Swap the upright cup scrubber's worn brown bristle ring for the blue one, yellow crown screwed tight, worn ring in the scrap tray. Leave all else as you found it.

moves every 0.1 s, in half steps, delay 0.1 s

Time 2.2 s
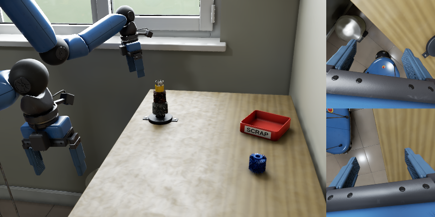C523 R438617430512599508597490479094e354581430 L470617608514599499539493408094e405577554

hold
R504496507 L502498490501502499500
R508492520499498501493 L505498476503504494500
R518484541499498504500 L511496451506508489500
R529478564499498504488 L515494424509512483500
R534472578499496504500 L521494404510516479500
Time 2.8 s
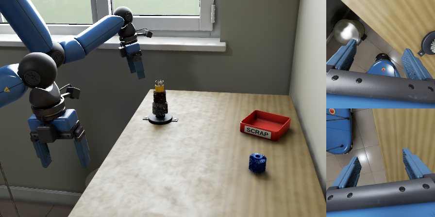C523 R441614436510599507598492480082e357579432 L471616600520598502534494406094e403580550

R536470585498496507495 L523492397510520476500
R538468588497498506500 L521492393510520476500
R540468587497498506495 L521492393509520475500
R538468585497498506500 L523492391507522473500
R537468587496500504495 L523492391505524473500
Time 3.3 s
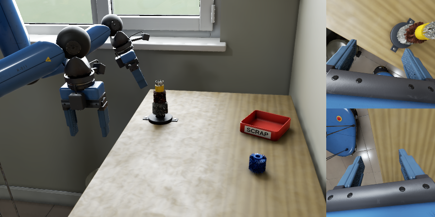C523 R452606460504600505598497483072e372570442 L477614571542590506516499401094e388587532

R537468587496502504500 L523490394503524475500
R537470581496502504500 L521490398500524475500
R530476566 L517492417499520479500
R521482544499500501500 L511496445500514486500
R511490523 L508498470500508492500
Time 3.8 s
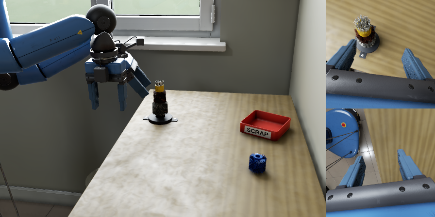C523 R461599480500600500598500481067e385555455 L483612545561579497495500400094e374588524

R504496510500500500497 L502498487
R499500501500500500497
R499500499
hold
hold
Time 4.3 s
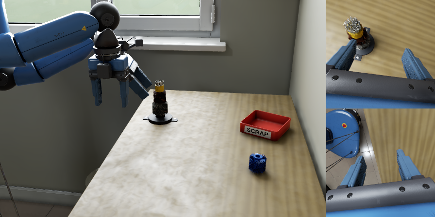C523 R462598482500600500598500482064e387552457 L483611542563578496493500400094e372588524

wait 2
L500500500 B501500502
B502501505
B504502508
B505502510
B507503512
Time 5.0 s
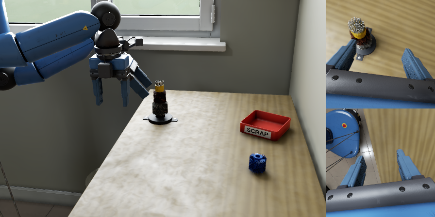C523 R462598484500600500599500483064e388552457 L483611544563578497494500400094e373588524

B507503514
B508503515
B508503516
B508504516
B508504516
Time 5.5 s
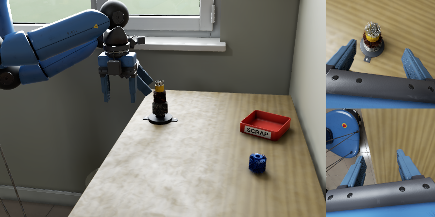C523 R467598491500600500599500489064e396552460 L485611553563578500500500400094e376588526

B507503515
B506503513
B505502510
B505502508
B503501506
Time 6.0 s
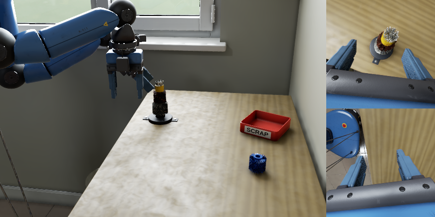C523 R471598497500600500600500493064e400552463 L485612560563578503505500400094e377588528

hold
hold
B500500500
B501500501
B501501502
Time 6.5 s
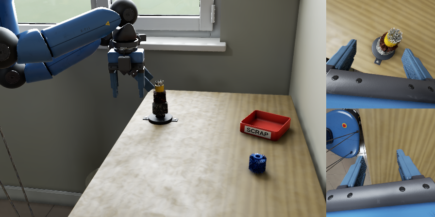C523 R471598499500600500600500494064e401552463 L485611561563578504506500400094e378588528

B502501503
B502501503
B502500504
B502501504
B502501505
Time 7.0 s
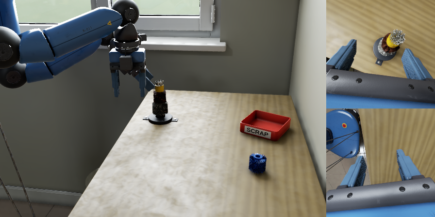C523 R472598500500600500600500496064e402552464 L485612563563578505507500400094e378588528

B503501505
B503501506
B503501506
B503502507
B504502507
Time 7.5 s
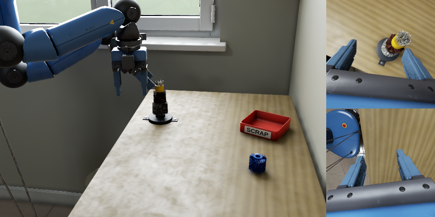C523 R474598503500600500600500498064e404552465 L485611566563578506509500400094e379588529

B504502507
B504501507
B504501508
B504502508
B504502509
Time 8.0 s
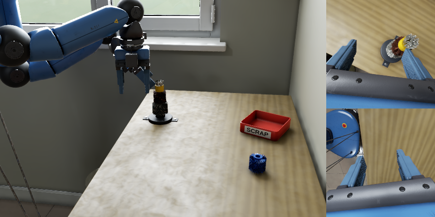C523 R475598507500600500600500500064e407552467 L485611570563578508512500401094e380588530

B504502509
B504502509
B505502508
B505502509
B504502509
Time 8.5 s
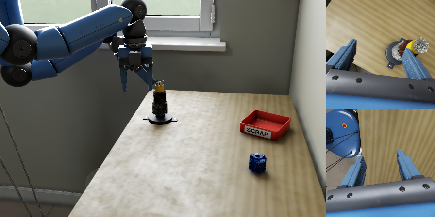C523 R477598511500600500600500504064e411552469 L485611575562578510515500401094e381588532

B504502509
B504501508
B505501509
B504502509
B504502508
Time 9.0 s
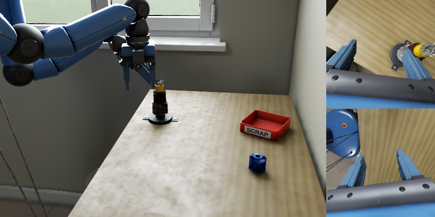C523 R479598516500600500600500507064e414552471 L485611579562578512519500402094e382588533

B504502507
B504502508
B504502508
B504501507
B504501507
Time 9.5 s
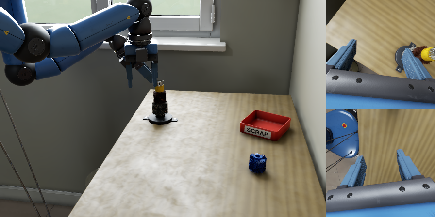C523 R481598520500600500599500510064e417552474 L484611584562578514522500402094e383588534

B503501506
B503502506
B503501505
B502501505
B502501505
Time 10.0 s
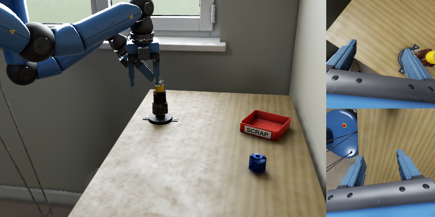C523 R482598523500600500599500513064e419552476 L484611587561578515524500403094e384588535

B502501504
B502501503
B501501503
B501500503
hold
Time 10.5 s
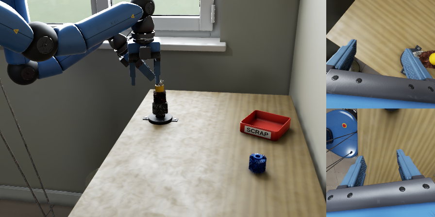C523 R482598525500600500599500514064e420552477 L484611589561578516525500403094e384588536

hold
B501501501
B504502508
B512505523
B520509539
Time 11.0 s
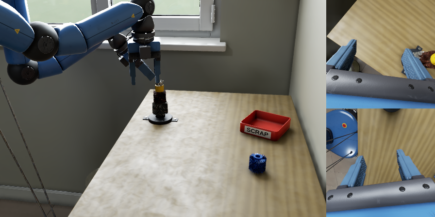C523 R482598527500600500599500515064e421552478 L483611590561577517526500404094e385588536

R507502504500500500500 B525512549
B526512550
B522510544
B515507531
B506503513
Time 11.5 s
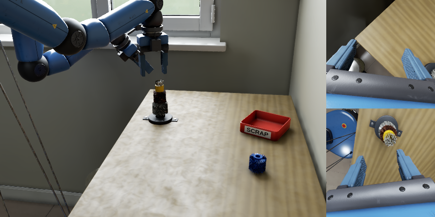C523 R489598551500600500595500531064e435552492 L479612614557578526542500409094e390588544

hold
R490494493
hold
hold
hold
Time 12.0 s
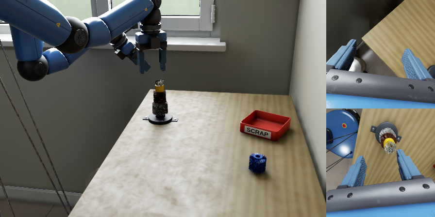C523 R487597553500600500594500534064e436552494 L475611616557577528544500410094e390588545

hold
hold
hold
hold
R501504499500508500500
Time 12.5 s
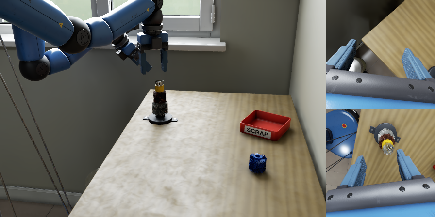C523 R488598554500600500594500534064e437552494 L477612617556578528544500410094e390588545

R507512504500518500492
R513524507500534500500
R515534507500550500485
R517540506500564500500
R513542504500568500487
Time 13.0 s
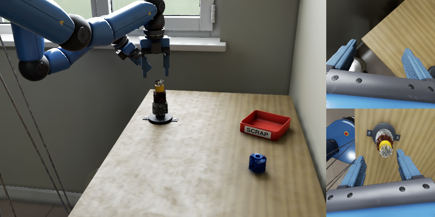C523 R491604556500600500600500503051e439549495 L476612617556578528544500410094e390588545

R506540503501564499500
R503534503501554499500
R500526500500540500500
R500516500500524500477
R500508500500512500500
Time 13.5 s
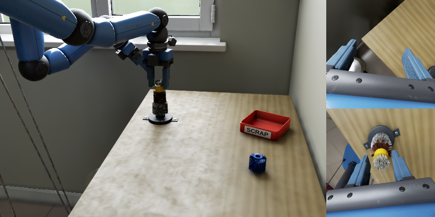C523 R492613556500600500590500456045e440547496 L476611617557578528544500410094e390588545

hold
R497502500500500500500
hold
R497502500500500500493
R497502500500500500504
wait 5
R497502500500456500500
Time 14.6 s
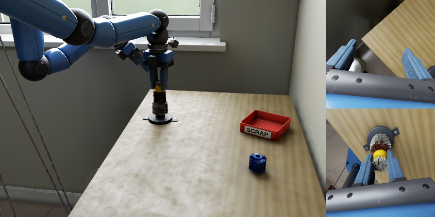C523 R493614556500600500587500451028e440547496 L476611617557578528544500410094e390588545

R497502500500412500500
R496502501500396500500
R494502500500394500500
R494502500500394500500
R494502500500394500500
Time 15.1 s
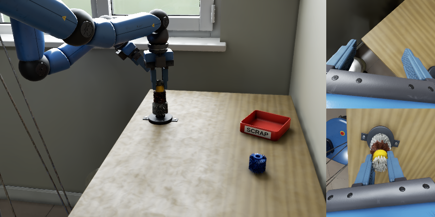C523 R493614556500600500596500529028e440547496 L477611617556578528544500410094e390588545

R496502499500394500500
R494502497500396500500
R494502497499396499500
R494502497499394499500
R494502497500394500500
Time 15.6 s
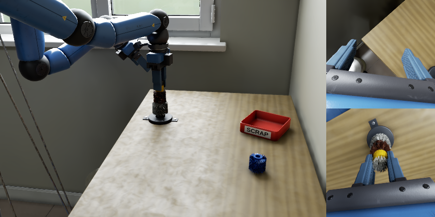C523 R493614556501600500530500595028e440547496 L477612617556578528544500410094e390588545

R494502497499396501500
R496502496499396501500
R496502496499394501500
R496502496499394501500
R496502496497394500500
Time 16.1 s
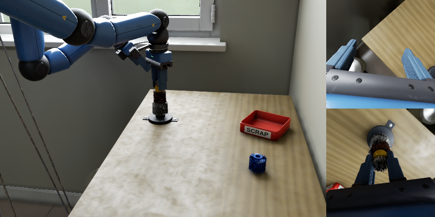C523 R493614556500600501437500578028e440547496 L476612617557578528544500410094e390588545

R497500494497396500500
R497500494499396499500
R497500494499394499500
R499500496499394499500
R499500496499396499500
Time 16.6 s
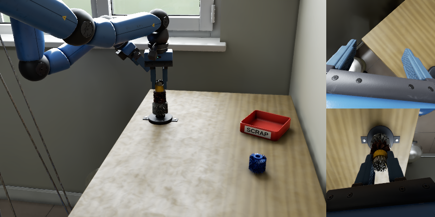C523 R493614556500600501400500492028e440547496 L476612617556578528544500410094e390588545

R499500496499396499500
R500500497499396499500
R500500497499394499500
R500500497500394497500
R500500497500396497500
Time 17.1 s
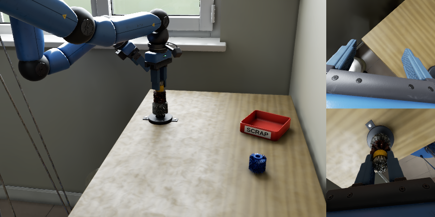C523 R492614556499600500451500413028e440546497 L476611617557578528544500410094e390588545

R500500497500398497500
R499500499500398500500
R500500500500396500500
R500500500500404500500
R500500500500440500500
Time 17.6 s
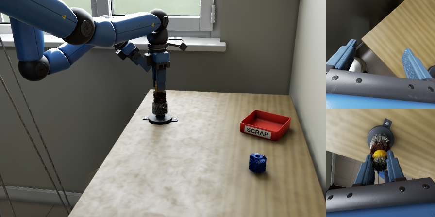C523 R492613556500600500552500414028e440547496 L476611617557578528544500410094e390588545

hold
hold
hold
R499500501500504500511
R499502501500512500500
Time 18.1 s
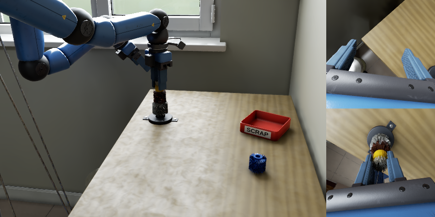C523 R492613556500600500559500419028e440547496 L476611617557578528544500410094e390588545

R499502501500550500500
R500502500500588500500
R500502500500606500500
R500500500500610500500
R499498499500610500500
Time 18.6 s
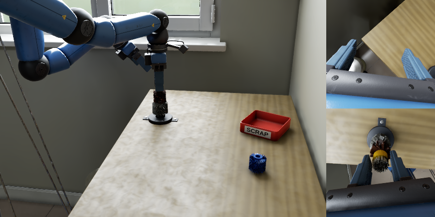C523 R492614556500600500496500400039e440547496 L476611617557578528544500410094e390588545

R499498499500610500500
R500500500500608500500
R500500500500608500500
R500500500500610500500
R500500500500610500500
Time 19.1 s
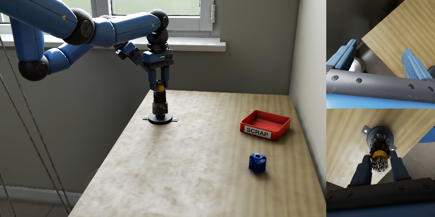C523 R492614556500600500412500452039e440547496 L476611617557578528544500410094e390588545

R499500499500608500500
R499500499500608500500
R499500499500610500500
R500498500500610500500
R500500500500610500500
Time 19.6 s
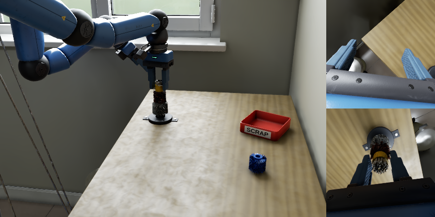C523 R492614556500600500414500551039e440547496 L476611617557578528544500410094e390588545

R500500500500608500500
R500500500500608500500
R500500500500610500500
R500500500500610500500
R500498500501608499500
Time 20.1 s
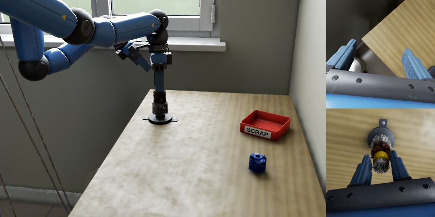C523 R492614556500600499500501600039e440547496 L476611617557578528544500410094e390588545

R500498500501608499500
R499500499501610501500
R499500499501610501500
R501500499500608500500
R500500500500608500500
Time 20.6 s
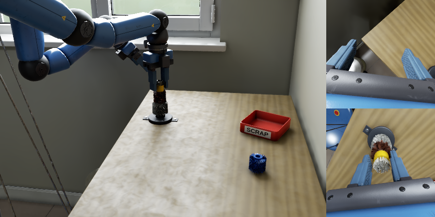C523 R492614556500600500586500551039e440547496 L476611617557578528544500410094e390588545

R500500500500610500500
R499500499500610500500
R500500500500602500485
R500500500500566500500
R500498500500520500500
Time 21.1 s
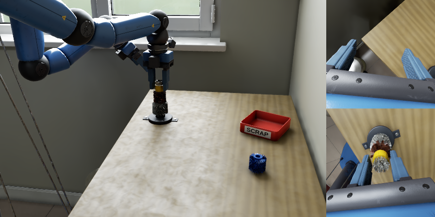C523 R492614556500600500591500458039e440547496 L476611617557578528544500410094e390588545

R499498499500460500500
R499498499500412500500
R499498499500394500500
R497498500500390500495
R497498500500390500500
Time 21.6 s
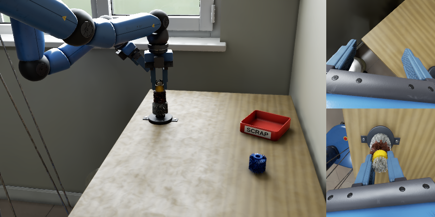C523 R493614556500600500599500515028e440547496 L477612617556578528544500410094e390588545

R497498500500390500500
R497498500500388500500
R496498499500388500500
R496498499500390500500
R496498499500390500500
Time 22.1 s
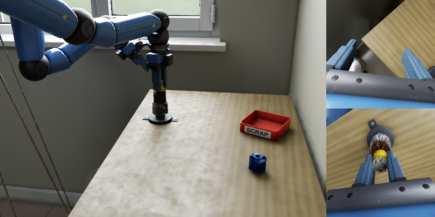C523 R493614556500600500536500593028e440547496 L477612617556578528544500410094e390588545

R494498497500390500500
R494498497500390500500
R494498497500390500500
R494498497500390500500
R496498496500390500500
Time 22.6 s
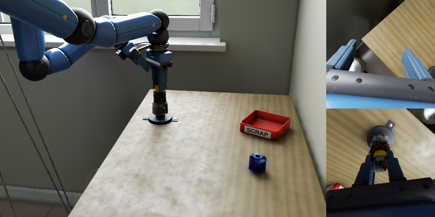C523 R493614556500600500438500578028e440547496 L477612617556578528544500410094e390588545

R496498496500390500500
R494498494500388500500
R497498494500390500500
R497498494500390500500
R497498494499390499500
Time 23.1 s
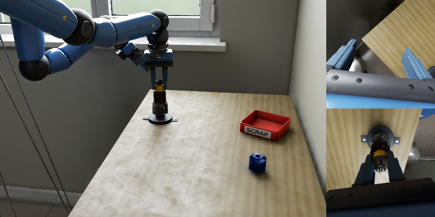C523 R493614557500600501401500485028e440547496 L476612617556578528544500410094e390588545

R497498494499390499500
R499498493499390499500
R500498494499390499500
R500496494499390499500
R500496494499390499500
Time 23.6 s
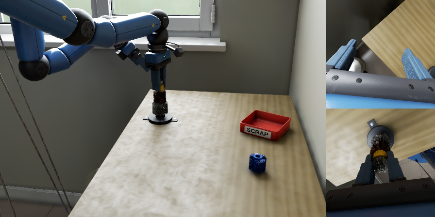C523 R492614556500600500463500407028e440547496 L476612617557578528544500410094e390588545

R501494496499390499500
R500492497499390499500
R500492497500398497500
R500492497501436499500
R500492497500476500500
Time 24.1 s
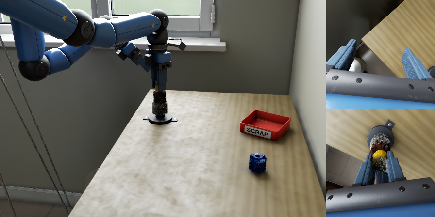C523 R492614556500600500556500417028e440548496 L477612617556578528544500410094e390588545

hold
hold
R499498499500500500500
hold
hold
hold
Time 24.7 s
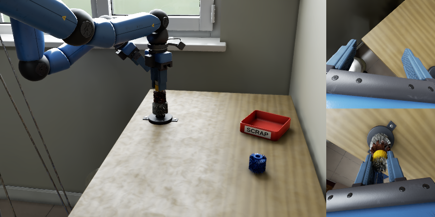C523 R492614556500600500561500420028e440547496 L476611617557578528544500410094e390588545

R499498499500500500500
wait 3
R500498500500500500511
R500496500500504500500
R500494500500516500500
R500494500500552500500
R500498500500588500500
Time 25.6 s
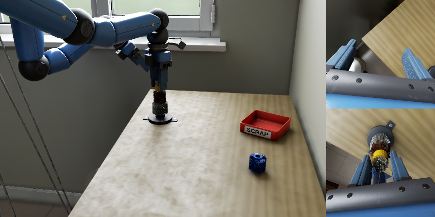C523 R492613556500600500552500415039e440547496 L476611617557578528544500410094e390588545

R500500500500606500500
R500500500500610500500
R499500499500608500500
R499500499500608500500
R500500500500610500500
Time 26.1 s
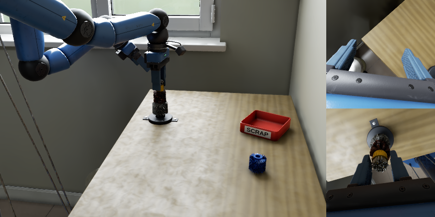C523 R492613556500600500457500410039e440547496 L476611617557578528544500410094e390588545

R500498500500610500500
R500498500500608500500
R500500500500608500500
R500500500500610500500
R500500500500610500500
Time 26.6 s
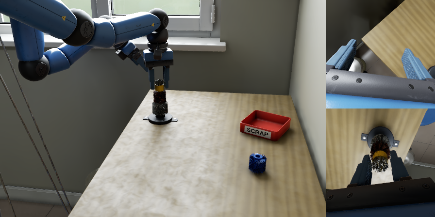C523 R492613556500600500400500491039e440547496 L476611617557578528544500410094e390588545

R499500499500608500500
R499500499500608500500
R500500500500610500500
R500500500500610500500
R500500500500608500500
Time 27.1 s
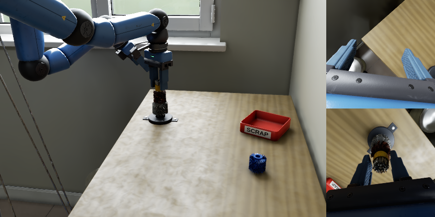C523 R493613556500600500442500581039e440547496 L476611617557578528544500410094e390588545

R500500500500608500500
R500498500500610500500
R499500499503610500500
R500500500501610499500
R499500499500608500500
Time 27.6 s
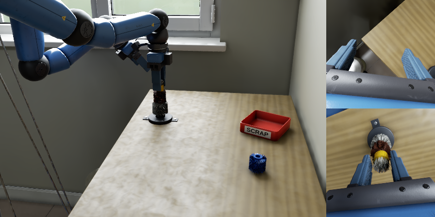C523 R492614556500600500540500592039e440548496 L476611617557578528544500410094e390588545

R500498500500608500500
R500502500500610500500
R500500500500610500500
R500500500500608500500
R500500500500608500500
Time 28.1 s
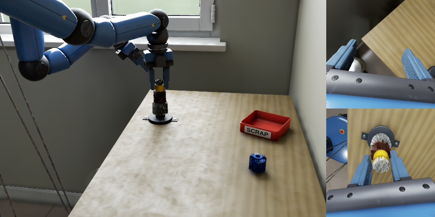C523 R492614556500600500599500512039e440547496 L476611617557578528544500410094e390588545

R500498500501602499485
R500498500501566499500
R499500499500520500500
R499500499500462500500
R499500499500414500500
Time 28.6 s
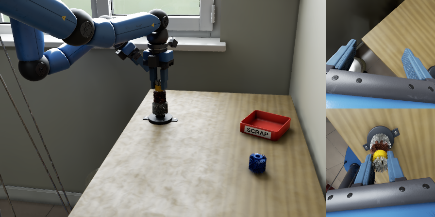C523 R493614556500600500591500458029e440547496 L476611617557578528544500410094e390588545

R499500499500392500500
R497500500500388500495
R497500500500390500500
R497500500500390500500
R497500500499390499500
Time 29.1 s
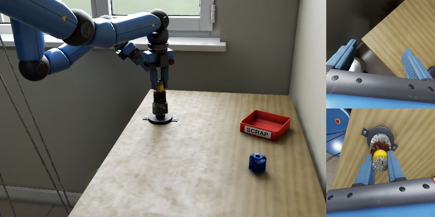C523 R493613556500600501584500554028e440548496 L477611617556578528544500410094e390588545

R497500500499390499500
R496500499500388500500
R496500499500390500500
R496500499500390500500
R496500499499390501500
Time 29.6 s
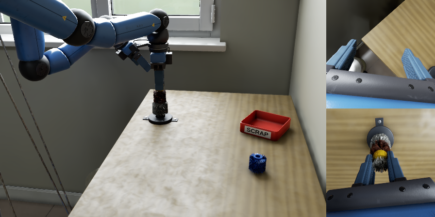C523 R493613556500600500495500600028e440547496 L477612617556578528544500410094e390588545

R494500497499390501500
R496500496500390500500
R496500496499390499500
R496500496499390499500
R496500496497388500500
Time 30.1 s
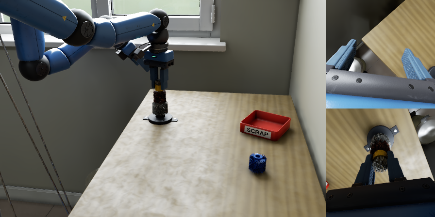C523 R493613556500600501407500537028e440548496 L476612617556578528544500410094e390588545

R496500496497390500500
R497500494499390499500
R499500496499390499500
R499500496499390499500
R499500496499390499500
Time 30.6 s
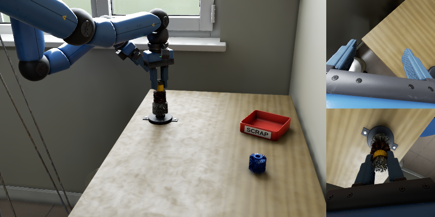C523 R492613556500600501416500446028e440547496 L476612617557578528544500410094e390588545

R499498496499390499500
R499498496499390499500
R500496497500390500500
R500496497500390500500
R500494497501390499500
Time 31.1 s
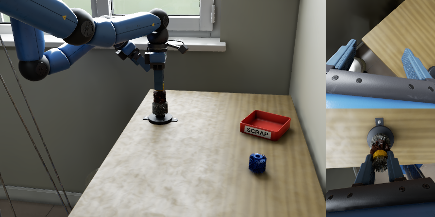C523 R492613556500600500504500400028e440547496 L476612617557578528544500410094e390588545

R500494497501396499500
R500494497500436500500
R499494499500478500500
hold
hold
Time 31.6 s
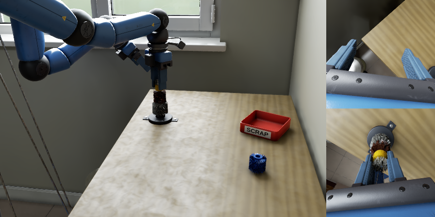C523 R492613556500600500560500420028e440548496 L476612617556578528544500410094e390588545

R500490500
hold
R500488500
hold
hold
R499498499500500500500
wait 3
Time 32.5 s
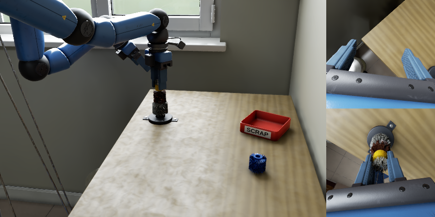C523 R492613556500600500560500420028e440547496 L476611617557578528544500410094e390588545

R500500500
hold
hold
hold
R500494500500504500511
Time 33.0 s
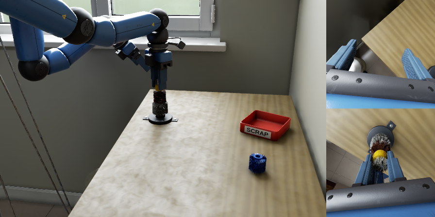C523 R492613556500600500560500420028e440547496 L476611617557578528544500410094e390588545

R499490499501514499500
R500490500501550499500
R500490500500588500500
R499490499500604500500
R497502497500608500500
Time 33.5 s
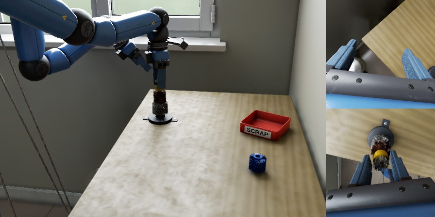C523 R493612556500600500517500401039e440547496 L476611617557578528544500410094e390588545

R500504500500610500500
R500502500500610500500
R500500500500610500500
R499502499500608500500
R499500499500608500500
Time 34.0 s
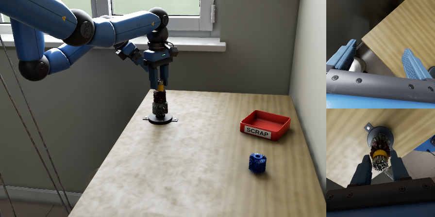C523 R493612556500600500418500443039e440548496 L476612617556578528544500410094e390588545

R499500499500608500500
R500500500500610500500
R500500500500610500500
R500500500500608500500
R500500500500608500500
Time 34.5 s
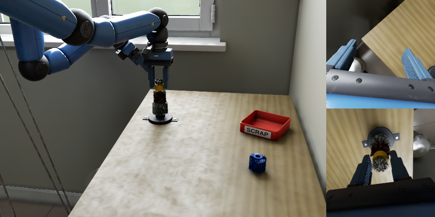C523 R492613556500600500405500532039e440547496 L476611617557578528544500410094e390588545

R500500500500610500500
R500500500501610499500
R500500500501608499500
R499500499501608501500
R500500500501610501500
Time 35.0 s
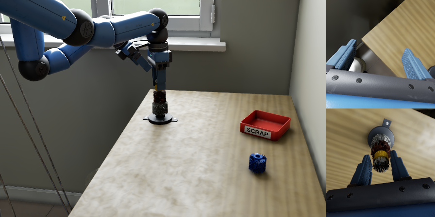C523 R492613556500600500479500598039e440548496 L476611617557578528544500410094e390588545

R500502500500610500500
R500500500500610500500
R500500500500610500500
R500500500500608500500
R499500499500608500500
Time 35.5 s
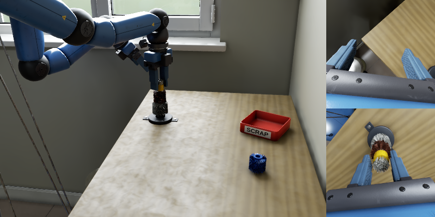C523 R493613556500600500580500560039e440547496 L476611617557578528544500410094e390588545

R499500499500610500500
R500500500500610500500
R500500500500608500500
R500500500500602500485
R500500500500566500500
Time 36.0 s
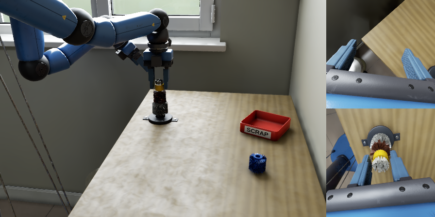C523 R492613556500600500596500472039e440547496 L476611617557578528544500410094e390588545

R500500500500520500500
R499500499500460500500
R500500500500414500500
R500500500500394500500
R499500499501390499500
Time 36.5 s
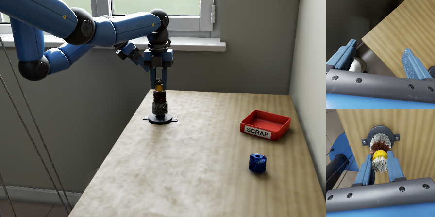C523 R493613556500600500600500505028e440547496 L476611617557578528544500410094e390588545

R497500500500390500496
R497500500500390500505
R497500500500388500500
R497500500500390500500
R496500499500390500500
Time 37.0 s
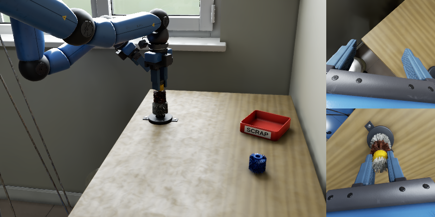C523 R493613556500600500554500584028e440547496 L476611617556578528544500410094e390588545

R496500499500388500500
R496500499500388500500
R496500499500390500500
R496500499500390500500
R496500496500390500500
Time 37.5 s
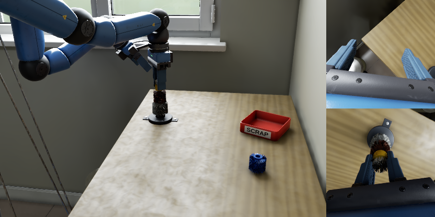C523 R493613556500600500455500589028e440547496 L476612617556578528544500410094e390588545

R496500496500390500500
R496500496500390500500
R496500496500390500500
R496500496500390500500
R499500496500390500500
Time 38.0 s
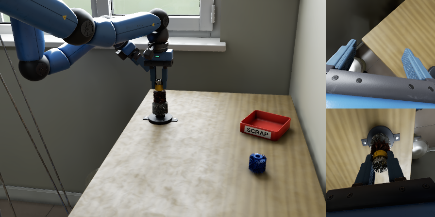C523 R493613557500600500400500506028e440547496 L476612617556578528544500410094e390588545

R499500496500390500500
R499498496499390499500
R499498496499390499500
R499498496500390500500
R499496496500390500500
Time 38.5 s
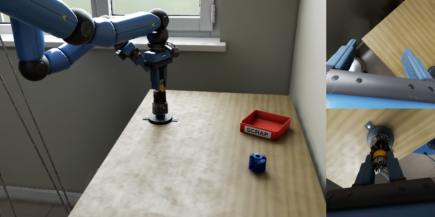C523 R492613556500600500445500417028e440547496 L476612617556578528544500410094e390588545

R500496497500390500500
R500494497500390500500
R500494497501390499500
R500492497500398500500
R500492497500436500500
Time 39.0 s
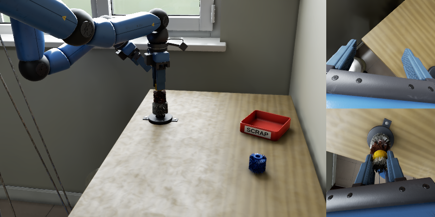C523 R492613556500600500543500410028e440547496 L476612617556578528544500410094e390588545

R500496500501476499500
R500500500
hold
R500498500 L501500499
R500484500 L504498487500504500500
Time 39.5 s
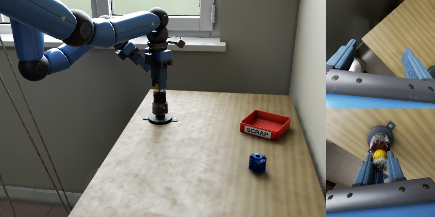C523 R492612556500600500560500420028e440548496 L476611617557578528544500410094e390588545

R501466496 L510496473500508500497
R510446476501506499500 L521494447501516499500
R521436452504510496500 L528494423500522497494
R531444428509514492500 L530492407500526497500
R538458410510518490500 L530492401500530497497
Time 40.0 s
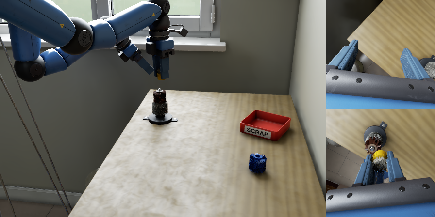C523 R496600549503600503556501417028e439552492 L481611604561577520532500405088e387588543

R542466403510520490500 L527492399500532497500
R545466403509520489500 L524492399500532497496
R544466404509520489500 L516492398500532497500
R542466406509520489500 L506494397499530499494
R542466406507522487500 L493496398499530499500
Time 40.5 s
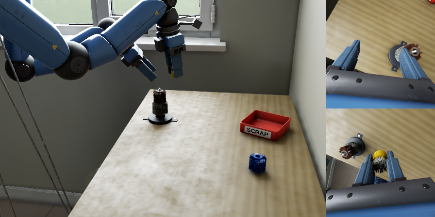C523 R508590523515598511540505408028e439564476 L488608576566575502503500400075e381587541

R544466404507522487500 L486500405499528499493
R544466404507522487500 L501520432499520499500
R544464404504522487500 L525540462499510499495
R544466404504522487500 L538548482
R545466406506522486500 L540546492500502500497
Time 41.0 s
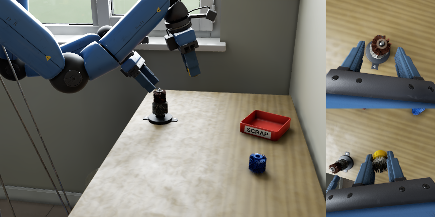C523 R519580497529595513521507402028e441568463 L489614557566575490485500401063e375586542

R545466403504522485500 L533536496
R544464402503522486500 L521524496
R542462403503522486500 L509512497
R542462403503522486500
R542464403503520486500
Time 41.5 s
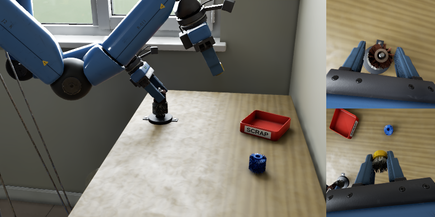C523 R533570467545589509499511401028e445568450 L496621556565575490484500401060e380587544

R542464403502520484500 L501500501
R544464402502520484500 L501500501
R544464402502520484500
R541464404502520484500
R537466411500518486500
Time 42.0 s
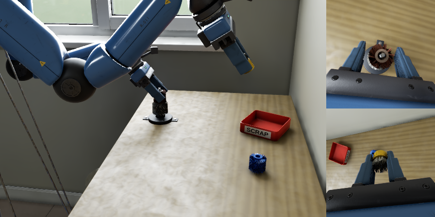C523 R545560440558581501482514403028e450565439 L496621556565575490484500401060e380587544

R528474434499514490500
R518484458499508493500
R509492480499504496500
hold
hold
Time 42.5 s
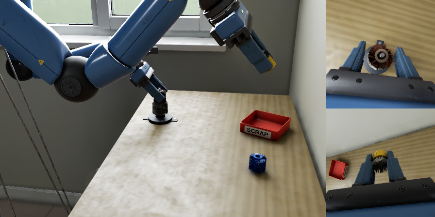C523 R549556430563578497476515404028e452563435 L496621556565575490484500401060e380587544

L500500500500498500481
hold
L499498499500500500500
hold
L500500500
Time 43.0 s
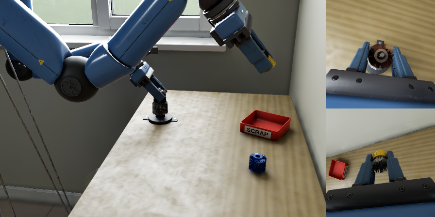C523 R549556430563578497476515404028e452563436 L496621556566575490485500401045e380587544

hold
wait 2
L499486501
L500468503
L501452501
L501440501
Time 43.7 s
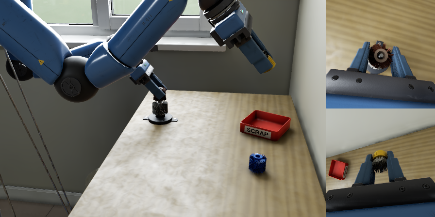C523 R549557430563578497476515404028e452563436 L496618556566575490485500401044e380587544

L501432501
R500498500 L506430500
L530432491500504500500
L558438482500506500500
L581454477500508500500
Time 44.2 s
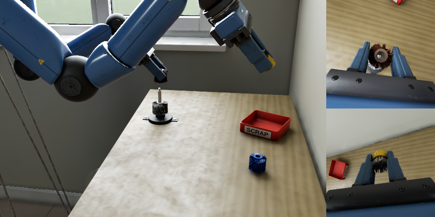C523 R549556430563578497476515404028e452563436 L500599555566575489483500401044e393588547

L594468473500508500500
L598474472500508500500
L595474472500508500500
L594474473499506499500
L595474472499506499500
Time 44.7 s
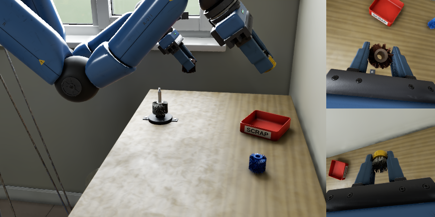C523 R550556430563578497476515404028e452563436 L524591548564575485477500403044e416585550

L597476473500506500500
L597476473
L597476473500504497500
L597474473500506497500
L597474473
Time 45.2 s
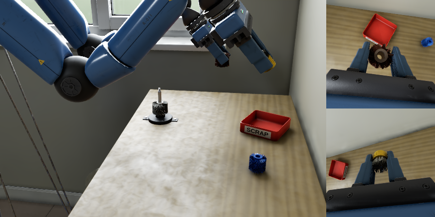C523 R549556430563578497476515404028e452563436 L550584541564575482472500404044e440574549

L595474475500504500500
L592476474
L585478476500502500500
L564484483
L541490491500502497500
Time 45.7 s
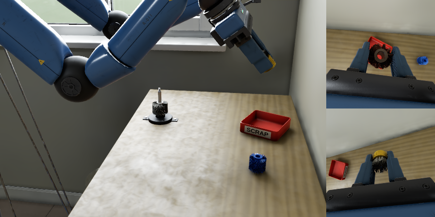C523 R549556430563578497476515404028e452563436 L576578533562575479469500405044e462555546

L518496496
hold
hold
hold
hold
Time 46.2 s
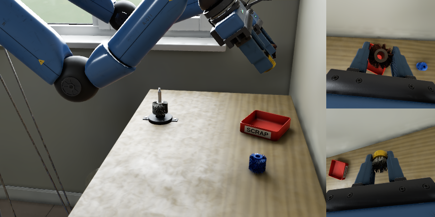C523 R549556430563578497476515404028e452563436 L582576532563575479468500405044e466549546

R500506500 L500506500
R500516500e497518500 L500516500e500516500
R497528500e500532500 L499528501e500530500
R497538500e500540500 L499538501e500540500
R500546500e497544500 L500546500e500540500
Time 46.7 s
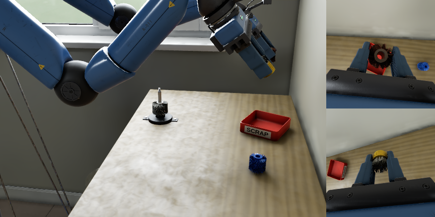C523 R549560430563578497476515404028e452567436 L582580532563575479468500405044e466553546

R500548500e496544501 L500550500e500542500
R500542500e497542500 L499544499e500540500
R500538500e500540500 L497538500e500538500
R500536500e500538500 L497534500e501538499
R499536501e500540500 L499536501e501538499
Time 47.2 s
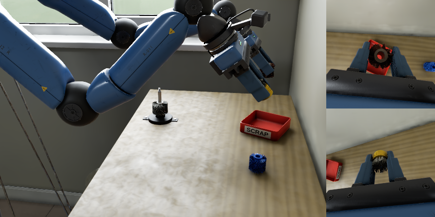C523 R549573430563578497476515404028e451578436 L582593532563575479468500405044e466564546

R499536501e500540500 L500536500e501538499
R500538500e500540500 L500538500e501538499
R500536500e501538499 L500536500e501538499
R499536499e500540500 L500538500e501538499
R499538499e500540500 L500538500e500538500
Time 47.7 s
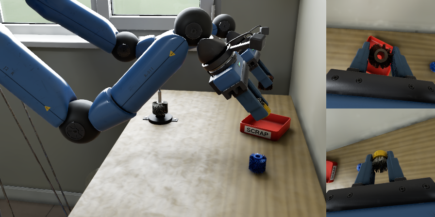C523 R549583430563578497476515404028e451589436 L582603532563575479468500405044e466574546

R500538500e500540500 L497538500e500540500
R500538500e500540500 L497538500e500540500
R499538501e500540500 L500538500e501538499
R499536501e500540500 L500536500e501538499
R500536500e500540500 L500536500e501538499
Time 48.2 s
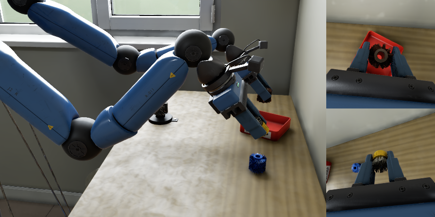C523 R549594430563578497476515404028e451600436 L582614532563575479468500405044e466585546

R500532500e503538500 L500532500e501538499
R499522499e504532499 L500522500e503532500
R499510499 L497510500e501518499
hold
hold
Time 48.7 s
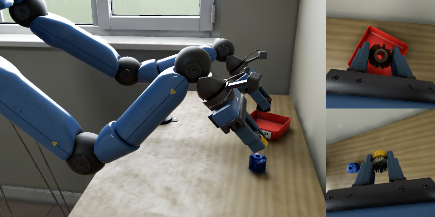C523 R549601430563578497476515404028e452608435 L582622532563575479468500405044e466594546

hold
R499500501 L500500500
hold
L501508499
L503518497
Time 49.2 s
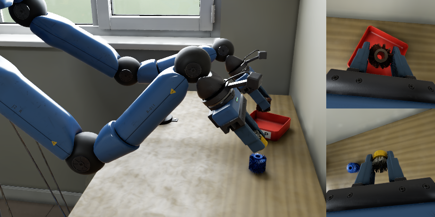C523 R549601430563578497476515404028e452608436 L582622532563575479468500405044e466594546

L507534493
L511550489
L509554489
L507546493500500500500
L504534496
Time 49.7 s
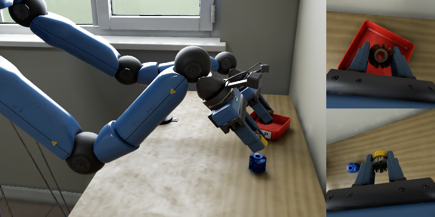C523 R549601430563578497476515404028e452608436 L584633530563575479468500405044e467593545

L501522499500500500517
L497514500
hold
hold
hold
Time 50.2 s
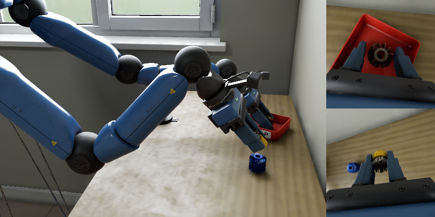C523 R549601430563578497476515404028e452608436 L584638529563575479468500405061e468592545

R500500500
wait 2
L500482500
L500462500
L499436496
L495418489500502500503
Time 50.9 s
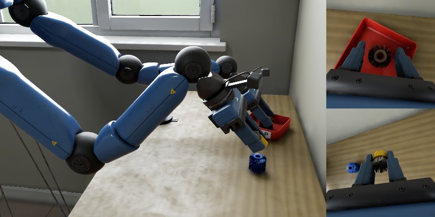C523 R549601430563578497476515404028e452608436 L585634529563575479468500405061e468592545

L479428459500508500500
L464454429501512501505
L455484410501516501500
L453502403500516500504
L452512402499516501500
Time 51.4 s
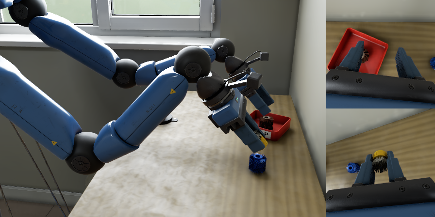C523 R549601430563578497476515404028e452608436 L578619516561575474460501408066e465595539

L451510403499518501500
L451508403500518500500
L451510403500518500505
L453510406500518500500
L455508413500516500500
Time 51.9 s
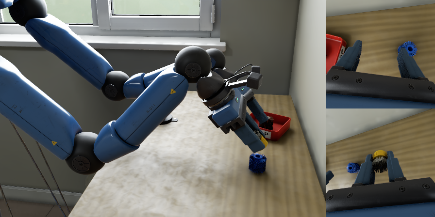C523 R549601430563578497476515404028e452608436 L564622489556575464446500416075e458602529

L466506436500512500500
L478504460499508501500
L490502481
L497500494500502500500
hold
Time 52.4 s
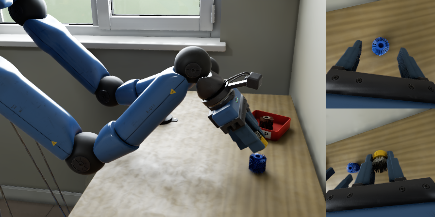C523 R549601430563578497476515404028e452608436 L557624473551575459438500422075e455603524

hold
L506512494
L513530487500500500492
L520550480
L524562476499500499486
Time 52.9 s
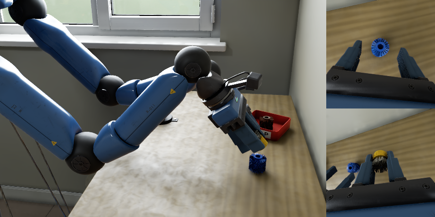C523 R549601430563578497476515404028e452608436 L558627472551575459438500422075e455602523

L522552479
L514536486
L509514494
L501504499
hold
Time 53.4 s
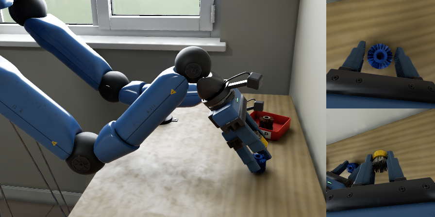C523 R549601430563578497476515404028e452608436 L563639467552575459438500422061e458598521

L500500500500500500480
hold
hold
hold
hold
hold
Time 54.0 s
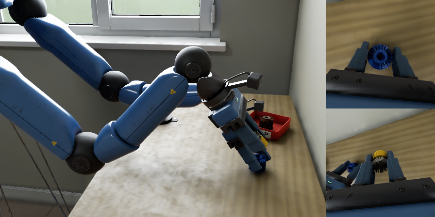C523 R549601430563578497476515404028e452608436 L563639467552575459438500422045e458598521

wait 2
R500496500 L499494501
R500484500e500486500 L499482501e500486500
R499466501e499468499 L500468500e500466500
R497452500e500456500 L500454500e501456499
R497446500e504454499 L497446500e500456500
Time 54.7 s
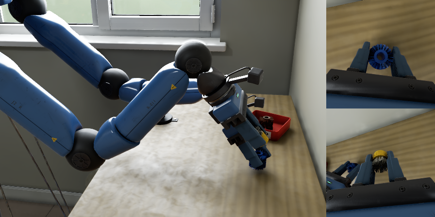C523 R550598430563578497476515404028e452604436 L563635467552575459438500422044e458595521

R499450499e503456500 L497448500e500458500
R500456500e500458500 L500456500e500458500
R500460500e500460500 L500460500e500458500
R500458500e500460500 L500458500e500458500
R500462500e497462500 L500462500e500460500
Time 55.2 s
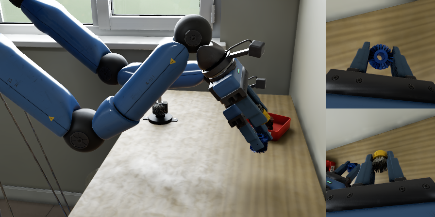C523 R549585430563578497476515404028e453592435 L563622467552575459438500422044e458583521

R499474501e493470501 L499474501e500462500
hold
hold
hold
L501498499
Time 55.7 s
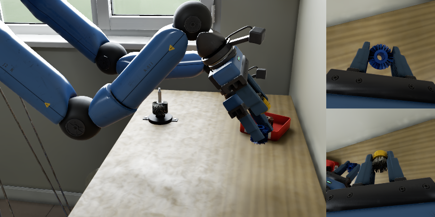C523 R549579430563578497476515404028e452586436 L563616468552575459438500422044e458576521

hold
L496496504
L486494517
L474494534500498500500
L458490555500494500500
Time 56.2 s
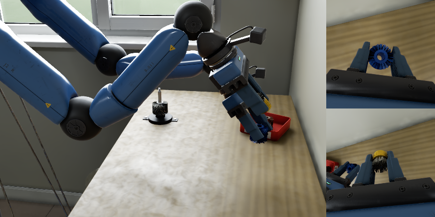C523 R549579430563578497476515404028e452586436 L562616469552575459438500422044e457578522

L444484571500492500500
L437484581500492500500
L435484585500492500500
L437484584500490500500
L437484584501490501500
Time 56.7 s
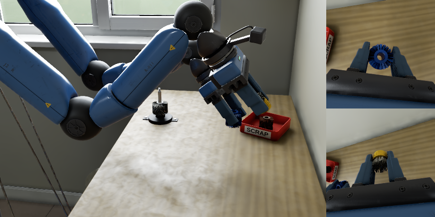C523 R549579430563578497476515404028e452586436 L545612490555574463444500417044e439596534

L435484585501490501500
L436484587500488500500
L436484587500488500500
L435484585501486501500
L435484585501486501500
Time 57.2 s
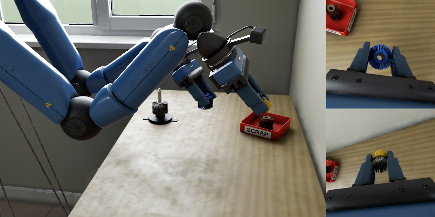C523 R549579430563578497476515404028e452586436 L529608511559574468452500412044e426604541

L435484585500484500500
L438484585499484501500
L436484587500482503500
L436484587501480501500
L436488587500480500500
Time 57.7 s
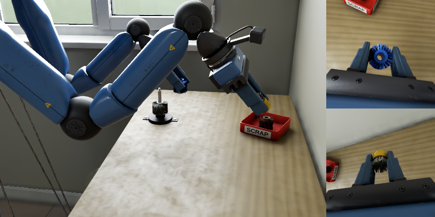C523 R549579430563578497476515404028e452586436 L512603535562575477466500406044e412608547

L441494583500480500500
L448504573501482501500
L465516548501488501500
L483522525
L494514511
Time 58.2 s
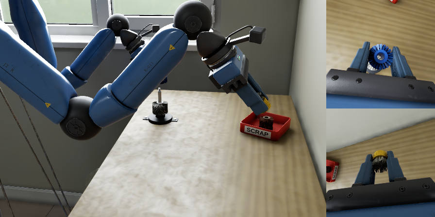C523 R549579430563578497476515404028e452586436 L497603554565575487481500402044e399610549

hold
hold
hold
L499508499
L499516499
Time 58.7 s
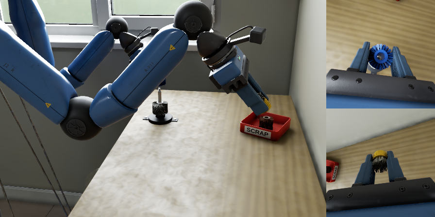C523 R549579430563578497476515404028e452586436 L496605556565575488481500402044e397610548

L500520500
L500522500
L500526500
L500528500
L500534500
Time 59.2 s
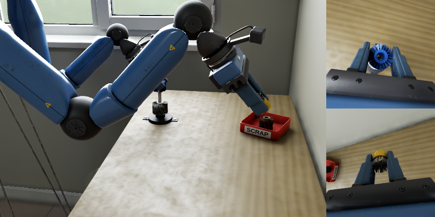C523 R549579430563578497476515404028e452586436 L497612556565575488481500402044e393610547

L500540500
L500538500
L500530500
L500516500
hold
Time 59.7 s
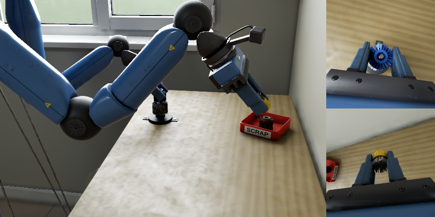C523 R549579430563578497476515404028e452586436 L497621556565575488481500402044e388610546

hold
hold
L500500500500500500515
hold
hold
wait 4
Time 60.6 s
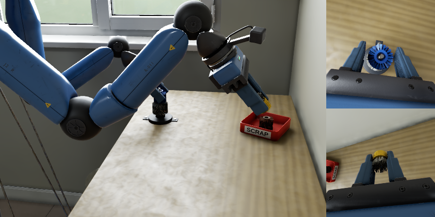C523 R549579430563578497476515404028e452586436 L497622556565575488481500402059e388610546

hold
R498500507500498500500 L493492501500500500504
R494504523500496503500 L484480504
R488508548500492506500 L470460507499500499508
R482512576498486510500 L453436509
R477516594500482514500 L456434529500494500504
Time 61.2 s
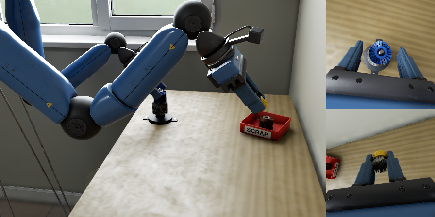C523 R548580435561579499479514403028e452586438 L493617556565575487481500402071e386610546

R474518603500480514500 L475452560501484501500
R474518606500478514500 L500476586501474501500
R476520607498478516500 L521496602500470500500
R477520606497480514500 L530508608500470500500
R474518606497480514500 L531512609500470503500
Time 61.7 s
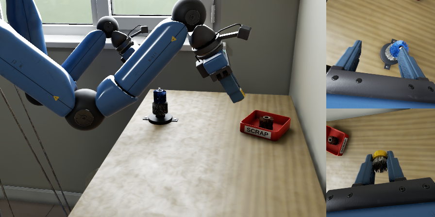C523 R541585463550586508496512401028e452586449 L489607574566575499498500400075e392610547

R473518604497478514500 L530512608500472503500
R473518604497478514500 L531512607501474501500
R473518604497480514500 L530512605503476500500
R473518604494480514500 L528510601500478500500
R474518603494480514500 L524508585500482500500
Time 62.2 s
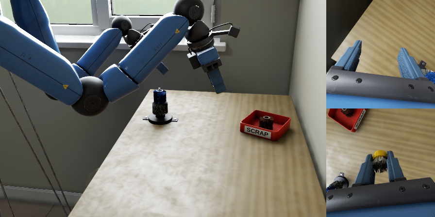C523 R534591492535593513514508401028e452582462 L497610603563576515523500403075e405609556

R473518601496480513500 L516506560501486501500
R469516600494480511500 L509504533
R460516597493480513500
R452518594493480513500
R446518591493480513500
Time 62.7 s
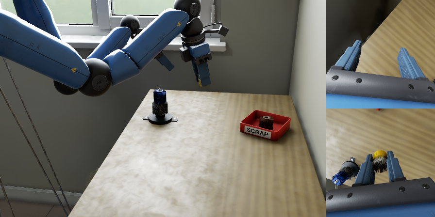C523 R526596520521597512532505405028e452575476 L501612617561576521533500405075e411607562

R441518585491480511500
R434518581490480513500
R425518575490480513500
R420518570491480511500
R423522561493482510500
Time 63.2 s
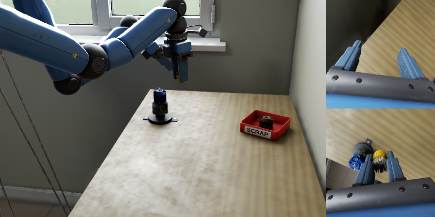C523 R509601543507600506549501413028e447569490 L501612617561576521533500405075e411607562

R430526551493486510500
R447530537494490506500
R471530525497494503500
R490524513
R499510504
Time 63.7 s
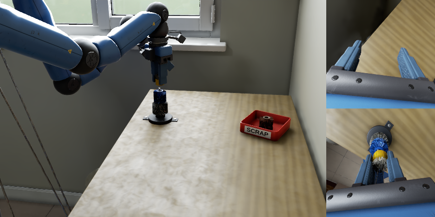C523 R493609556501600500559499419028e441568497 L501612617561576521533500405075e411607562

hold
hold
hold
hold
R497504500
R496508499
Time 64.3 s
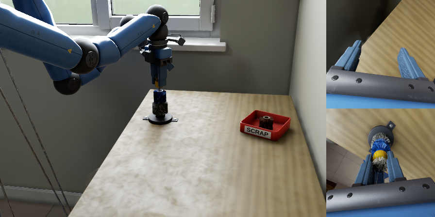C523 R492610556500600500559500420028e441567497 L501612617561576521532500405075e411607562

R497510497
R499510499
R500510500
R499512501500508500500
R499508501500546500500
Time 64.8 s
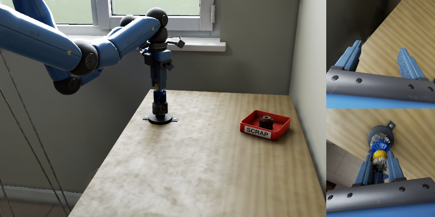C523 R492613556501600500559500419028e440569497 L501612617561576521532500405075e411607562

R496506501500588500500
R497506503501606501500
R497506503501610501500
R497506503501612501500
R497506503501612501500
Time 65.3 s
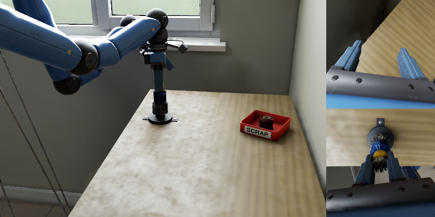C523 R492613556501600500488500401028e440568497 L501612617561576521532500405075e411607562

R497506503501612501500
R497506503501612501500
R497506503500610500500
R499506501501610499500
R499506501501612499500
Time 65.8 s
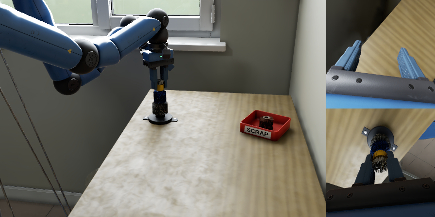C523 R493613556500600499408500460028e441567498 L501612617561576521532500405075e411607562

R499506501500612500500
R499506501500612500500
R499506501501610499500
R499506501501610499500
R500506500500612500500
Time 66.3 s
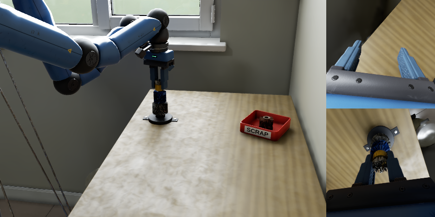C523 R493613556500600500426500567028e441567497 L501612617561576521532500405075e411607562

R500506500500612500500
R499506499500612500500
R497506500500612500500
R497506500500612500500
R497506500500610500500
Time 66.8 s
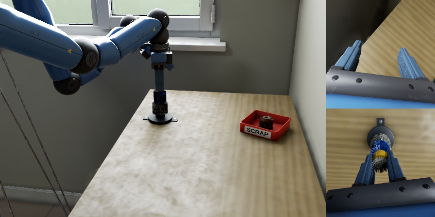C523 R493613556500600500511500599028e441568497 L501612617561576521533500405075e411607562

R497506500500610500500
R497506500500612500500
R497506500500612500500
R497506500501612499500
R496506501500612500500
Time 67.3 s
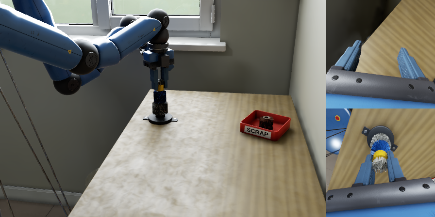C523 R493613556500600500595500531028e441568497 L501612617561576521532500405075e411607562

R496506501500612500500
R496506501500604500500
R496506501500564500500
R497506500500522500500
hold
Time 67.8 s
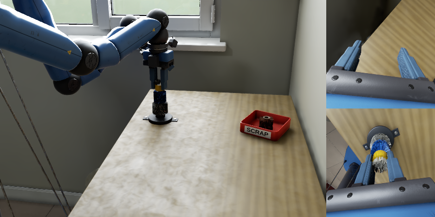C523 R493613556500600500588500453028e440568497 L501612617561576521532500405075e411607562

R497506500500502500500
hold
hold
R500500500
hold
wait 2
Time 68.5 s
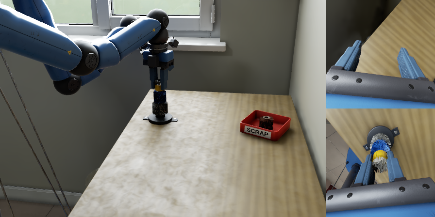C523 R492613556500600500588500452028e440568497 L501612617561576521533500405075e411607562

R499502501500496500512
R497506500500486500500
R497506500500450500500
R497506500500412500500
R497506500500394500500
R499500501500390500500
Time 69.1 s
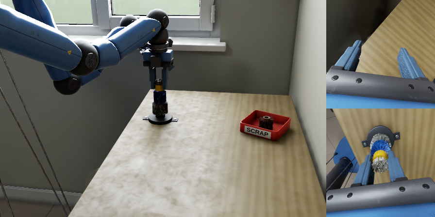C523 R492614556500600500599500486038e440569497 L501612617561576521532500405075e411607562

R500498500500390500500
R500498500500390500500
R500498500500392500500
R500498500500392500500
R500498500500390500500
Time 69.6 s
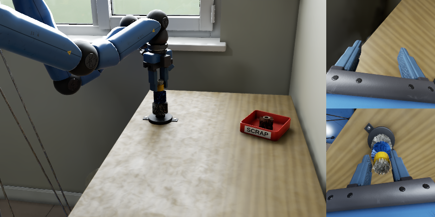C523 R492614556500600500562500578040e440569497 L501612617561576521533500405075e411607562

R500500500500390500500
R500500500500392500500
R500498500500392500500
R500498500500390500500
R500498500500390500500
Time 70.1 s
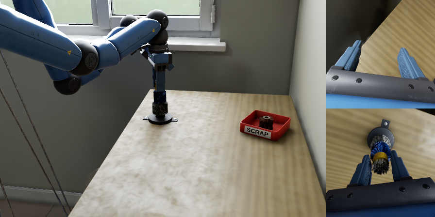C523 R492614556500600500465500594040e440569497 L501612617561576521532500405075e411607562

R500500500500390500500
R500500500500392500500
R500498500500392500500
R500498500500390500500
R499500499500390500500
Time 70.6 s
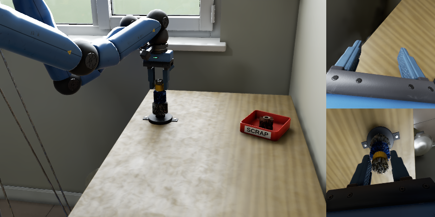C523 R492614556500600500402500518040e440568497 L501612617561576521532500405075e411607562

R499500499500392500500
R500498500500392500500
R500498500500390500500
R500500500501390499500
R500500500501392499500
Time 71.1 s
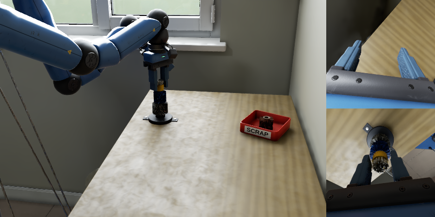C523 R492614556500600500443500418040e440569497 L501612617561576521532500405075e411607562

R500498500499392499500
R500498500499390499500
R500500500500390500500
R500500500500398500484
R500498500500434500500
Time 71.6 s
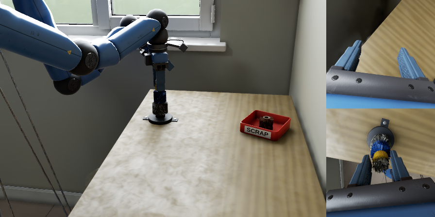C523 R492614556500600500532500405040e440568497 L501612617561576521532500405075e411607562

R500498500500480500500
R500500500500540500500
R499500501500586500500
R499500501500606500500
R499500501500610500500
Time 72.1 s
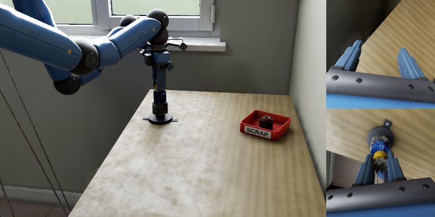C523 R493614556500600500529500404028e440568497 L501612617561576521532500405075e411607562

R497500500500610500500
R497500500500610500500
R497500500500612500500
R499500501501612499500
R499500501500610500500
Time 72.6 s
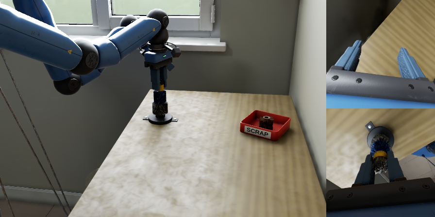C523 R493614556500600500424500435028e440568497 L501612617561576521532500405075e411607562

R499500501500610500500
R497500500501610499500
R497500500501610499500
R497500500500610500500
R497500500500610500500
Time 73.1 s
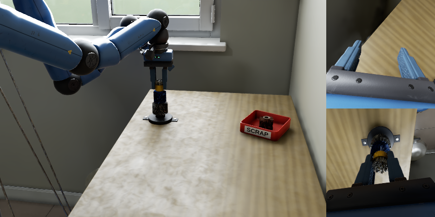C523 R493614556500600500403500522028e440568497 L501612617561576521532500405075e411607562

R497500500500610500500
R497500500500610500500
R497500500500610500500
R497500500500610500500
R497500500500610500500
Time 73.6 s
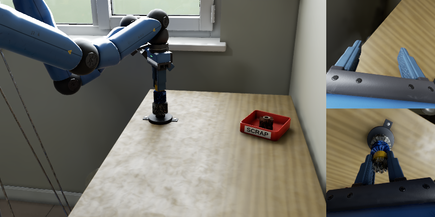C523 R493614556500600500470500595028e440568497 L501612617561576521532500405075e411607562

R497500500500610500500
R497500500500610500500
R497500500500612500500
R497500500500612500500
R497500500500610500500
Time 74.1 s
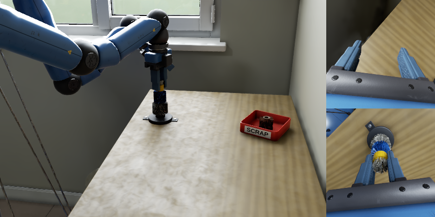C523 R493614556500600500568500574028e440568497 L501612617561576521532500405075e411607562

R497500500500610500500
R499500501500610500500
R499500501500610500500
R499500501500602500500
R499500501500564500500
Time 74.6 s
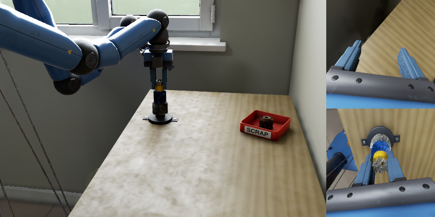C523 R493614556500600500595500469028e440568497 L501612617561576521532500405075e411607562

hold
R497500500500504500500
hold
hold
R499500501500496500511
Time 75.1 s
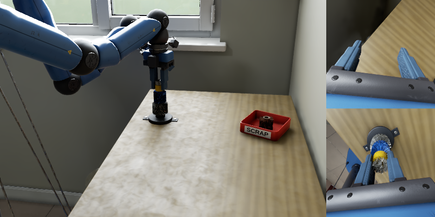C523 R493614556500600500587500451028e440568497 L501612617561576521532500405075e411607562

R499500501500486500500
R499500501500448500500
R499500501500410500500
R499500501500392500500
R499500499500390500500
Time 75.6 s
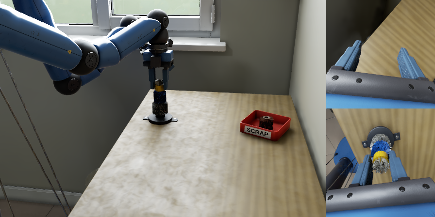C523 R492614556500600500600500496039e440568497 L501612617561576521533500405075e411607562

R500500497500390500500
R501498499500390500500
R500498500500390500500
R500500500500392500500
R500500500500392500500
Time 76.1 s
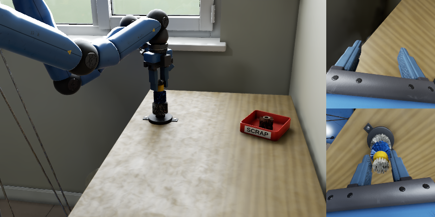C523 R493614556500600500562500578039e440568497 L501612617561576521532500405075e411607562

R500498500500390500500
R499498499500390500500
R499500499500390500500
R500500500500392500500
R500500500500392500500
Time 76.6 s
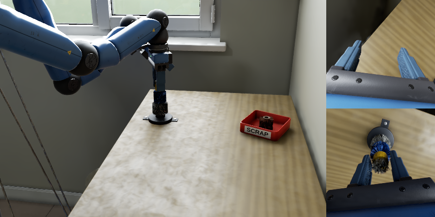C523 R492614556500600500465500594039e440569497 L501612617561576521532500405075e411607562

R500500500499390499500
R500500500499390499500
R500498500500390500500
R500498500500392500500
R499500499500392500500
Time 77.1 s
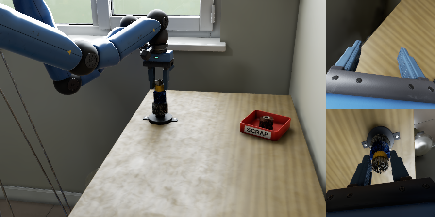C523 R493614556500600500400500507039e440568497 L501612617561576521532500405075e411607562

R499500499500390500500
R500500500500390500500
R500498500500392500500
R500498500500392500500
R500500500500390500500
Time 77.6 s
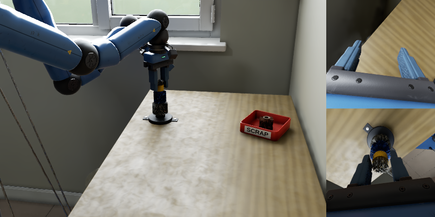C523 R493614556500600500435500424039e440568497 L501612617561576521532500405075e411607562

R500500500500390500500
R500500500500390500500
R499500499501392499500
R499498499501398499485
R500498500500434500500
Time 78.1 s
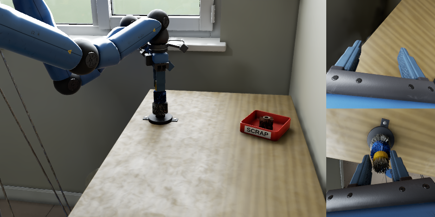C523 R493614556500600500531500405039e440568497 L501612617561576521532500405075e411607562

R500498500500480500500
R500500500500540500500
R500500500500586500500
R499500501500606500500
R500500500500610500500
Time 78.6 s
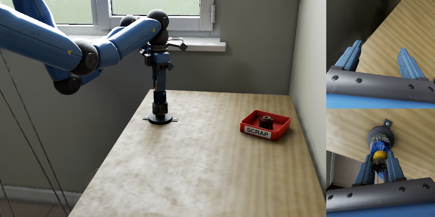C523 R493614556500600500529500404028e440568497 L501612617561576521532500405075e411607562

R500500500500610500495
R500500500500610500500
R500500500500610500500
R500500500500610500500
R499500499500612500500
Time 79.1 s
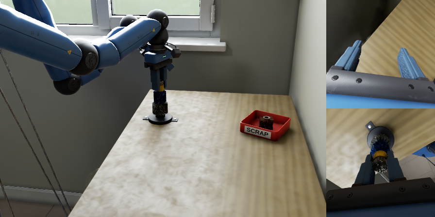C523 R493614556500600500432500427028e440568497 L501612617561576521532500405075e411607562

R499500499500610500500
R499500499500610500500
R499500499500610500500
R499500499500610500500
R497500500500610500500
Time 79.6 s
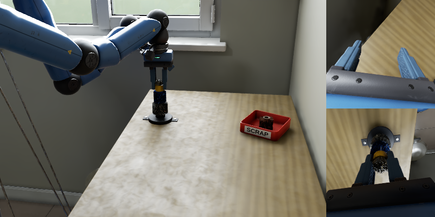C523 R493614556500600500403500522028e440568497 L501612617561576521532500405075e411607562

R497500500500612500500
R497500500500612500500
R497500500500610500500
R497500500501610499500
R497500500501610499500
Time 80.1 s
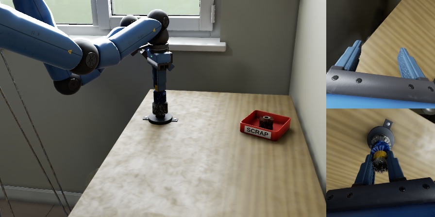C523 R493614556500600500471500596028e441568497 L501612617561576521532500405075e411607562

R497500500500610500500
R497500500500610500500
R497500500500610500500
R497500500500610500500
R497500500501610499500
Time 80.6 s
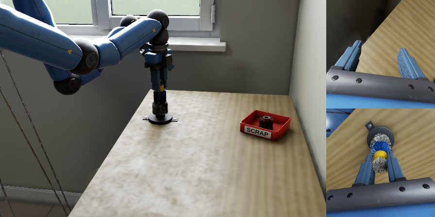C523 R493614556500600500568500573028e441568497 L501612617561576521532500405075e411607562

R499500501501610499500
R499500501501610499500
R499500501501610499500
R499500501501602499500
R499500501501564499500
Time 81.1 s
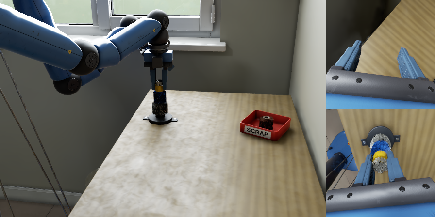C523 R493614556500600500598500478028e441568497 L501612617561576521532500405075e411607562

hold
R499500501500504500500
hold
hold
R499500501501496499512
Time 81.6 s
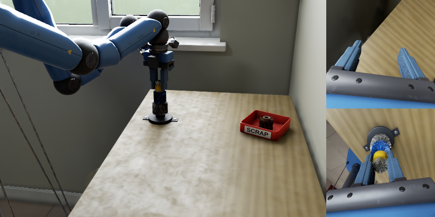C523 R493614556500600500587500451028e441568497 L501612617561576521532500405075e411607562

R499500501501486499500
R499500501500450500500
R499500501500410500500
R500498500500394500500
R501500499500392500500
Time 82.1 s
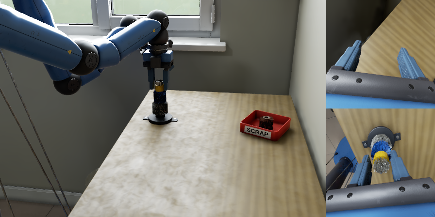C523 R492614556500600500599500486040e440568497 L501612617561576521533500405075e411607562

R501500499501390499500
R500500500501390499500
R499500499500392500500
R500498500499392499500
R500498500499390499500
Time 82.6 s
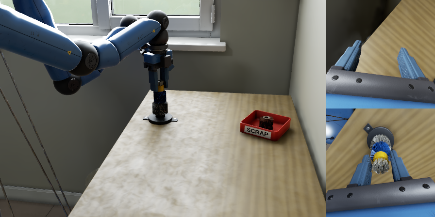C523 R492614556500600500563500578040e440569497 L501612617561576521532500405075e411607562

R499498501500390500500
R500500500500392500500
R501500499500392500500
R499500499499390501500
R499498499500390500500
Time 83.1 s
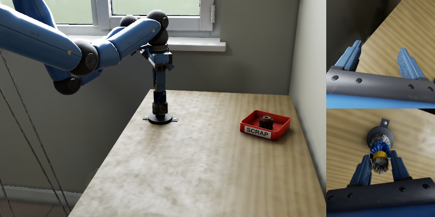C523 R493614556500600500465500594040e440569497 L501612617561576521532500405075e411607562

R500498500500392500500
R500500500499392499500
R500500500500390500500
R499500499500390500500
R500498500500390500500
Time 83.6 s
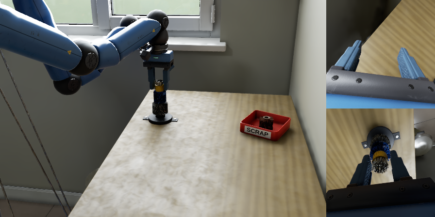C523 R493614556500600500400500507040e440568497 L501612617561576521532500405075e411607562

R499500501500392500500
R500500500500392500500
R499500499500390500500
R500498500500390500500
R500498500500392500500
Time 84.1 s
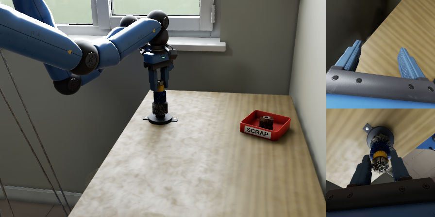C523 R492614556500600500435500424040e440568497 L501612617561576521532500405075e411607562

R500500500501392499500
R499500499501390499500
R499500499500390500500
R500498500499398499482
R500500500500434500500
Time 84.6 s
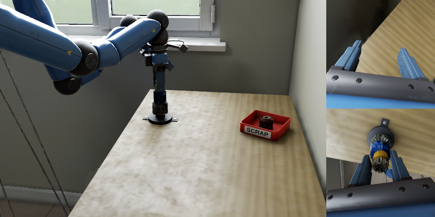C523 R492614556500600500532500405040e440569497 L501612617561576521532500405075e411607562

R500500500500474500500
R500498500500494500500
hold
hold
hold
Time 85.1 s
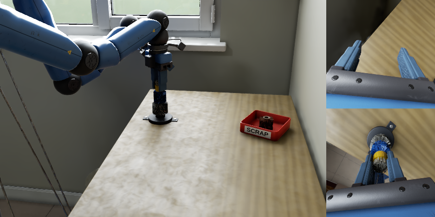C523 R493614556500600500559500419028e440568497 L501612617561576521532500405075e411607562

R499498501500500500494
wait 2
R499498501500546500500
R499498501500592500500
R499498501500608500500
R500498500500610500500
R500498500500610500500
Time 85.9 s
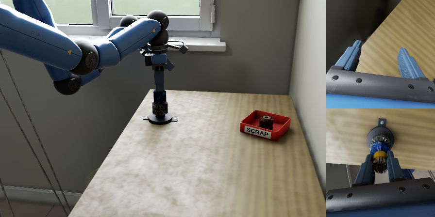C523 R493614556500600500498500400028e440568497 L501612617561576521532500405075e411607562

R500498500500610500500
R499498501500610500500
R499498501500612500500
R500500500501612499500
R499500499501610499500
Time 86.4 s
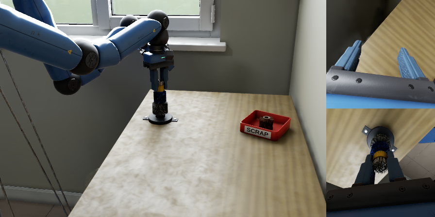C523 R493614556500600500412500452028e440568497 L501612617561576521532500405075e411607562

R499500499500610500500
R497500500500610500500
R497500500500610500500
R497500500500610500500
R497500500500610500500
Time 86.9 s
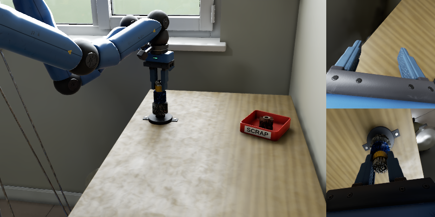C523 R493614556500600500414500551028e441568497 L501612617561576521532500405075e411607562

R497500500500610500500
R497500500500610500500
R497500500500610500500
R497500500500610500500
R497500500500610500500
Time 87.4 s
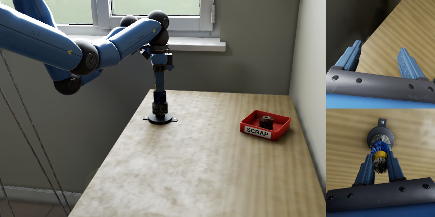C523 R493615556500600500501500600028e440568497 L501612617561576521532500405075e411607562

R497500500500610500500
R497500500500610500500
R497500500500610500500
R497500500500612500500
R497500500500610500500
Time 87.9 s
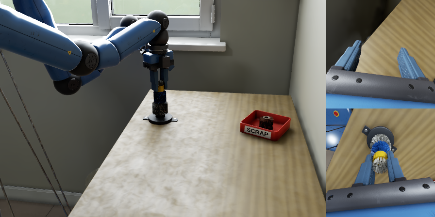C523 R493615556500600500587500549028e440569497 L501612617561576521532500405075e411607562

R499500501500610500500
R499500501500610500500
R499500501500604500500
R499500501500564500500
R499500501500522500500
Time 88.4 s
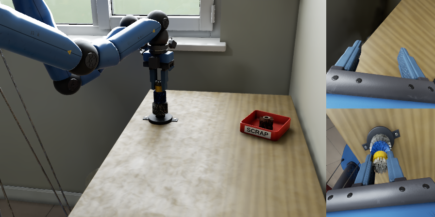C523 R493615556500600500590500456028e440568497 L501612617561576521532500405075e411607562

hold
hold
R499500501500500500512
R499500501500490500500
R499498501500456500500
R499498501500418500500
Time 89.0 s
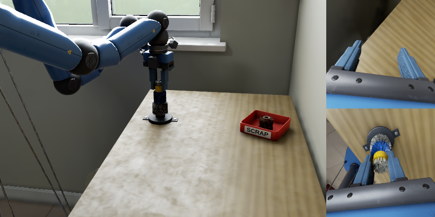C523 R493615556500600500591500459038e440568497 L501612617561576521532500405075e411607562

R500498500500402500500
R500500497500400500500
R500500497500402500500
R500500500500402500500
R500498500500400500500
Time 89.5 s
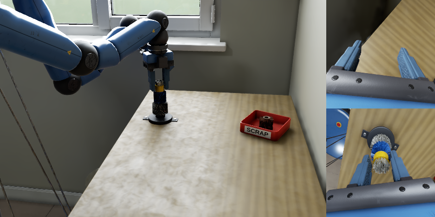C523 R492615556500600500588500547040e440569497 L501612617561576521533500405075e411607562

R500498500500406500482
R500500500500440500500
R500500500500476500500
R500498500500494500500
hold
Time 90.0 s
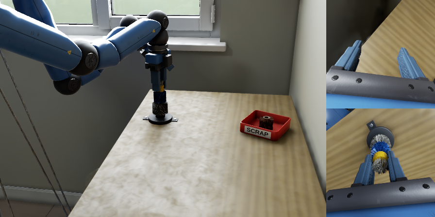C523 R493615556500600500550500587029e440568497 L501612617561576521532500405075e411607562

hold
hold
R500498500500500500494
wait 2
R500498500500542500500
R500498500500586500500
R500500500500604500500
R500500500500482500500
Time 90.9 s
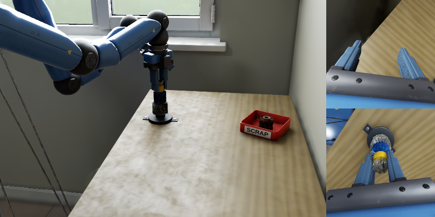C523 R493615556500600500585500553029e440568497 L501612617561576521532500405075e411607562

hold
hold
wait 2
R500500500500496500515
hold
hold
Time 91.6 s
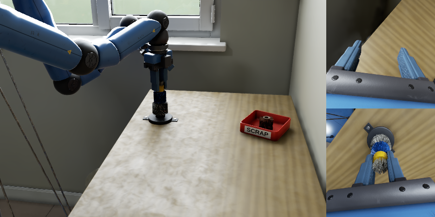C523 R493615556500600500569500573028e440568497 L501612617561576521532500405075e411607562

hold
hold
hold
R499496499500500500507
R500482500503500497500
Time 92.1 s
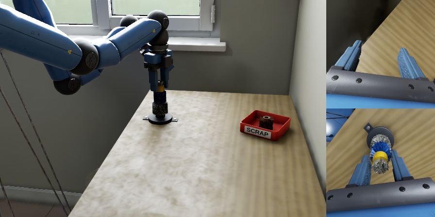C523 R493615556500600500568500574049e440568497 L501612617561576521533500405075e411607562

R500466500506500494517
R500438497513500490500
R500420489517502486506
R496438465520504483500
R492466438523508481500
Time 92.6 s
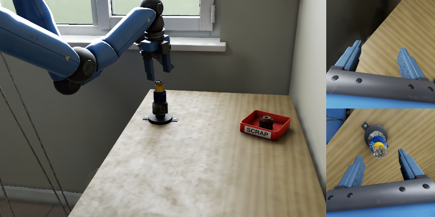C523 R493600555509599511568486572070e439573495 L501612617561576521532500405075e411607562

R488484419523510478500
R487492415523510478500
R490496429517508483500
R494498453511506489500
R498498475506504494500
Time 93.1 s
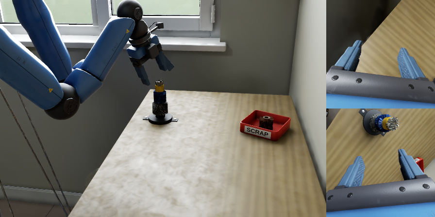C523 R490596535528592528568460562070e429592477 L501611617561576521532500405075e411607562

hold
hold
hold
hold
hold
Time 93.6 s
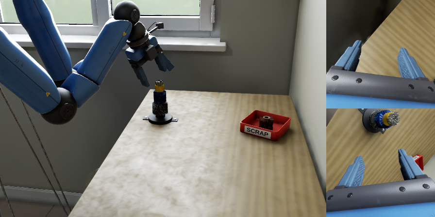C523 R490596533530591529568458560070e427594474 L501612617561576521532500405075e411607562

hold
R500500500
hold
hold
hold
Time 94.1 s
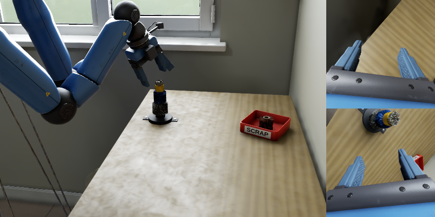C523 R490596533530591529568458560070e427594474 L501612617561576521532500405075e411607562

hold
hold
hold
hold
hold
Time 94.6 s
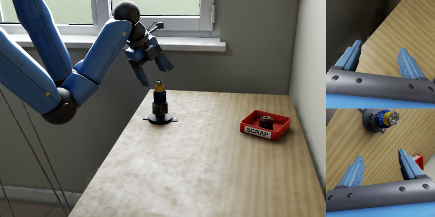C523 R490596533530591529568458560070e427594474 L501612617561576521532500405075e411607562

done
